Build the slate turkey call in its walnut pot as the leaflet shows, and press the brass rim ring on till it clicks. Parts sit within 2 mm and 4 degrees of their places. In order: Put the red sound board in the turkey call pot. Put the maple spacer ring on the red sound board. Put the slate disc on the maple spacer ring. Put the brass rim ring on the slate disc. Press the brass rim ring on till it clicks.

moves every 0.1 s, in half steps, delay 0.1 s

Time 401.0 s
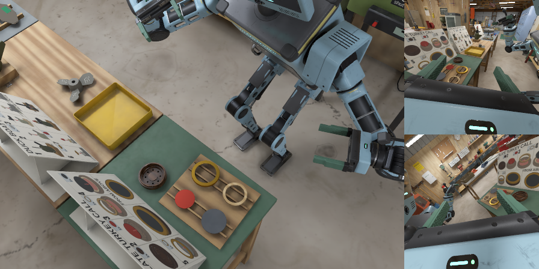C558 R464688462540507409414537465110e443756542 L568709371406507533533520592110e641765396

hold
R500494500e497488514 L500494500e508490502
R501478502e494466532 L501480502e520470506
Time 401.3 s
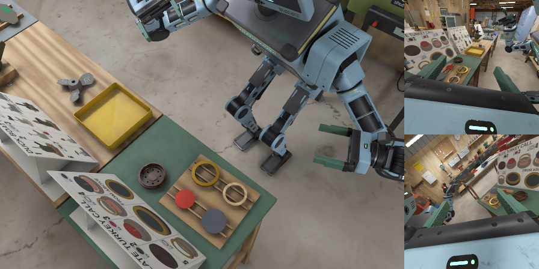C558 R464688462540507409414537465110e443755543 L568708371406507533533520592110e642765396

R502462503e492444540 L503464501e526450507
R501452502498500501500e493434538 L503452501498500501500e527442505
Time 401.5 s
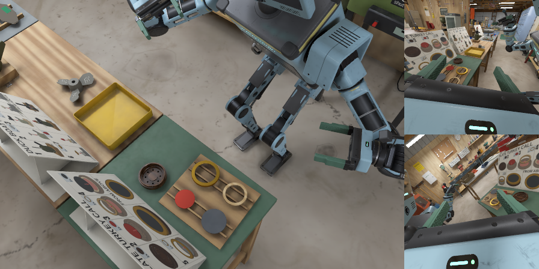C558 R464685462540507409414537465110e443752545 L568705371406507533533520592110e643762396

R500450500e493432530 L500448500e522440501
R500456500e496440524 L499454498e514446500
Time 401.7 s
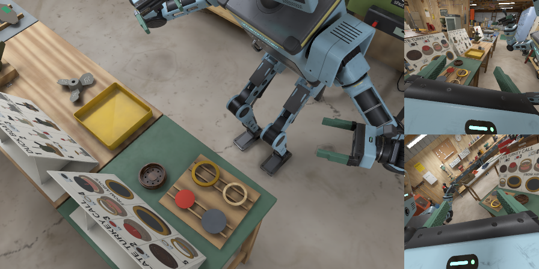C558 R464679463540507409414536464110e442745550 L569699371406507533533521592110e646756396

R500464500e499448522 L500462500e511456502
R499468498e501452523 L498468501e510460505
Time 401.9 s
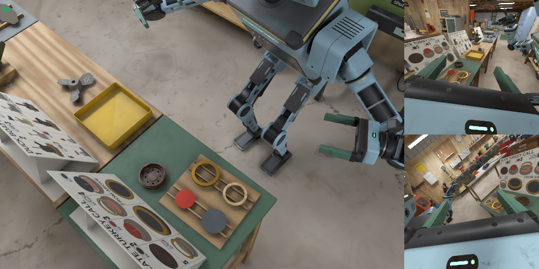C558 R464673463540506409414536464110e441735554 L569694371406507533534521592110e648747396

R499480498502500499500e504460526 L497480499502500499500e508468509
R497496499e503480519 L499496498e504484507
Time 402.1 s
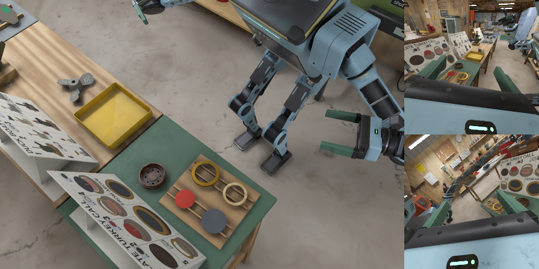C558 R464671462540506409414536464110e441732555 L568691371406507533534520592110e649745397

Re501496509
hold
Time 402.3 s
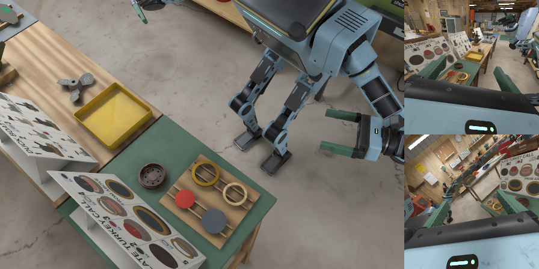C558 R464671462540507409414537465110e442730558 L568692371406507533534520592110e649743398

R500498500
hold
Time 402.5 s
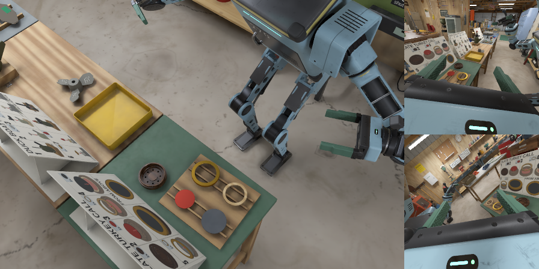C558 R464671462540507409414537465110e442730558 L568691371406507533534520592110e649743398

L494504499499498498500
L481514496501496497500
L462528493501494494470
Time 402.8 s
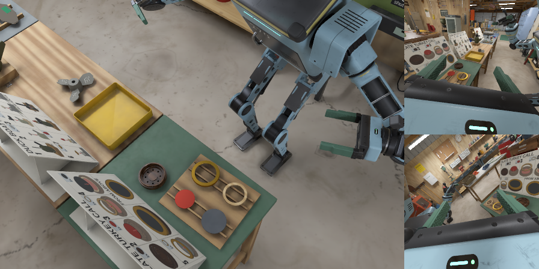C558 R464671462540507409414537465110e442730557 L567692371406508532533520592110e650743398

L443542491504492491500
L430552490504490488500
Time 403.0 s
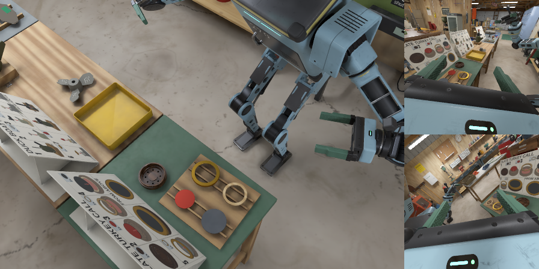C558 R464671462540507409414537465110e442730557 L562696370405510530531518593097e650743398

L424556489501490487500
L420558486501488487500
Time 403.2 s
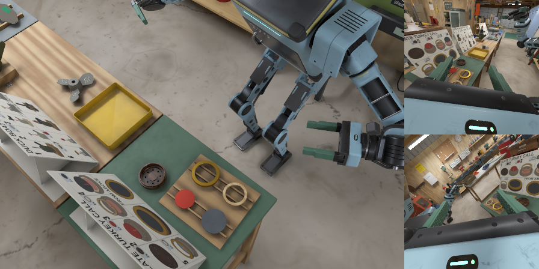C558 R464671462540507409414537465110e442730557 L556700369405513527529516594080e650742397

L419560485503488486500
L418560486503488486500
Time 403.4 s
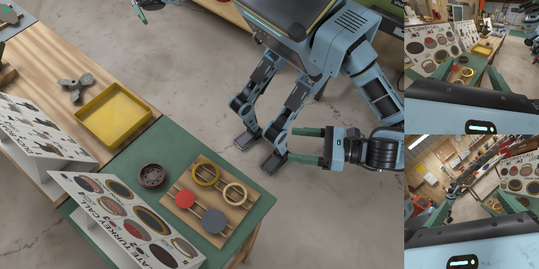C558 R464671462540507409414537465110e442730557 L545708367404519522525513596080e649738394

L418558486503488486500
L418556486503488486500
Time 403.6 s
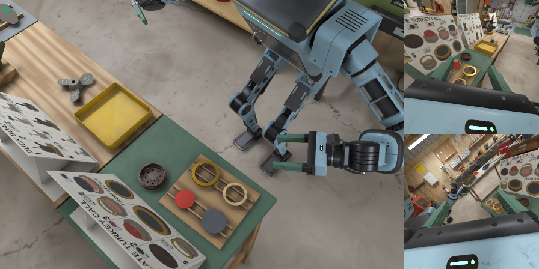C558 R464671462540507409414537465110e442730557 L538713366405522520523511597080e648736392

L419554485501486487500e459486465
L418556486501486487500e442508468
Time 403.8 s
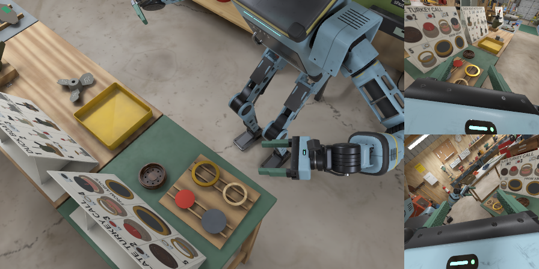C558 R464671462540507409414537465110e442730557 L527721365405528515518508598080e643732386

L416554487503488486500e431516470
L417552484503488486500e420532477
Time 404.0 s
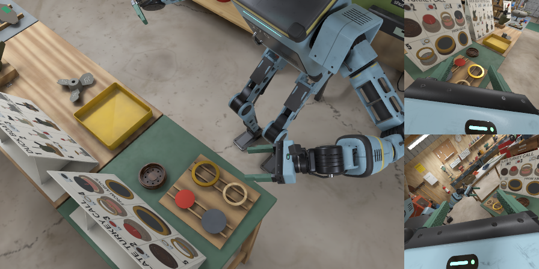C558 R464671462540507409414537465110e442730557 L520726364406532512515507599080e639733385

L415552485503488486500e410540486
L413554486503488486500
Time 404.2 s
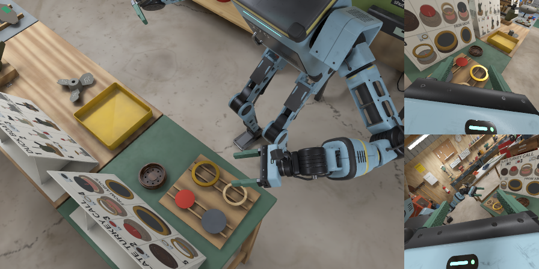C558 R464671462540507409414537465110e442730557 L511732362407536508511505599080e630736382

L415556485503486486500
L418560486503486486500
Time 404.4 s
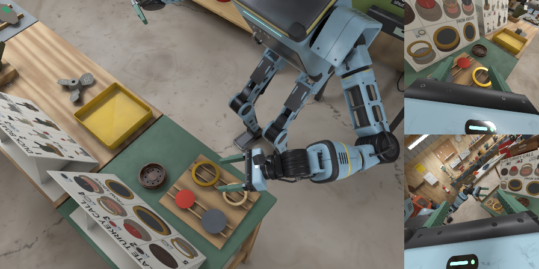C558 R464671462540507409414537465110e442730557 L501738361409541505507504600080e620740381

L420562486503488486500
L429562488501488487500
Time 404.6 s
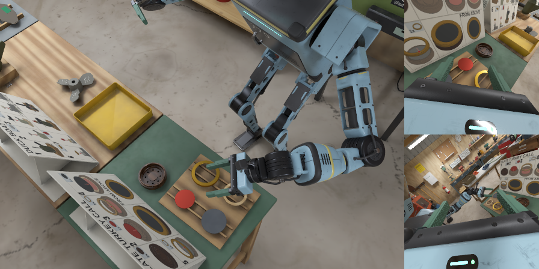C558 R464671462540507409414537465110e442730558 L490746359411547501502502600080e606744381

L441560490502488489500
L454550491502490492500
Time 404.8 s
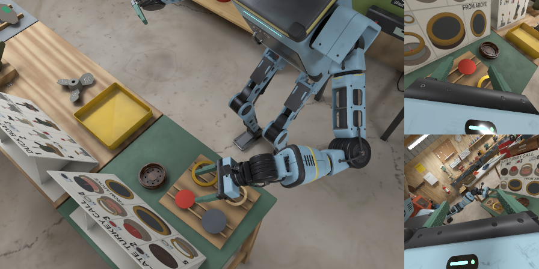C558 R464671462540507409414537465110e442730558 L484752358413550498499501600080e602745382

L470538493500494493500
L483522496500496496500
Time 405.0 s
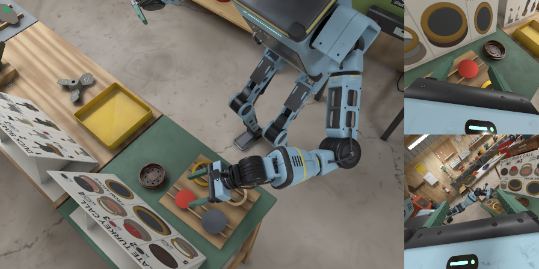C558 R464671462540507409414537465110e442730558 L478759357415553495495500600080e594747384

hold
L500502500
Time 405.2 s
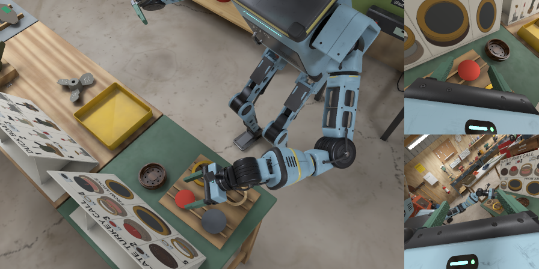C558 R464671462540507409414537465110e442730558 L476761357416554494494501600080e594748384

hold
hold
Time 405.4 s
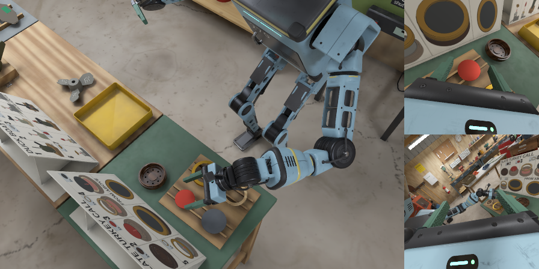C558 R464671462540507409414537465110e442730558 L477761357416554494493501600080e594748384

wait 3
L494512499
L487524499
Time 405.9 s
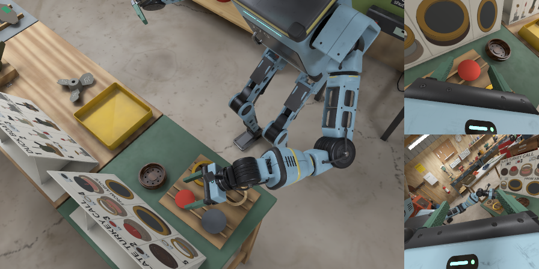C558 R464671462540507409414537465110e442730558 L477761357416554494493501600080e594748384

L487530499
L492528498
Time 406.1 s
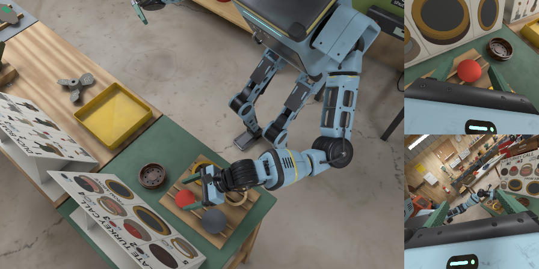C558 R464671462540507409414537465110e442730558 L475764357416554494493501600080e592749385

L496522500
L498514501
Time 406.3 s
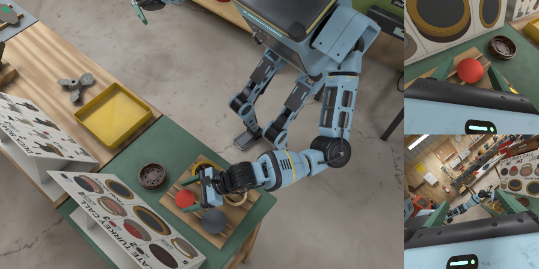C558 R464671462540507409414537465110e442730558 L474767357416554494493501600080e591750386

L500508500
hold
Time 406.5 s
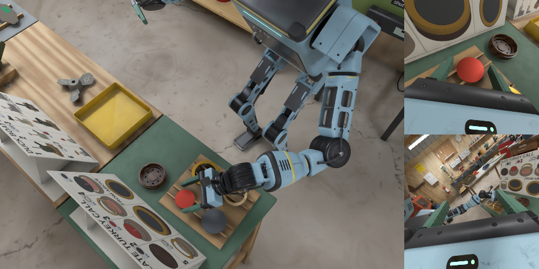C558 R464671462540507409414537465110e442730558 L474769357416554494493501600080e591750386

hold
hold
L500500500500500500479
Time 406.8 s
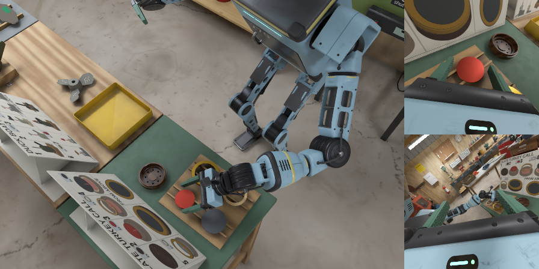C558 R464671462540507409414537465110e442730558 L474769357416554494493501600080e591750386

Le503494493
hold
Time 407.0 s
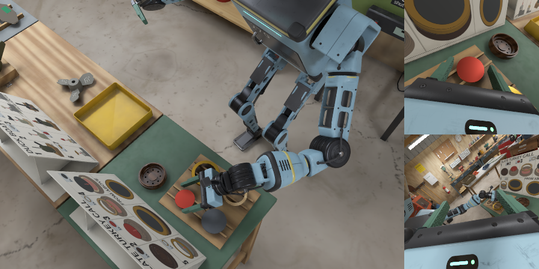C558 R464671462540507409414537465110e442730558 L474769357416554494493501600071e591750386

hold
hold
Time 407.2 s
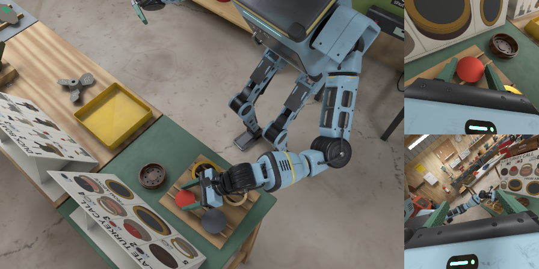C558 R464671462540507409414537465110e442730557 L474769357416554494493500600063e592750385

L500498500500500500494
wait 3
L500488500500502500500
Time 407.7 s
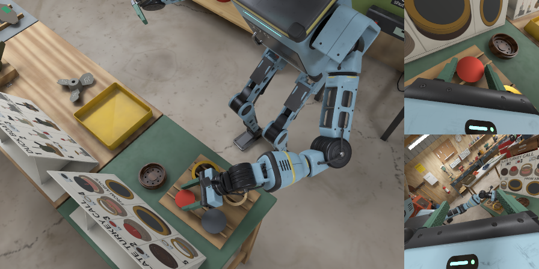C558 R464671462540507409414537465110e442730557 L474769357416554494493501600063e592750385

L499476503500506500500
L490462514500508500500
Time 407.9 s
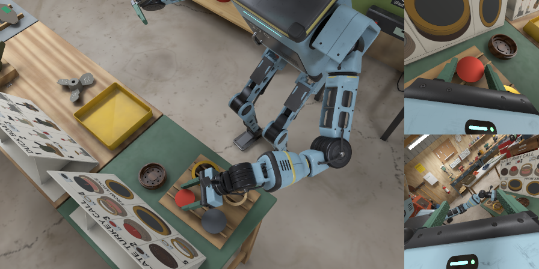C558 R464671462540507409414537465110e442730557 L474767357416554495494501600063e592749385

L478458528502512499500
L461472551502514499500
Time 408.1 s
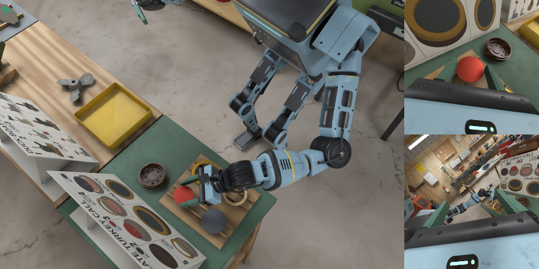C558 R464671462540507409414537465110e442730557 L473762359416554498498500600063e591748384

L451496564500516500500
L449506565500514500500
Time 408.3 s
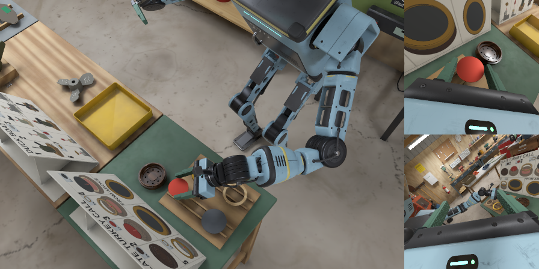C558 R464671462540507409414537465110e442730557 L466760367416555505506500600063e584747385

L458506557500512500500
L470504543500510500500e475498506
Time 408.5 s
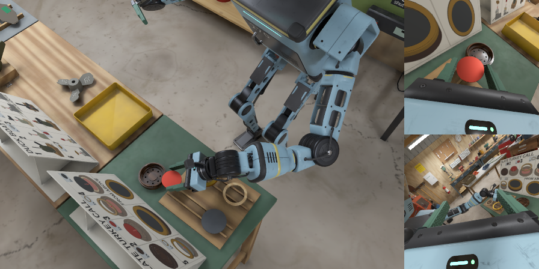C558 R464671462540507409414537465110e442730557 L461761374417555509510500599063e580748387

L481502526500506500500
L490500514
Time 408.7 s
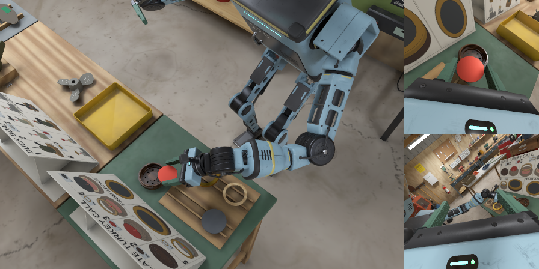C558 R464671462540507409414537465110e442730557 L459761377417555511513500599063e578747387

hold
hold
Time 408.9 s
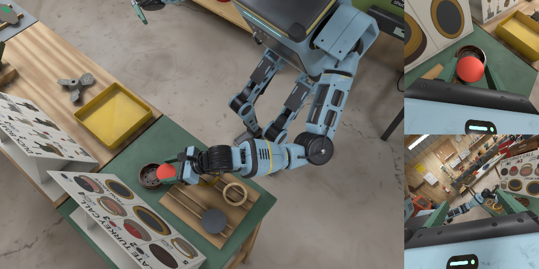C558 R464671462540507409414537465110e442730557 L459761377417555511513500599063e578748388

hold
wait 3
L479504501
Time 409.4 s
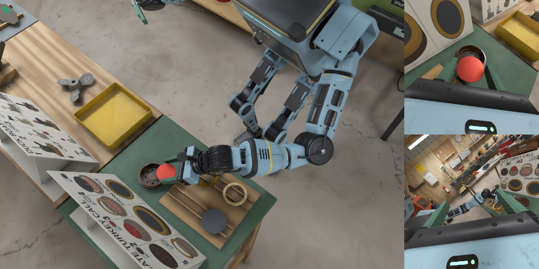C558 R464671462540507409414537465110e442730557 L459761377417555511513500599063e578748388

L458508505
L449510509
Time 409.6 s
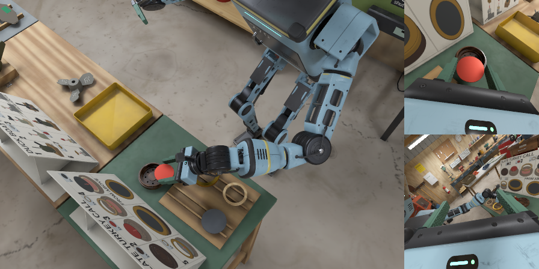C558 R464671462540507409414537465110e442730557 L454762378417555511513500599063e573747389

L452512507
L466512502
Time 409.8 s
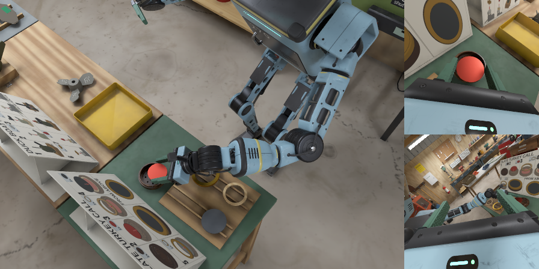C558 R464671462540507409414537465110e442730557 L449764379417555511513500599063e568746391

L482512502
L493512500
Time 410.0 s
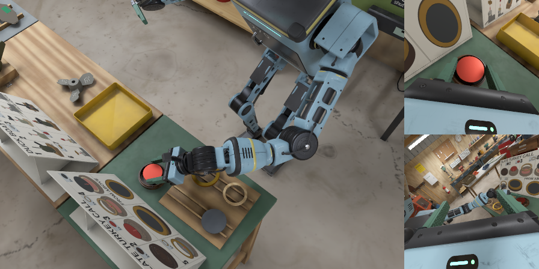C558 R464671462540507409414537465110e442730557 L447765379417555511513500599063e566746392

L498508501
L500504500
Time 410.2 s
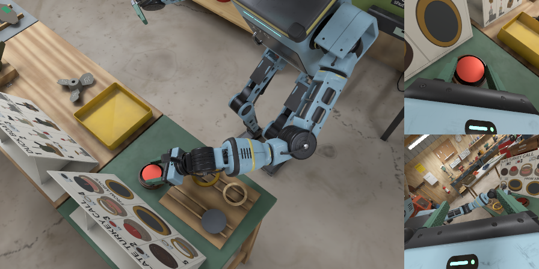C558 R464671462540507409414537465110e442730557 L446766379417555511513500599063e565746393

hold
hold
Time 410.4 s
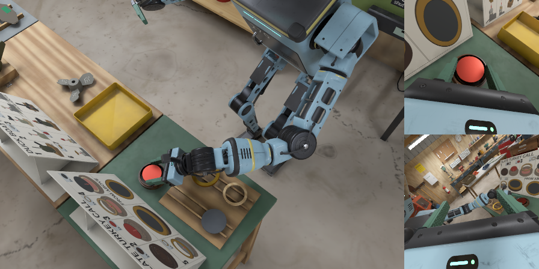C558 R464671462540507409414537465110e442730557 L446766379417555511513500599063e565746393

hold
L500500500500500500510
L500500500500500500509
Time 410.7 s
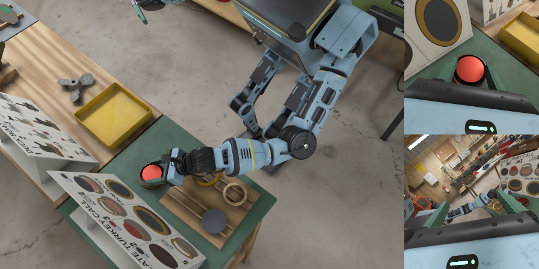C558 R464671462540507409414537465110e442730557 L446766379417555511513500599064e565746393

hold
hold
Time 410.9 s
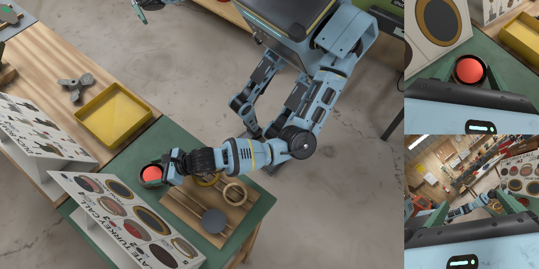C558 R464671462540507409414537465110e442730557 L446766379417555511513500599072e565746393

hold
hold
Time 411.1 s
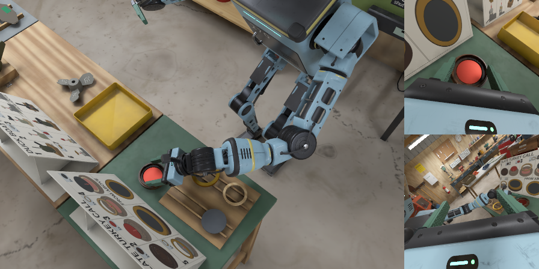C558 R464671462540507409414537465110e442730557 L446766379417555511513500599072e565746393

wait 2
L503484501
L508468497500498500460
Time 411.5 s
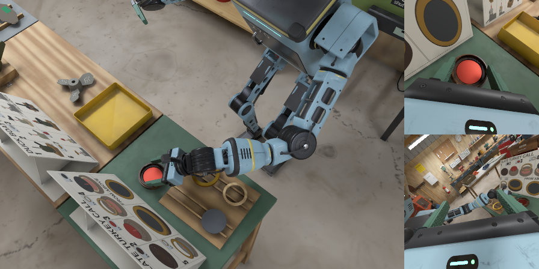C558 R464671462540507409414537465110e442730557 L446766379417555511513500599072e565746393

L534464490500494500460
L561472485500492500462e561504473
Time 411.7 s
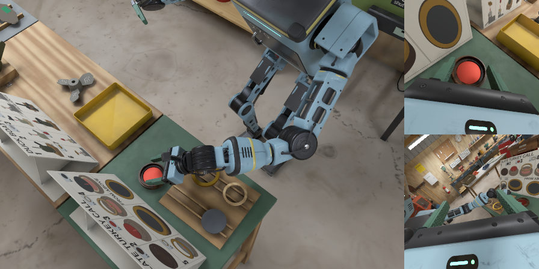C558 R464671462540507409414537465110e442730557 L448762378417555510512500599061e569746391

L580486478500492500500
L591496476500494500500
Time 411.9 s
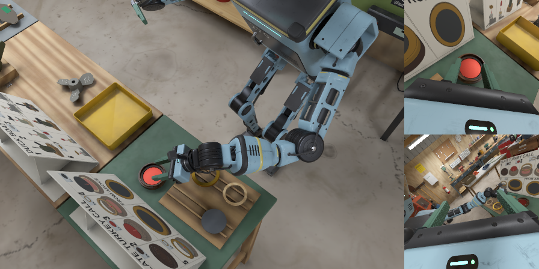C558 R464671462540507409414537465110e442730557 L456759376416555507508500600032e577747387

L594504476502494499500
L592504477501492502500
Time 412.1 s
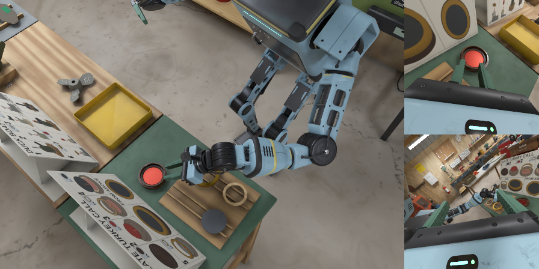C558 R464671462540507409414537465110e442730557 L466759373416555504506500600030e588748385

L592504477501492502500e578532512
L593504475502492499500e573536522
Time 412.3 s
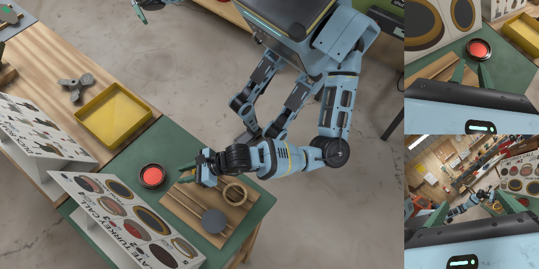C558 R464671462540507409414537465110e442730557 L477759371416554502502500600030e597752386

L591504476502492499500
L593502475500492500500
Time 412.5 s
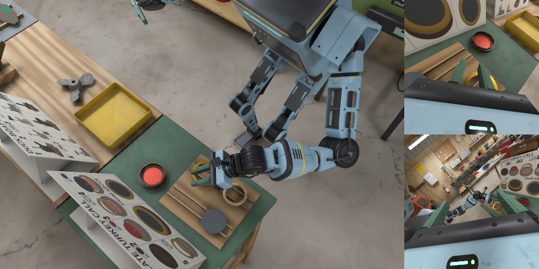C558 R464671462540507409414537465110e442730557 L487759368416555499499500600030e606754388

L593502475500492500500
L591504476500492500500
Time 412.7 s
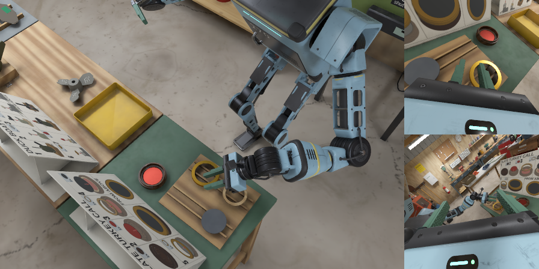C558 R464671462540507409414537465110e442730557 L495760366416555497497500600030e611753388

L582508479500494500500
L569512482500494500500
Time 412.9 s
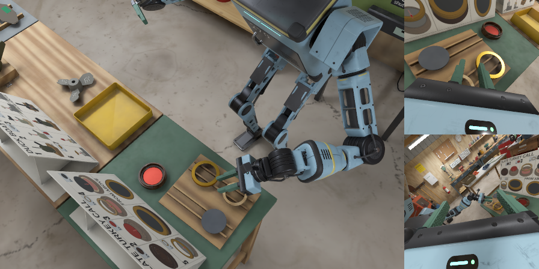C558 R464671462540507409414537465110e442730557 L507760362416555494493500600030e626750389

L551512487
L531512492500498500500
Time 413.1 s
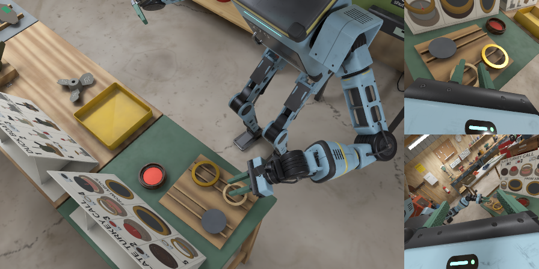C558 R464671462540507409414537465110e442730557 L513761361416555493491500600030e629749390

L514508496
hold
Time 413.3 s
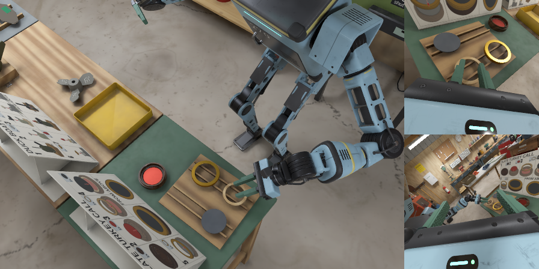C558 R464671462540507409414537465110e442730557 L517762360417554492490500600030e633748391

hold
hold
hold
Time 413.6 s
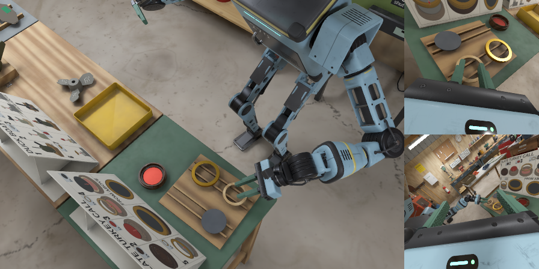C558 R464671462540507409414537465110e442730557 L517763360417555492490500600030e633748391

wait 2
L493506500
L486512500
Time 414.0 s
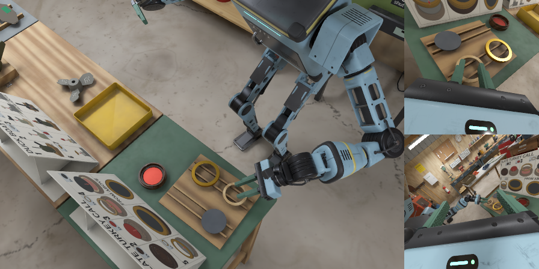C558 R464671462540507409414537465110e442730557 L517763360417555492490500600030e633748391

L486518500
L488522500e491506501
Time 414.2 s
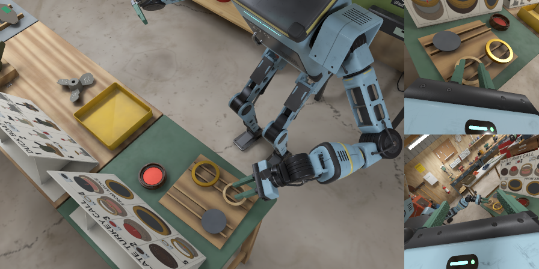C558 R464671462540507409414537465110e442730557 L515764360417554492490500600030e632749391

L493518500
L499512498
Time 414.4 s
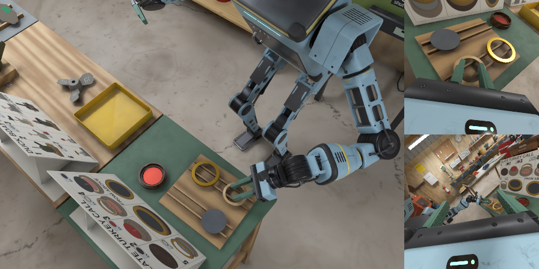C558 R464671462540507409414537465110e442730557 L514767360417554492490500600030e630750391

hold
hold
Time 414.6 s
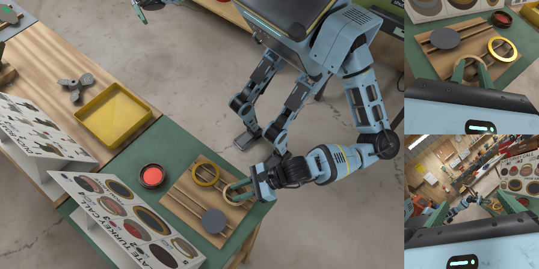C558 R464671462540507409414537465110e442730557 L514768360417555492490500600030e631750391

hold
L500502500500500500518
hold
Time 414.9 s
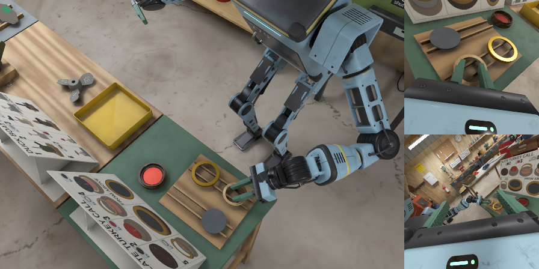C558 R464671462540507409414537465110e442730557 L514768360417554492490500600030e631750391

L500502500
L500500500
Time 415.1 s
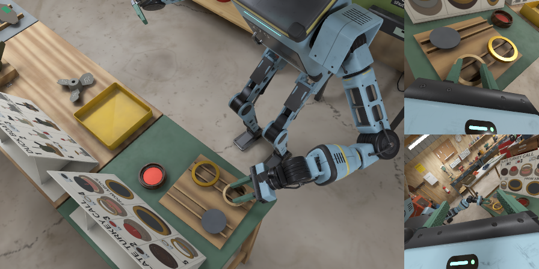C558 R464671462540507409414537465110e442730557 L514768360417554492490500600043e631751392

L500490500
L497476502500502500500
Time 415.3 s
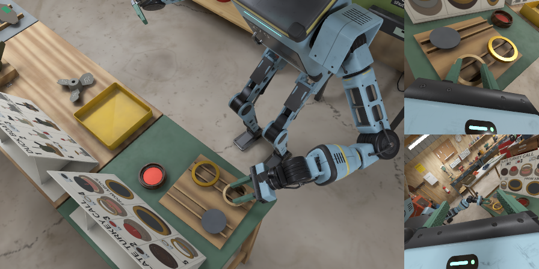C558 R464671462540507409414537465110e442730557 L514768360417555492490500600043e631750391

L480462506500506500500
L460458511500508500500
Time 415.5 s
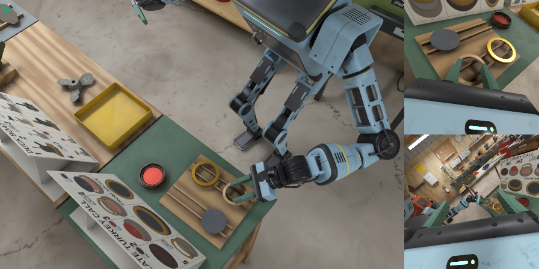C558 R464671462540507409414537465110e442730557 L513765360416554493491500600043e629750390

L436474519500508500500
L416492525499508498500
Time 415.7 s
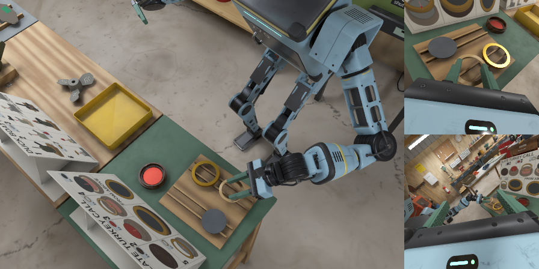C558 R464671462540507409414537465110e442730557 L509761361416554495494500600044e626750389

L408502527500510500500
L407502528500510500500
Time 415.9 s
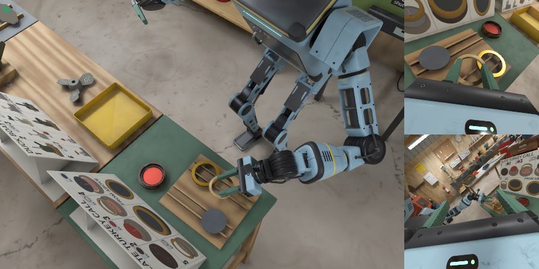C558 R464671462540507409414537465110e442730557 L498760365416555498498500600044e611753388

L409502529500510500500
L411502528500510500500e415500500
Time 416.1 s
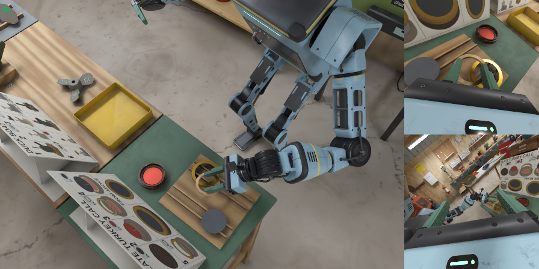C558 R464671462540507409414537465110e442730557 L487761368416555502502500600044e601754388

L409504529500510500500e414494502
L412502525500508500500
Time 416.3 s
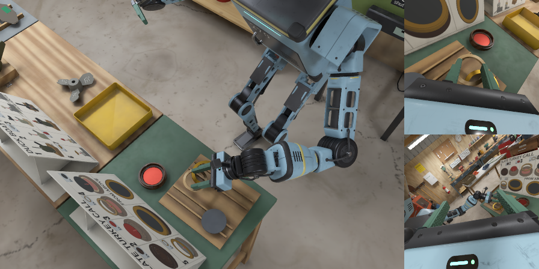C558 R464671462540507409414537465110e442730557 L477761371417555505506500600044e591753388

L419502525500508500500
L431502522500508500500
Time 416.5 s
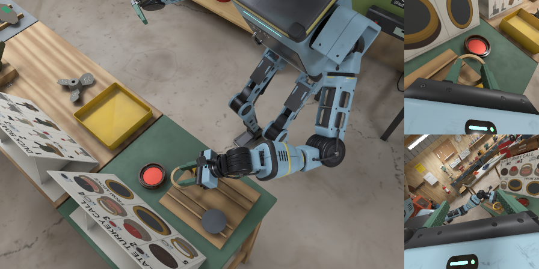C558 R464671462540507409414537465110e442730557 L468761374417555508509500600044e582752390

L450502515
L469500508500502500500
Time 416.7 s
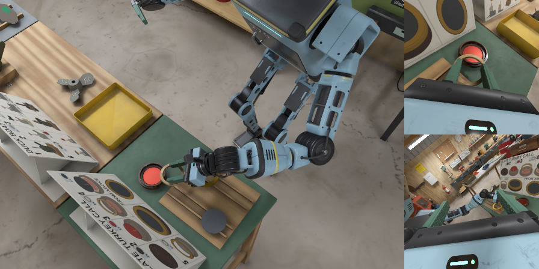C558 R464671462540507409414537465110e442730557 L462762376417555510512499599044e578752391

L486500504
L496500500
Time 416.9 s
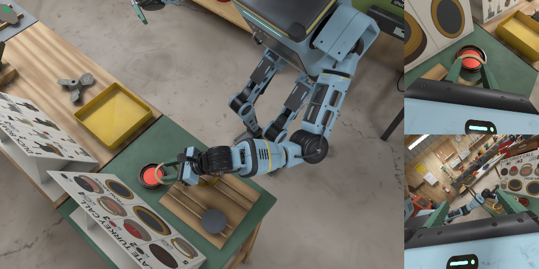C558 R464671462540507409414537465110e442730557 L458762377417555511513499599044e575751392

hold
hold
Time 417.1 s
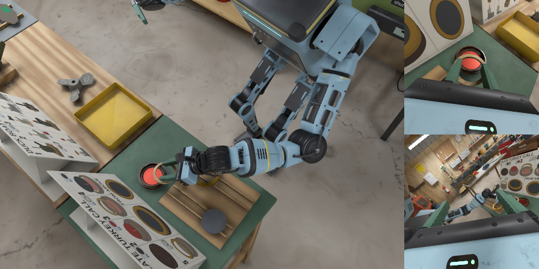C558 R464671462540507409414537465110e442730557 L458762377417555511513499599044e574751392

hold
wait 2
L481504503
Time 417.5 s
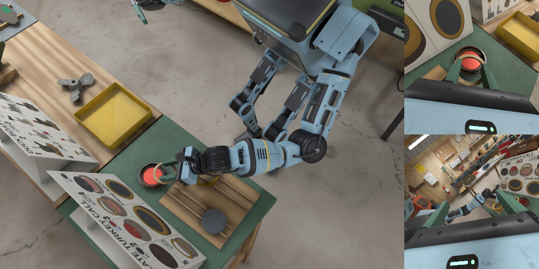C558 R464671462540507409414537465110e442730557 L458762377417555511513499599044e574751392

L461508506
L452510507
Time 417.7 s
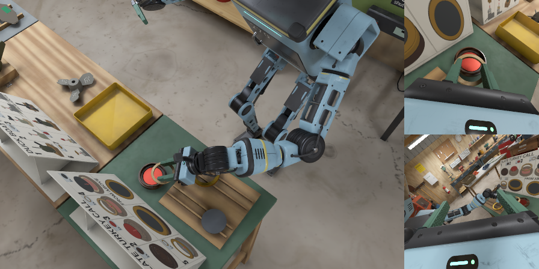C558 R464671462540507409414537465110e442730557 L453763378417555511513499599044e570750393

L457510506
L472510504
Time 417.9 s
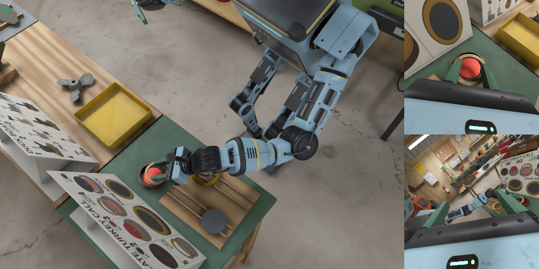C558 R464671462540507409414537465110e442730557 L448764379417555511513499599044e566749395

L484510501498500501500
L493514500
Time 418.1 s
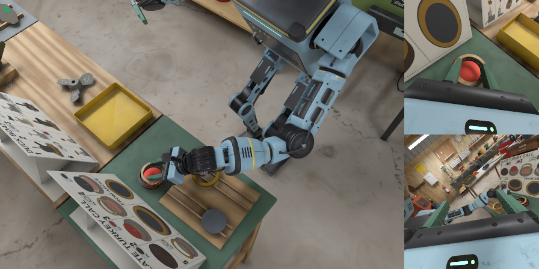C558 R464671462540507409414537465110e442730557 L446765379417555511513500599044e564749396

L498514501
L500514500
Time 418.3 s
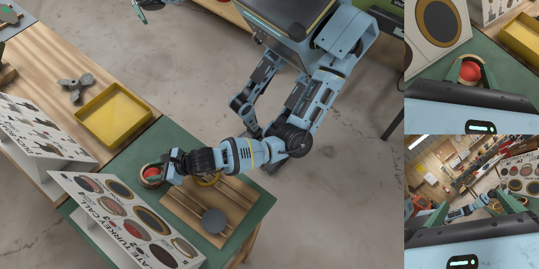C558 R464671462540507409414537465110e442730557 L446767379417555511513500599044e564749396

L500512500
L500510500
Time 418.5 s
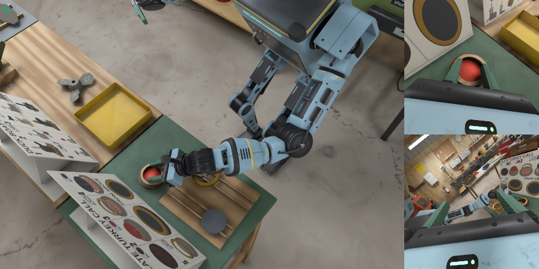C558 R464671462540507409414537465110e442730557 L446768379417555511513500599044e564749397

L500508500
L500506500
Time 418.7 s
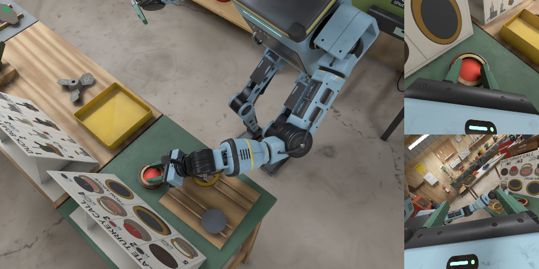C558 R464671462540507409414537465110e442730557 L446769379417555511513500599044e564750397

hold
hold
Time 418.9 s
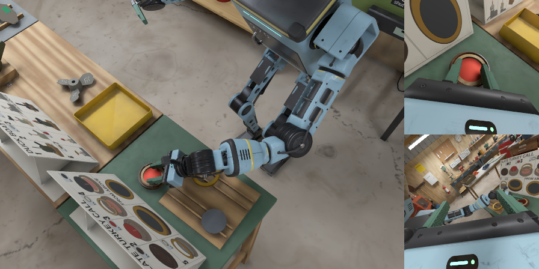C558 R464671462540507409414537465110e442730557 L446769379417555511513500599044e564750397

hold
L500500500500500500490
hold
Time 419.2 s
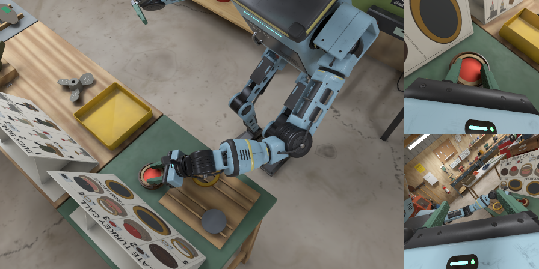C558 R464671462540507409414537465110e442730557 L446769379417555511513500599044e564750397

hold
hold
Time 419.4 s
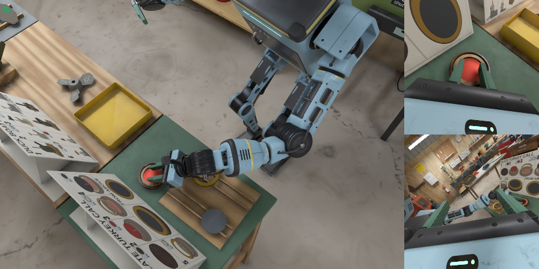C558 R464671462540507409414537465110e442730557 L446769379417555511513500599034e564750397

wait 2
L500482500500498500500
L505462497500494500540e508488486
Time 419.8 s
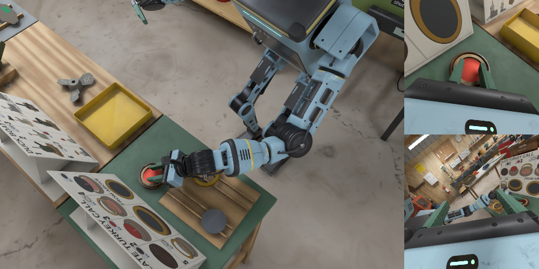C558 R464671462540507409414537465110e442730557 L446768379417555510512500599034e564750397

L523450483500490500540
L545454467500488500540
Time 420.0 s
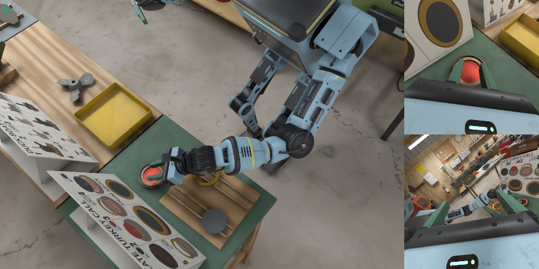C558 R464671462540507409414537465110e442730557 L447764378417555508510500599044e564749396

L568474450500486500540
L580494440500484500527
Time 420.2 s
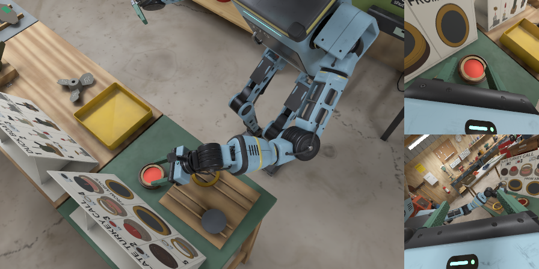C558 R464671462540507409414537465110e442730558 L453759374416555504505500600072e569748393

L585504437500484500500e578512477
L585502437500486500500e571516488
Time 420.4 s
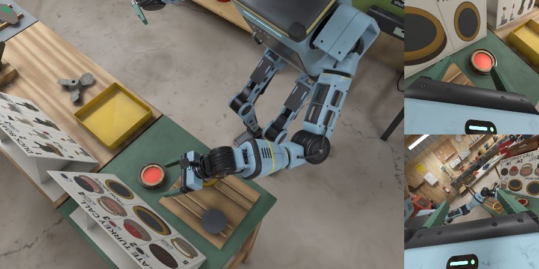C558 R464671462540507409414537465110e442730557 L465759365416555497497500600092e581751389

L585502437501486502500e562522501
L584504438501484502500e562516501
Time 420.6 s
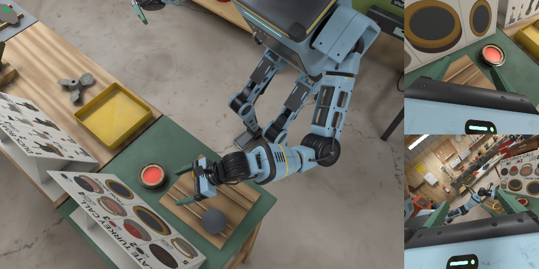C558 R464671462540507409414537465110e442730557 L474759357416554493491500600092e588753389

L585504439500484500500e555518505
L585504439500486500500e552516507
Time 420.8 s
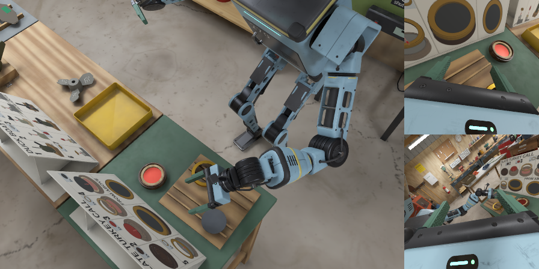C558 R464671462540507409414537465110e442730557 L484760350417554488485500599092e595755389

L576510445500486500500e552506503
L564514452500488500500
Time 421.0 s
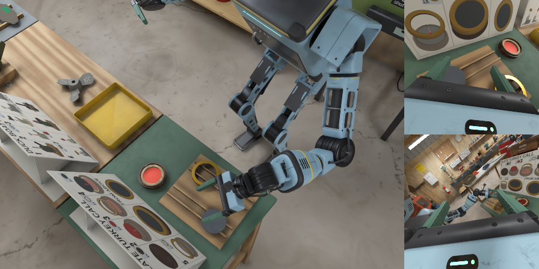C558 R464671462540507409414537465110e442730557 L491760346417554484481500598092e598756390

L545516467500492500500
L527514478500494500500
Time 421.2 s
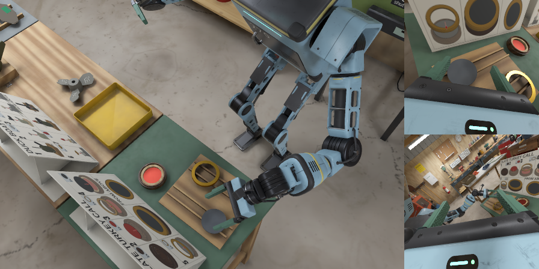C558 R464671462540507409414537465110e442730558 L497762341418554481477500597092e603756390

L514510489
hold
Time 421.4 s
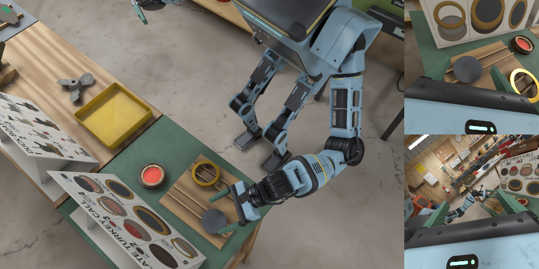C558 R464671462540507409414537465110e442730558 L500763339418554479475500597092e606756390

hold
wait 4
L488512496
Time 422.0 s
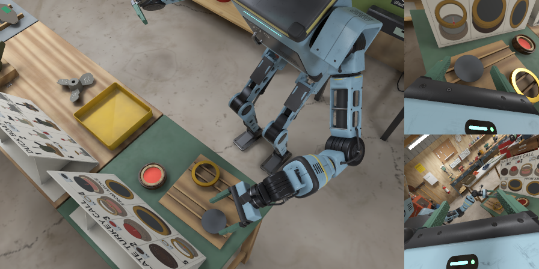C558 R464671462540507409414537465110e442730558 L500763339419554479475500597092e606756390

L480522491
L485522495
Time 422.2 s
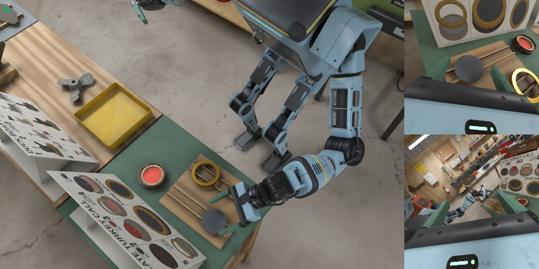C558 R464671462540507409414537465110e442730557 L499764338419554479475500597092e605756390

L494516499
L500510500
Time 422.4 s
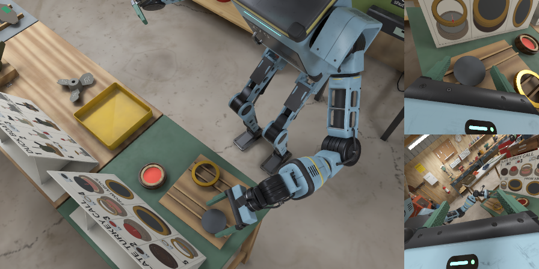C558 R464671462540507409414537465110e442730558 L497767338418554480476500597092e603757391

hold
hold
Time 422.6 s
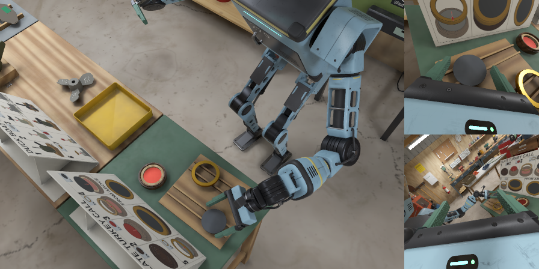C558 R464671462540507409414537465110e442730558 L497768338419554479475500597092e603757391

L500502500
L502506499500500500480
hold
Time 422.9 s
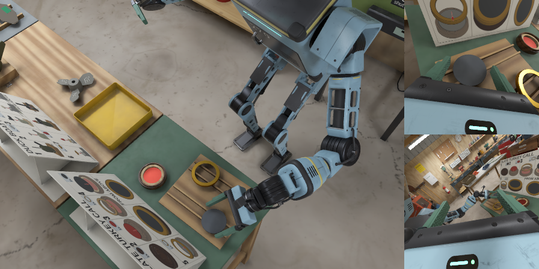C558 R464671462540507409414537465110e442730558 L497769338419554479475500597092e603758391

hold
hold
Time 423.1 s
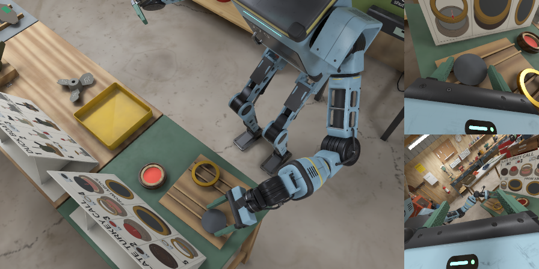C558 R464671462540507409414537465110e442730558 L497769337419554479475500597077e603758391

hold
L500500500500500500493
L500500500500500500504
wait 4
L498486501500502500500
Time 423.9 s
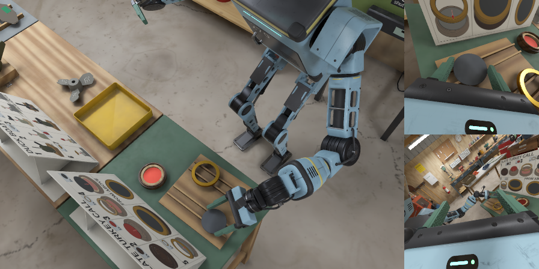C558 R464671462540507409414537465110e442730558 L497769337419554479475500597077e603758391

L497472502500506500500
L484458515500510500500
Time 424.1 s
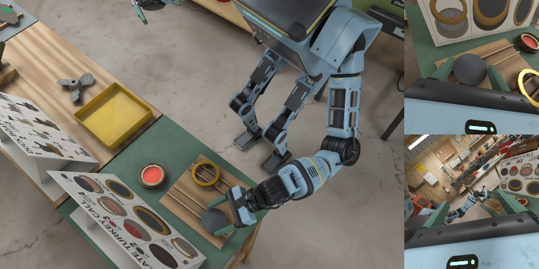C558 R464671462540507409414537465110e442730557 L497766338418554481477500597077e602756390

L468456535500514500500
L445472556500516500500
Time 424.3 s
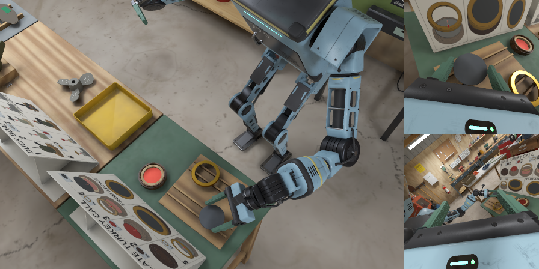C558 R464671462540507409414537465110e442730557 L493761341417554485482500598077e600755389

L429494571500518500500e454500503
L423502577500520500500
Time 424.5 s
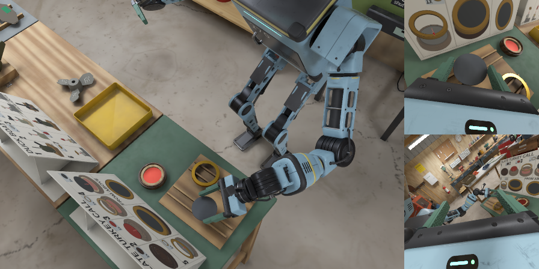C558 R464671462540507409414537465110e442730558 L486760349417554491489500599077e595755390

L423504577500520500500
L423504577500518500500
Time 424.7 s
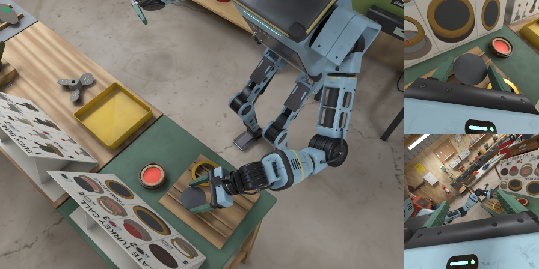C558 R464671462540507409414537465110e442730557 L477761358416554497497500600077e589756391

L425502576500518500500
L434502568500518500500
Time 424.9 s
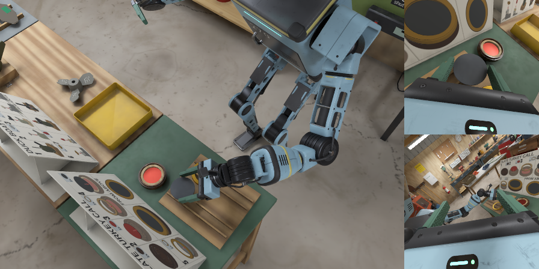C558 R464671462540507409414537465110e442730557 L471761364416554502502500600077e585756392

L443504560500516500500e456494509
L458502543500510500500e468492506
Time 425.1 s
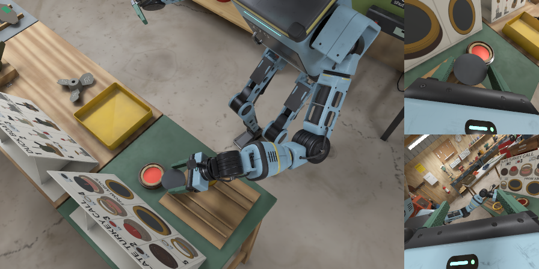C558 R464671462540507409414537465110e442730557 L464761372416555507509500600077e579756394

L475500528500506500500
L487500513
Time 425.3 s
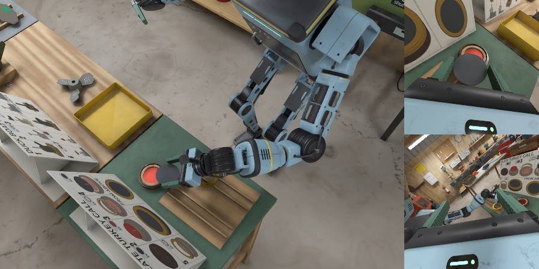C558 R464671462540507409414537465110e442730557 L460762376417555510512500599077e575755395

hold
L502500499
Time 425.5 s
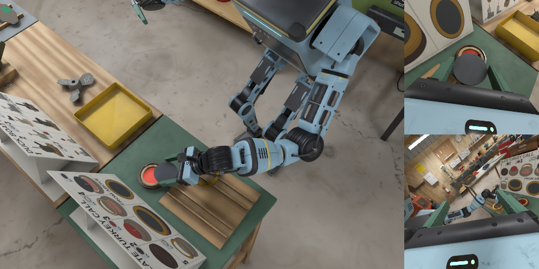C558 R464671462540507409414537465110e442730557 L459762377417555511513500599077e573754395

hold
hold
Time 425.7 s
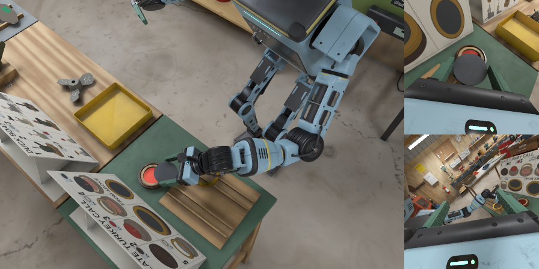C558 R464671462540507409414537465110e442730557 L459762377417555511513500599077e574754395

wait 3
L479504504
L457508506
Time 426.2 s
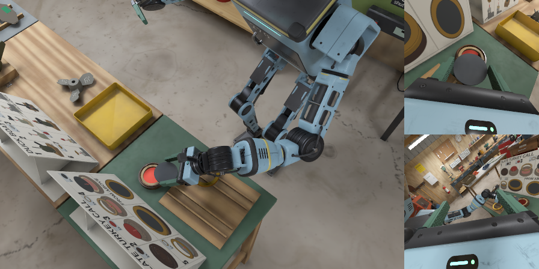C558 R464671462540507409414537465110e442730557 L459762377417555511513500599077e574755395

L448510507
L452510507
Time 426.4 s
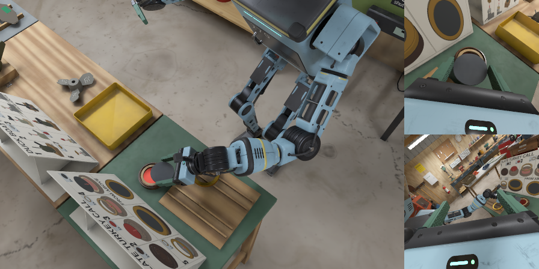C558 R464671462540507409414537465110e442730557 L453763378417554511513500599077e567752397

L467510504
L482512502
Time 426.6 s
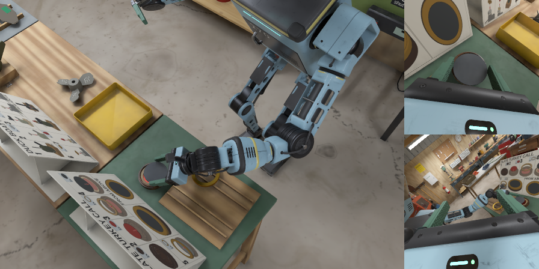C558 R464671462540507409414537465110e442730557 L449764378417555511513500599077e564752398

L494510502
L498506501
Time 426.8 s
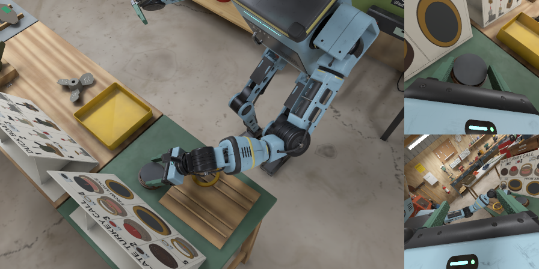C558 R464671462540507409414537465110e442730557 L446766379417555511513500599077e562751399

L500504500
hold
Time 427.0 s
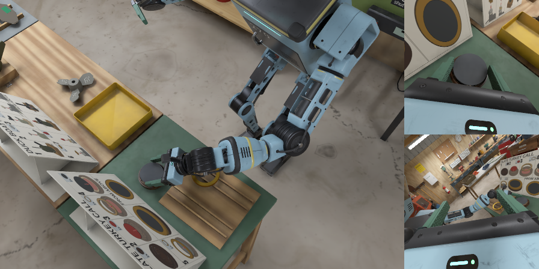C558 R464671462540507409414537465110e442730557 L446766379417554511513500599077e562751399

hold
L500500500500502500513
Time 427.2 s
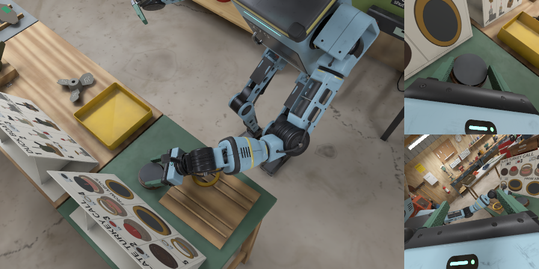C558 R464671462540507409414537465110e442730557 L446766379417554511513500599077e562751399

hold
L500500500500500500500
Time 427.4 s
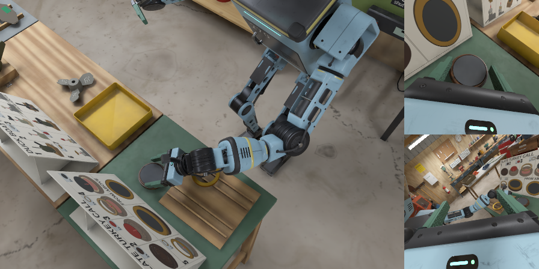C558 R464671462540507409414537465110e442730557 L446766379417554511514500599090e562751399

hold
hold
hold
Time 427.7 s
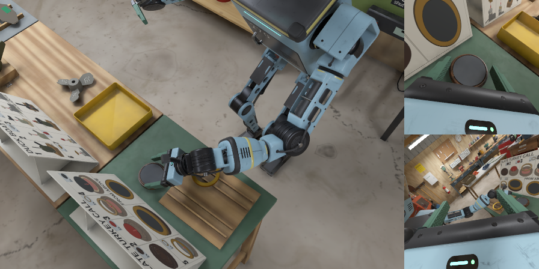C558 R464671462540507409414537465110e442730557 L446766379417554511513500599090e562751399

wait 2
L502486499
L509470499500498500520
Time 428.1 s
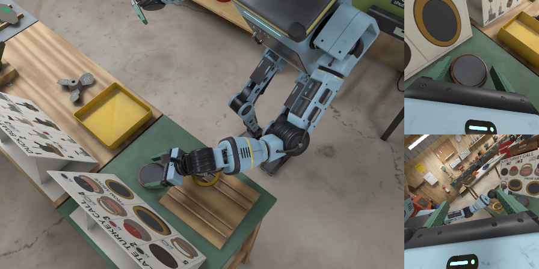C558 R464671462540507409414537465110e442730557 L446765379417555511513500599090e562751399

L532464499
L557472500
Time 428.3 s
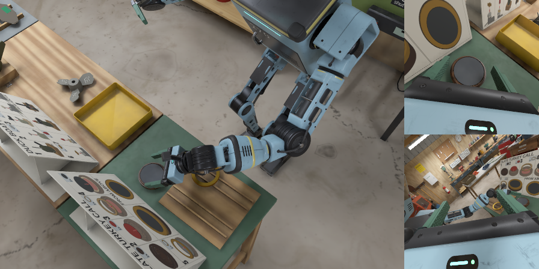C558 R464671462540507409414537465110e442730557 L448762379417554510512500599103e563751399

L574484498500498500500
L584498499e579526483
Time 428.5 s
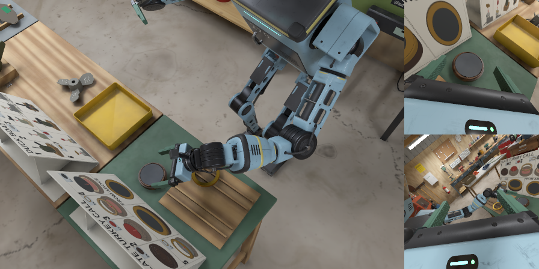C558 R464671462540507409414537465110e442730557 L457759378417554510511500599110e572754396

L587504499e586524486
L588504501500500500500e585520492
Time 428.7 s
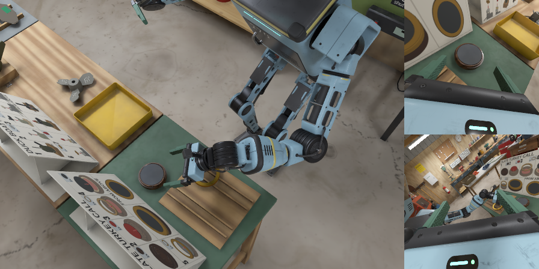C558 R464671462540507409414537465110e442730557 L467759378417554509511500599110e581757394

L591504502500498500500e587518495
L587504499
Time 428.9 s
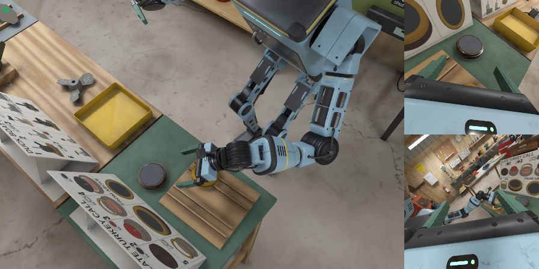C558 R464671462540507409414537465110e442730557 L477760378417555508510501599110e591759394

L580508499
L567510501502500499500
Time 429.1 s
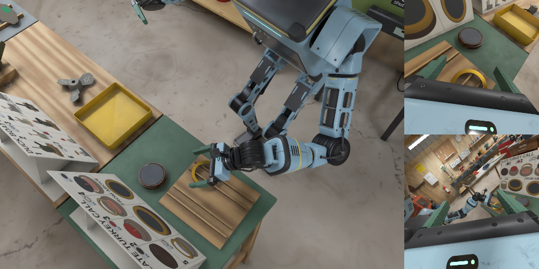C558 R464671462540507409414537465110e442730557 L484760378417555508510501600110e596760394

L548512501
L531510500
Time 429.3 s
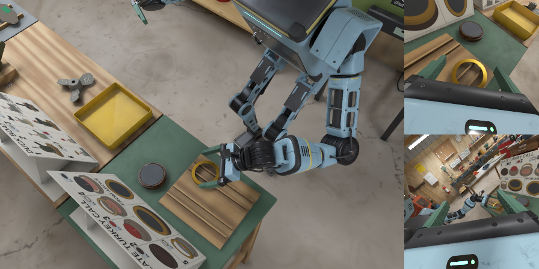C558 R464671462540507409414537465110e442730557 L491761378417555508510500600110e603761394

L514504500
L504502500500500500500
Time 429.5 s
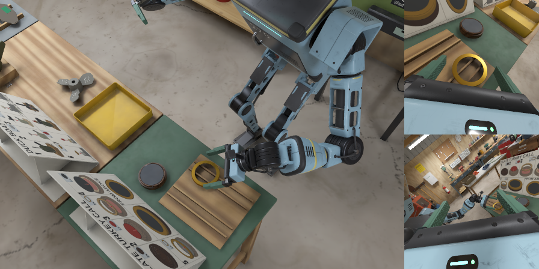C558 R464671462540507409414537465110e442730557 L494762378417555508510500600110e607761394

hold
hold
hold
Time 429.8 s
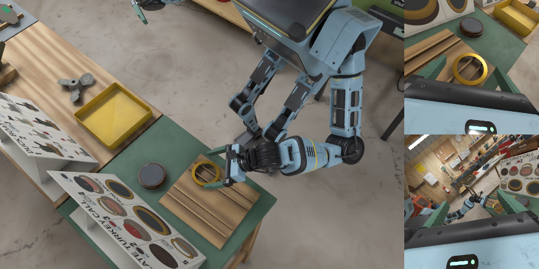C558 R464671462540507409414537465110e442730557 L494762378417555508510500600110e608761394

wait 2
L492508503
L486514504
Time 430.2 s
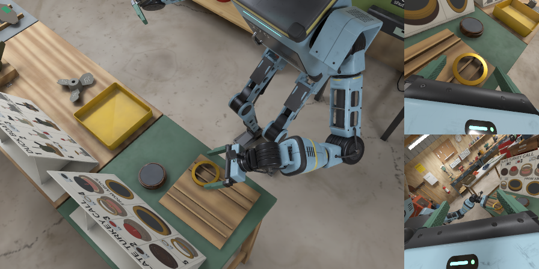C558 R464671462540507409414537465110e442730557 L494762378417555508510500600110e608761394

L485520502
L489522502
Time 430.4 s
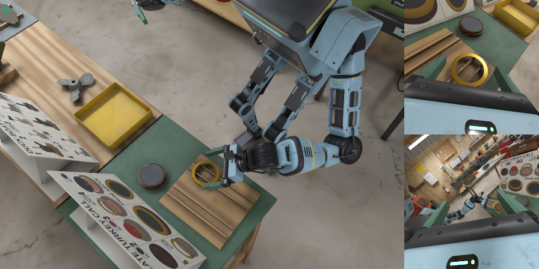C558 R464671462540507409414537465110e442730557 L492765379417555508510500600110e606762395

L494518502
L498512501
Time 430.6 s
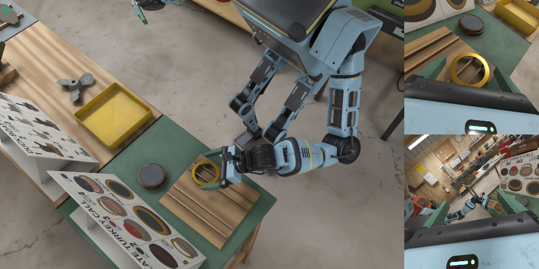C558 R464671462540507409414537465110e442730557 L491767379417555508510500600110e605763396

L500508500
hold
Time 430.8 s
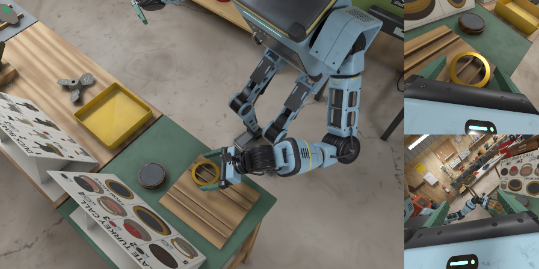C558 R464671462540507409414537465110e442730557 L491768379417555508510500600110e606763397

hold
hold
L500500500500500500476
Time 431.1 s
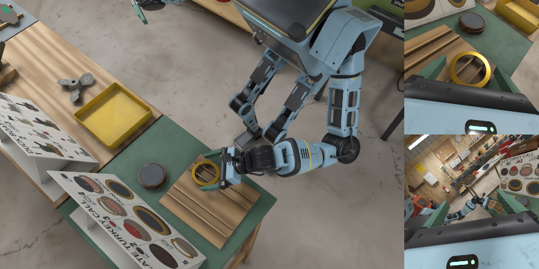C558 R464671462540507409414537465110e442730557 L491768379417555508510500600110e606763397

hold
hold
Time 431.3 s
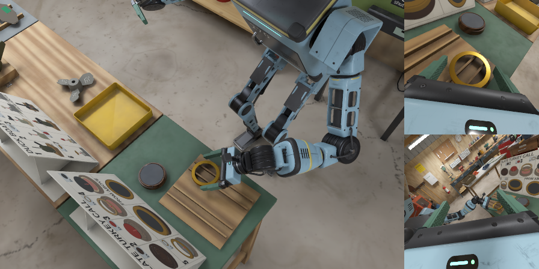C558 R464671462540507409414537465110e442730557 L491768379417555508510500600093e606763397

hold
hold
L500500500500500500492
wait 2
L500488500
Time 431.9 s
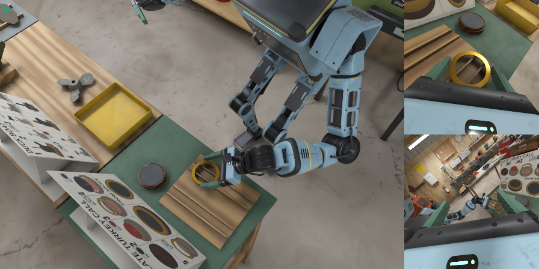C558 R464671462540507409414537465110e442730557 L491768379417555508510500600092e606763397

L497476499
L482466497
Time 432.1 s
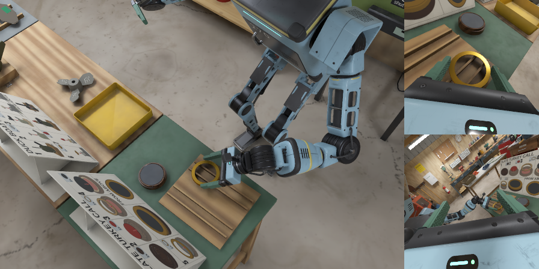C558 R464671462540507409414537465110e442730557 L491767379417555508510500600092e605763396

L461462498
L437476497500502500500
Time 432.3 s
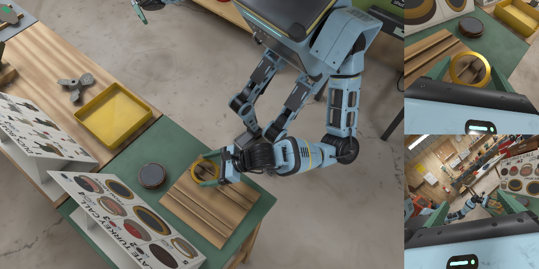C558 R464671462540507409414537465110e442730557 L489763379417555508510500600092e603762395

L420492496
L414502495500502500500e421482498
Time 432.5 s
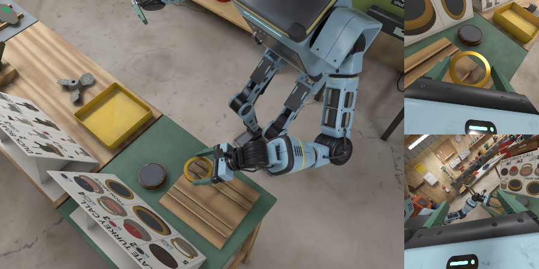C558 R464671462540507409414537465110e442730557 L480760378417555509511500599092e591760394

L414504495498502501500
L423504494498502501500
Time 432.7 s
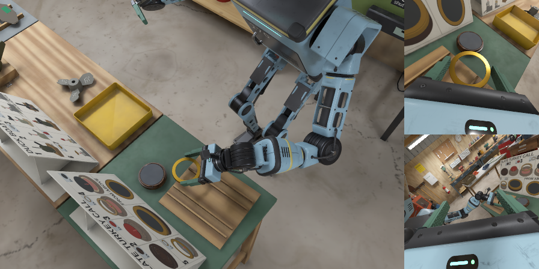C558 R464671462540507409414537465110e442730557 L473761378417555510511500599092e587759394

L434504497
L451502498
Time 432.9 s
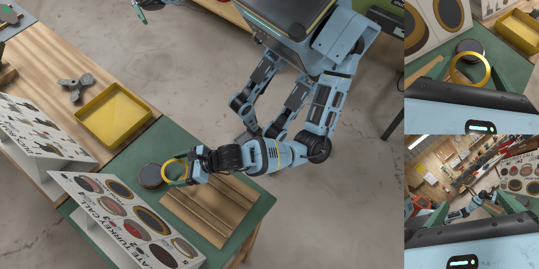C558 R464671462540507409414537465110e442730557 L464761377417555510512500599092e578756395

L468502499500500500500
hold
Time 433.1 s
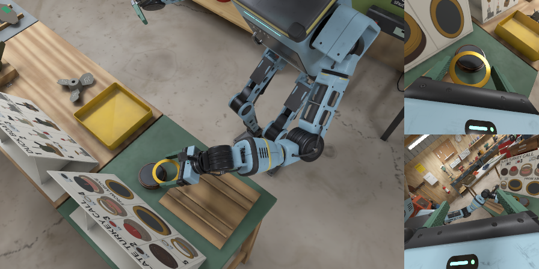C558 R464671462540507409414537465110e442730557 L457762377417555510513500599092e572754396

L496500500
L500500500
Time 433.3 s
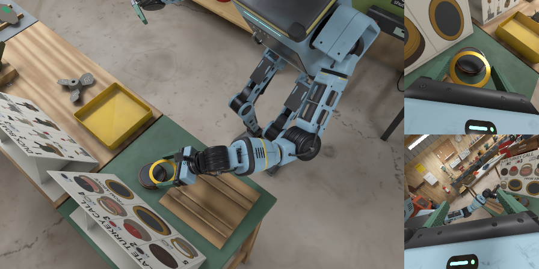C558 R464671462540507409414537465110e442730557 L456762377417555511513500599092e571754396

hold
hold
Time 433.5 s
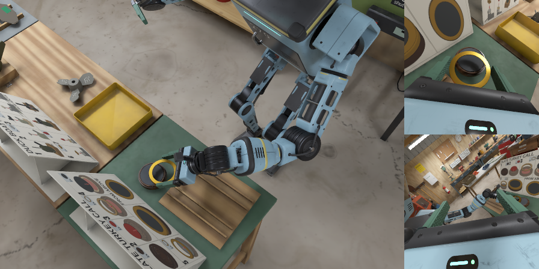C558 R464671462540507409414537465110e442730557 L456762377417555511513500599092e571754396

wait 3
L482504502
L464508504
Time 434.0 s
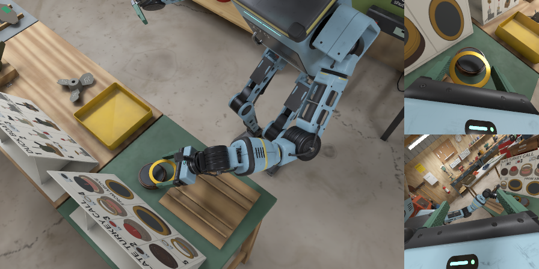C558 R464671462540507409414537465110e442730557 L456762377417555510512500599092e570754396

L458510508
L462510507
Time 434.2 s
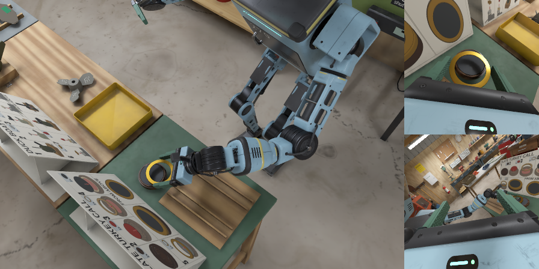C558 R464671462540507409414537465110e442730557 L451763378417555511513500599092e566752398

L472510504
L484512501
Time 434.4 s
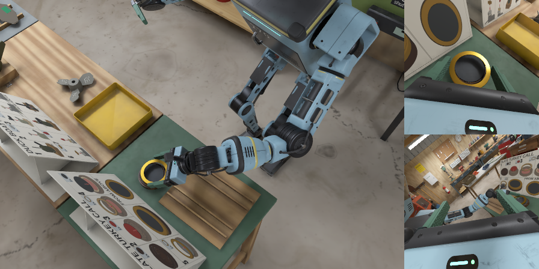C558 R464671462540507409414537465110e442730557 L447764378417555511513500599092e563751399

L494512502
L500512500
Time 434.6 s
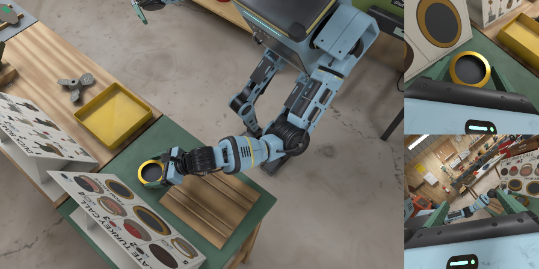C558 R464671462540507409414537465110e442730557 L446765379417555511513500599092e562751399

L502514499
L500512500
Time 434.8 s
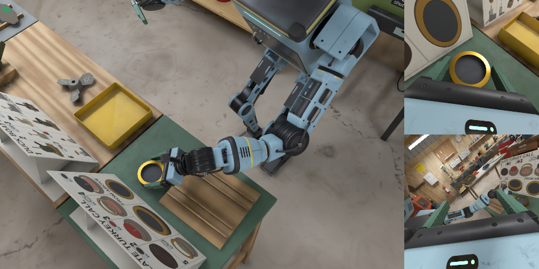C558 R464671462540507409414537465110e442730557 L446767379417555510512500599092e562752400

hold
L500506500
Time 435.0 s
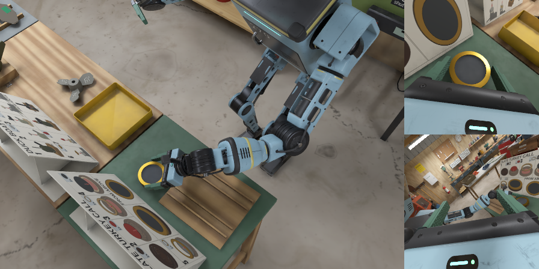C558 R464671462540507409414537465110e442730557 L446768379417554510512500599092e562752400

hold
hold
L500500500
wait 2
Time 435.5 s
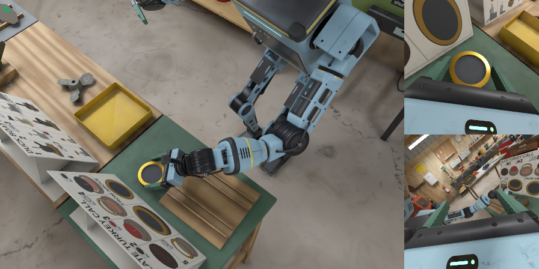C558 R464671462540507409414537465110e442730557 L446768379417555511512500599092e562752400

hold
L500500500500500500510
L500500500500500500508
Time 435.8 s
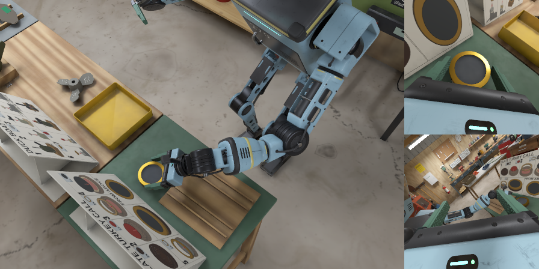C558 R464671462540507409414537465110e442730557 L446768379417555510512500599092e562752400

hold
hold
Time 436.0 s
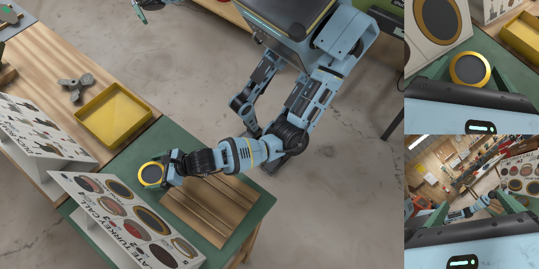C558 R464671462540507409414537465110e442730557 L446768378417555510512500599100e562752400

L500496500
L503486501
L504480500
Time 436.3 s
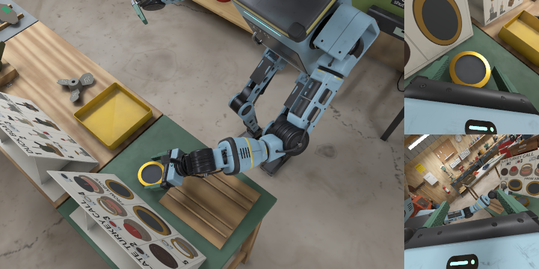C558 R464671462540507409414537465110e442730557 L446767379417555511512500599100e562752400

L502486499
L500494500500500500474
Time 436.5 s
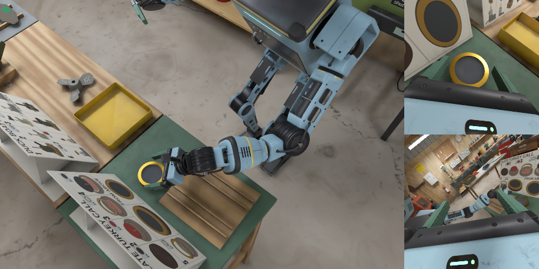C558 R464671462540507409414537465110e442730557 L447765379417554510512500599100e562751399

L500500500
L500504500
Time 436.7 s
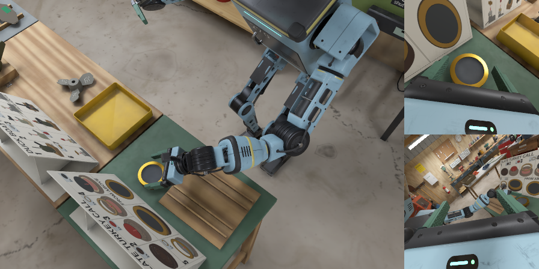C558 R464671462540507409414537465110e442730557 L446764379417554510512500599093e562751399

hold
hold
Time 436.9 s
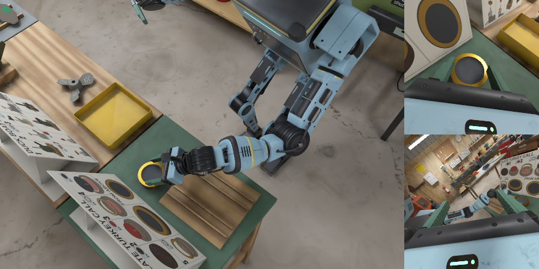C558 R464671462540507409414537465110e442730557 L446765378417555510512500599074e562751399

hold
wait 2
L500508500
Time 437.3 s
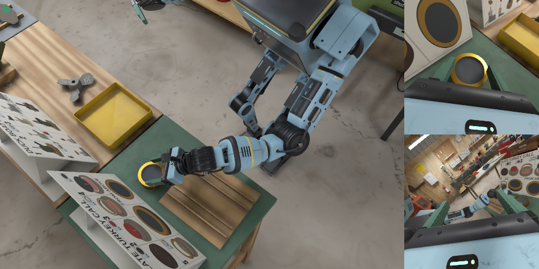C558 R464671462540507409414537465110e442730557 L446765379417555511513500599074e562751399

L500516500
L500522500
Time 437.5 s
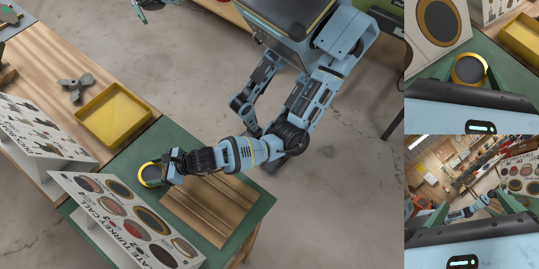C558 R464671462540507409414537465110e442730557 L446766379417554511512500599074e562752400

L502530499
L503536501
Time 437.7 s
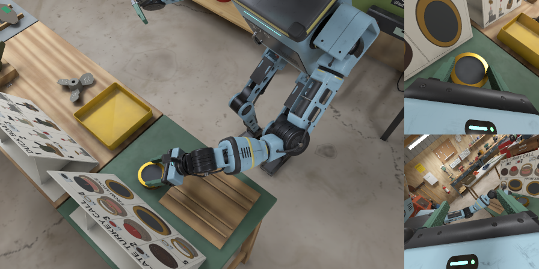C558 R464671463540507409414537465110e442730557 L446766378416553510512500599074e562752400

L503542501
L503542501
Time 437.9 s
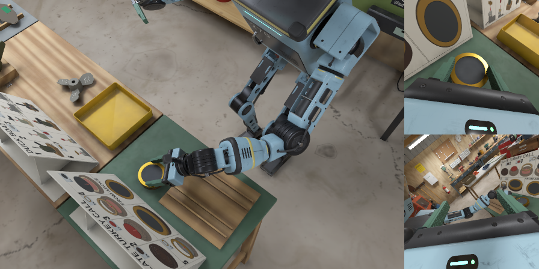C558 R464671463540507409414537465110e442730558 L446766379415551510512500599074e563753401

hold
hold
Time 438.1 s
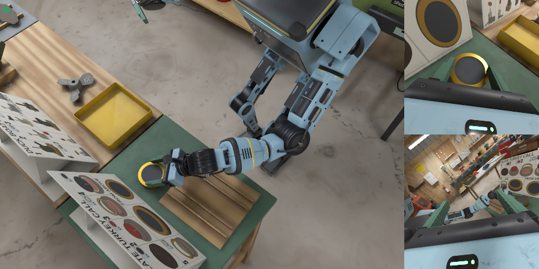C558 R464671463540507409414537465110e442730558 L446766379415551511512500599074e563753401

hold
L503528498
L504510500
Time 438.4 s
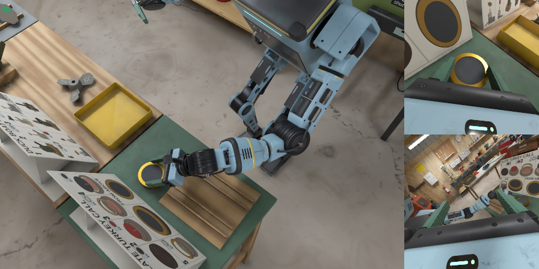C558 R464671463540507409414537465110e442730558 L446766379415551511512500599074e563753401

L504478500
L509446499500500496536
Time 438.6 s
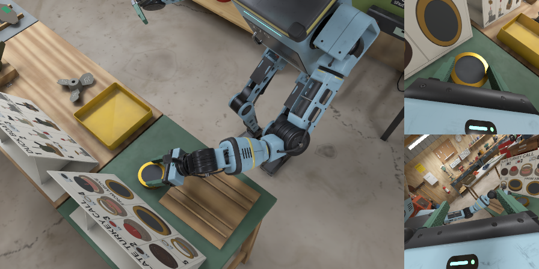C558 R464671462540507409414537465110e442730557 L447765379417554511512499599074e563752400

L528426496e518482472
L548434493
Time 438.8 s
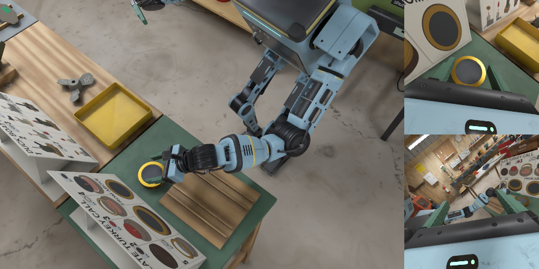C558 R464671462540507409414537465110e442730557 L448759378416554511512500599082e563751399

L552448493
L548460493
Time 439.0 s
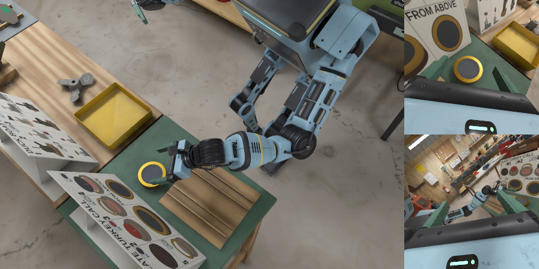C558 R464671462540507409414537465110e442730557 L454752378417554510512500599110e566750395

L537470495
L525480498
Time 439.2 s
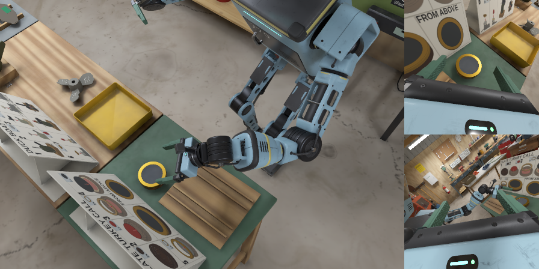C558 R464671462540507409414537465110e442730558 L459747377417554510512500599110e570750393

hold
L502498499
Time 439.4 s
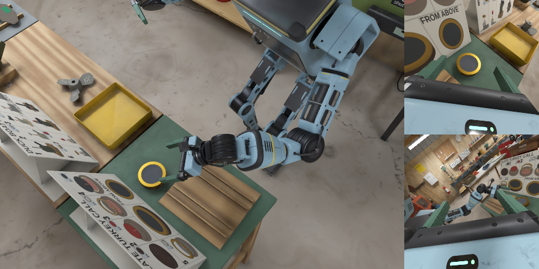C558 R464671462540507409414537465110e442730558 L461746377417554510512500599110e572750392

hold
hold
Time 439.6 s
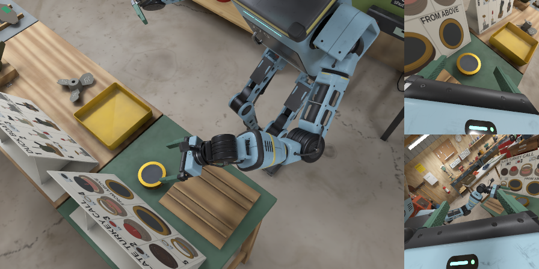C558 R464671462540507409414537465110e442730557 L461746376417554511513500599110e572750392

hold
hold
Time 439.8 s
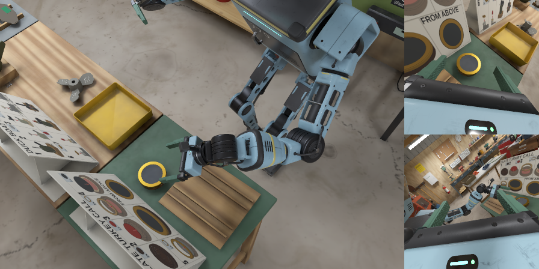C558 R464671462540507409414537465110e442730557 L461746376417554511513500599110e572750392

hold
hold
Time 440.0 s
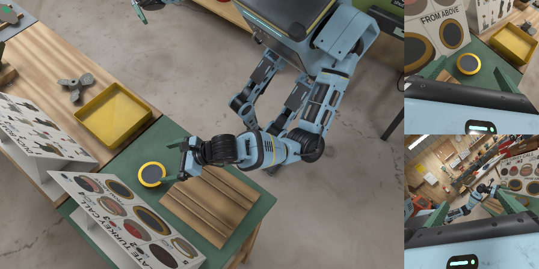C558 R464671462540507409414537465110e442730558 L461746376417554511513500599110e572750392

hold
hold
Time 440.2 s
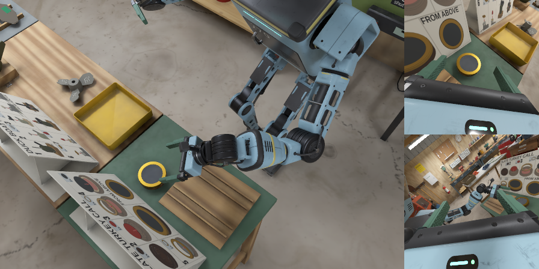C558 R464671462540507409414537465110e442730558 L461746377417554511513500599110e572750392

done
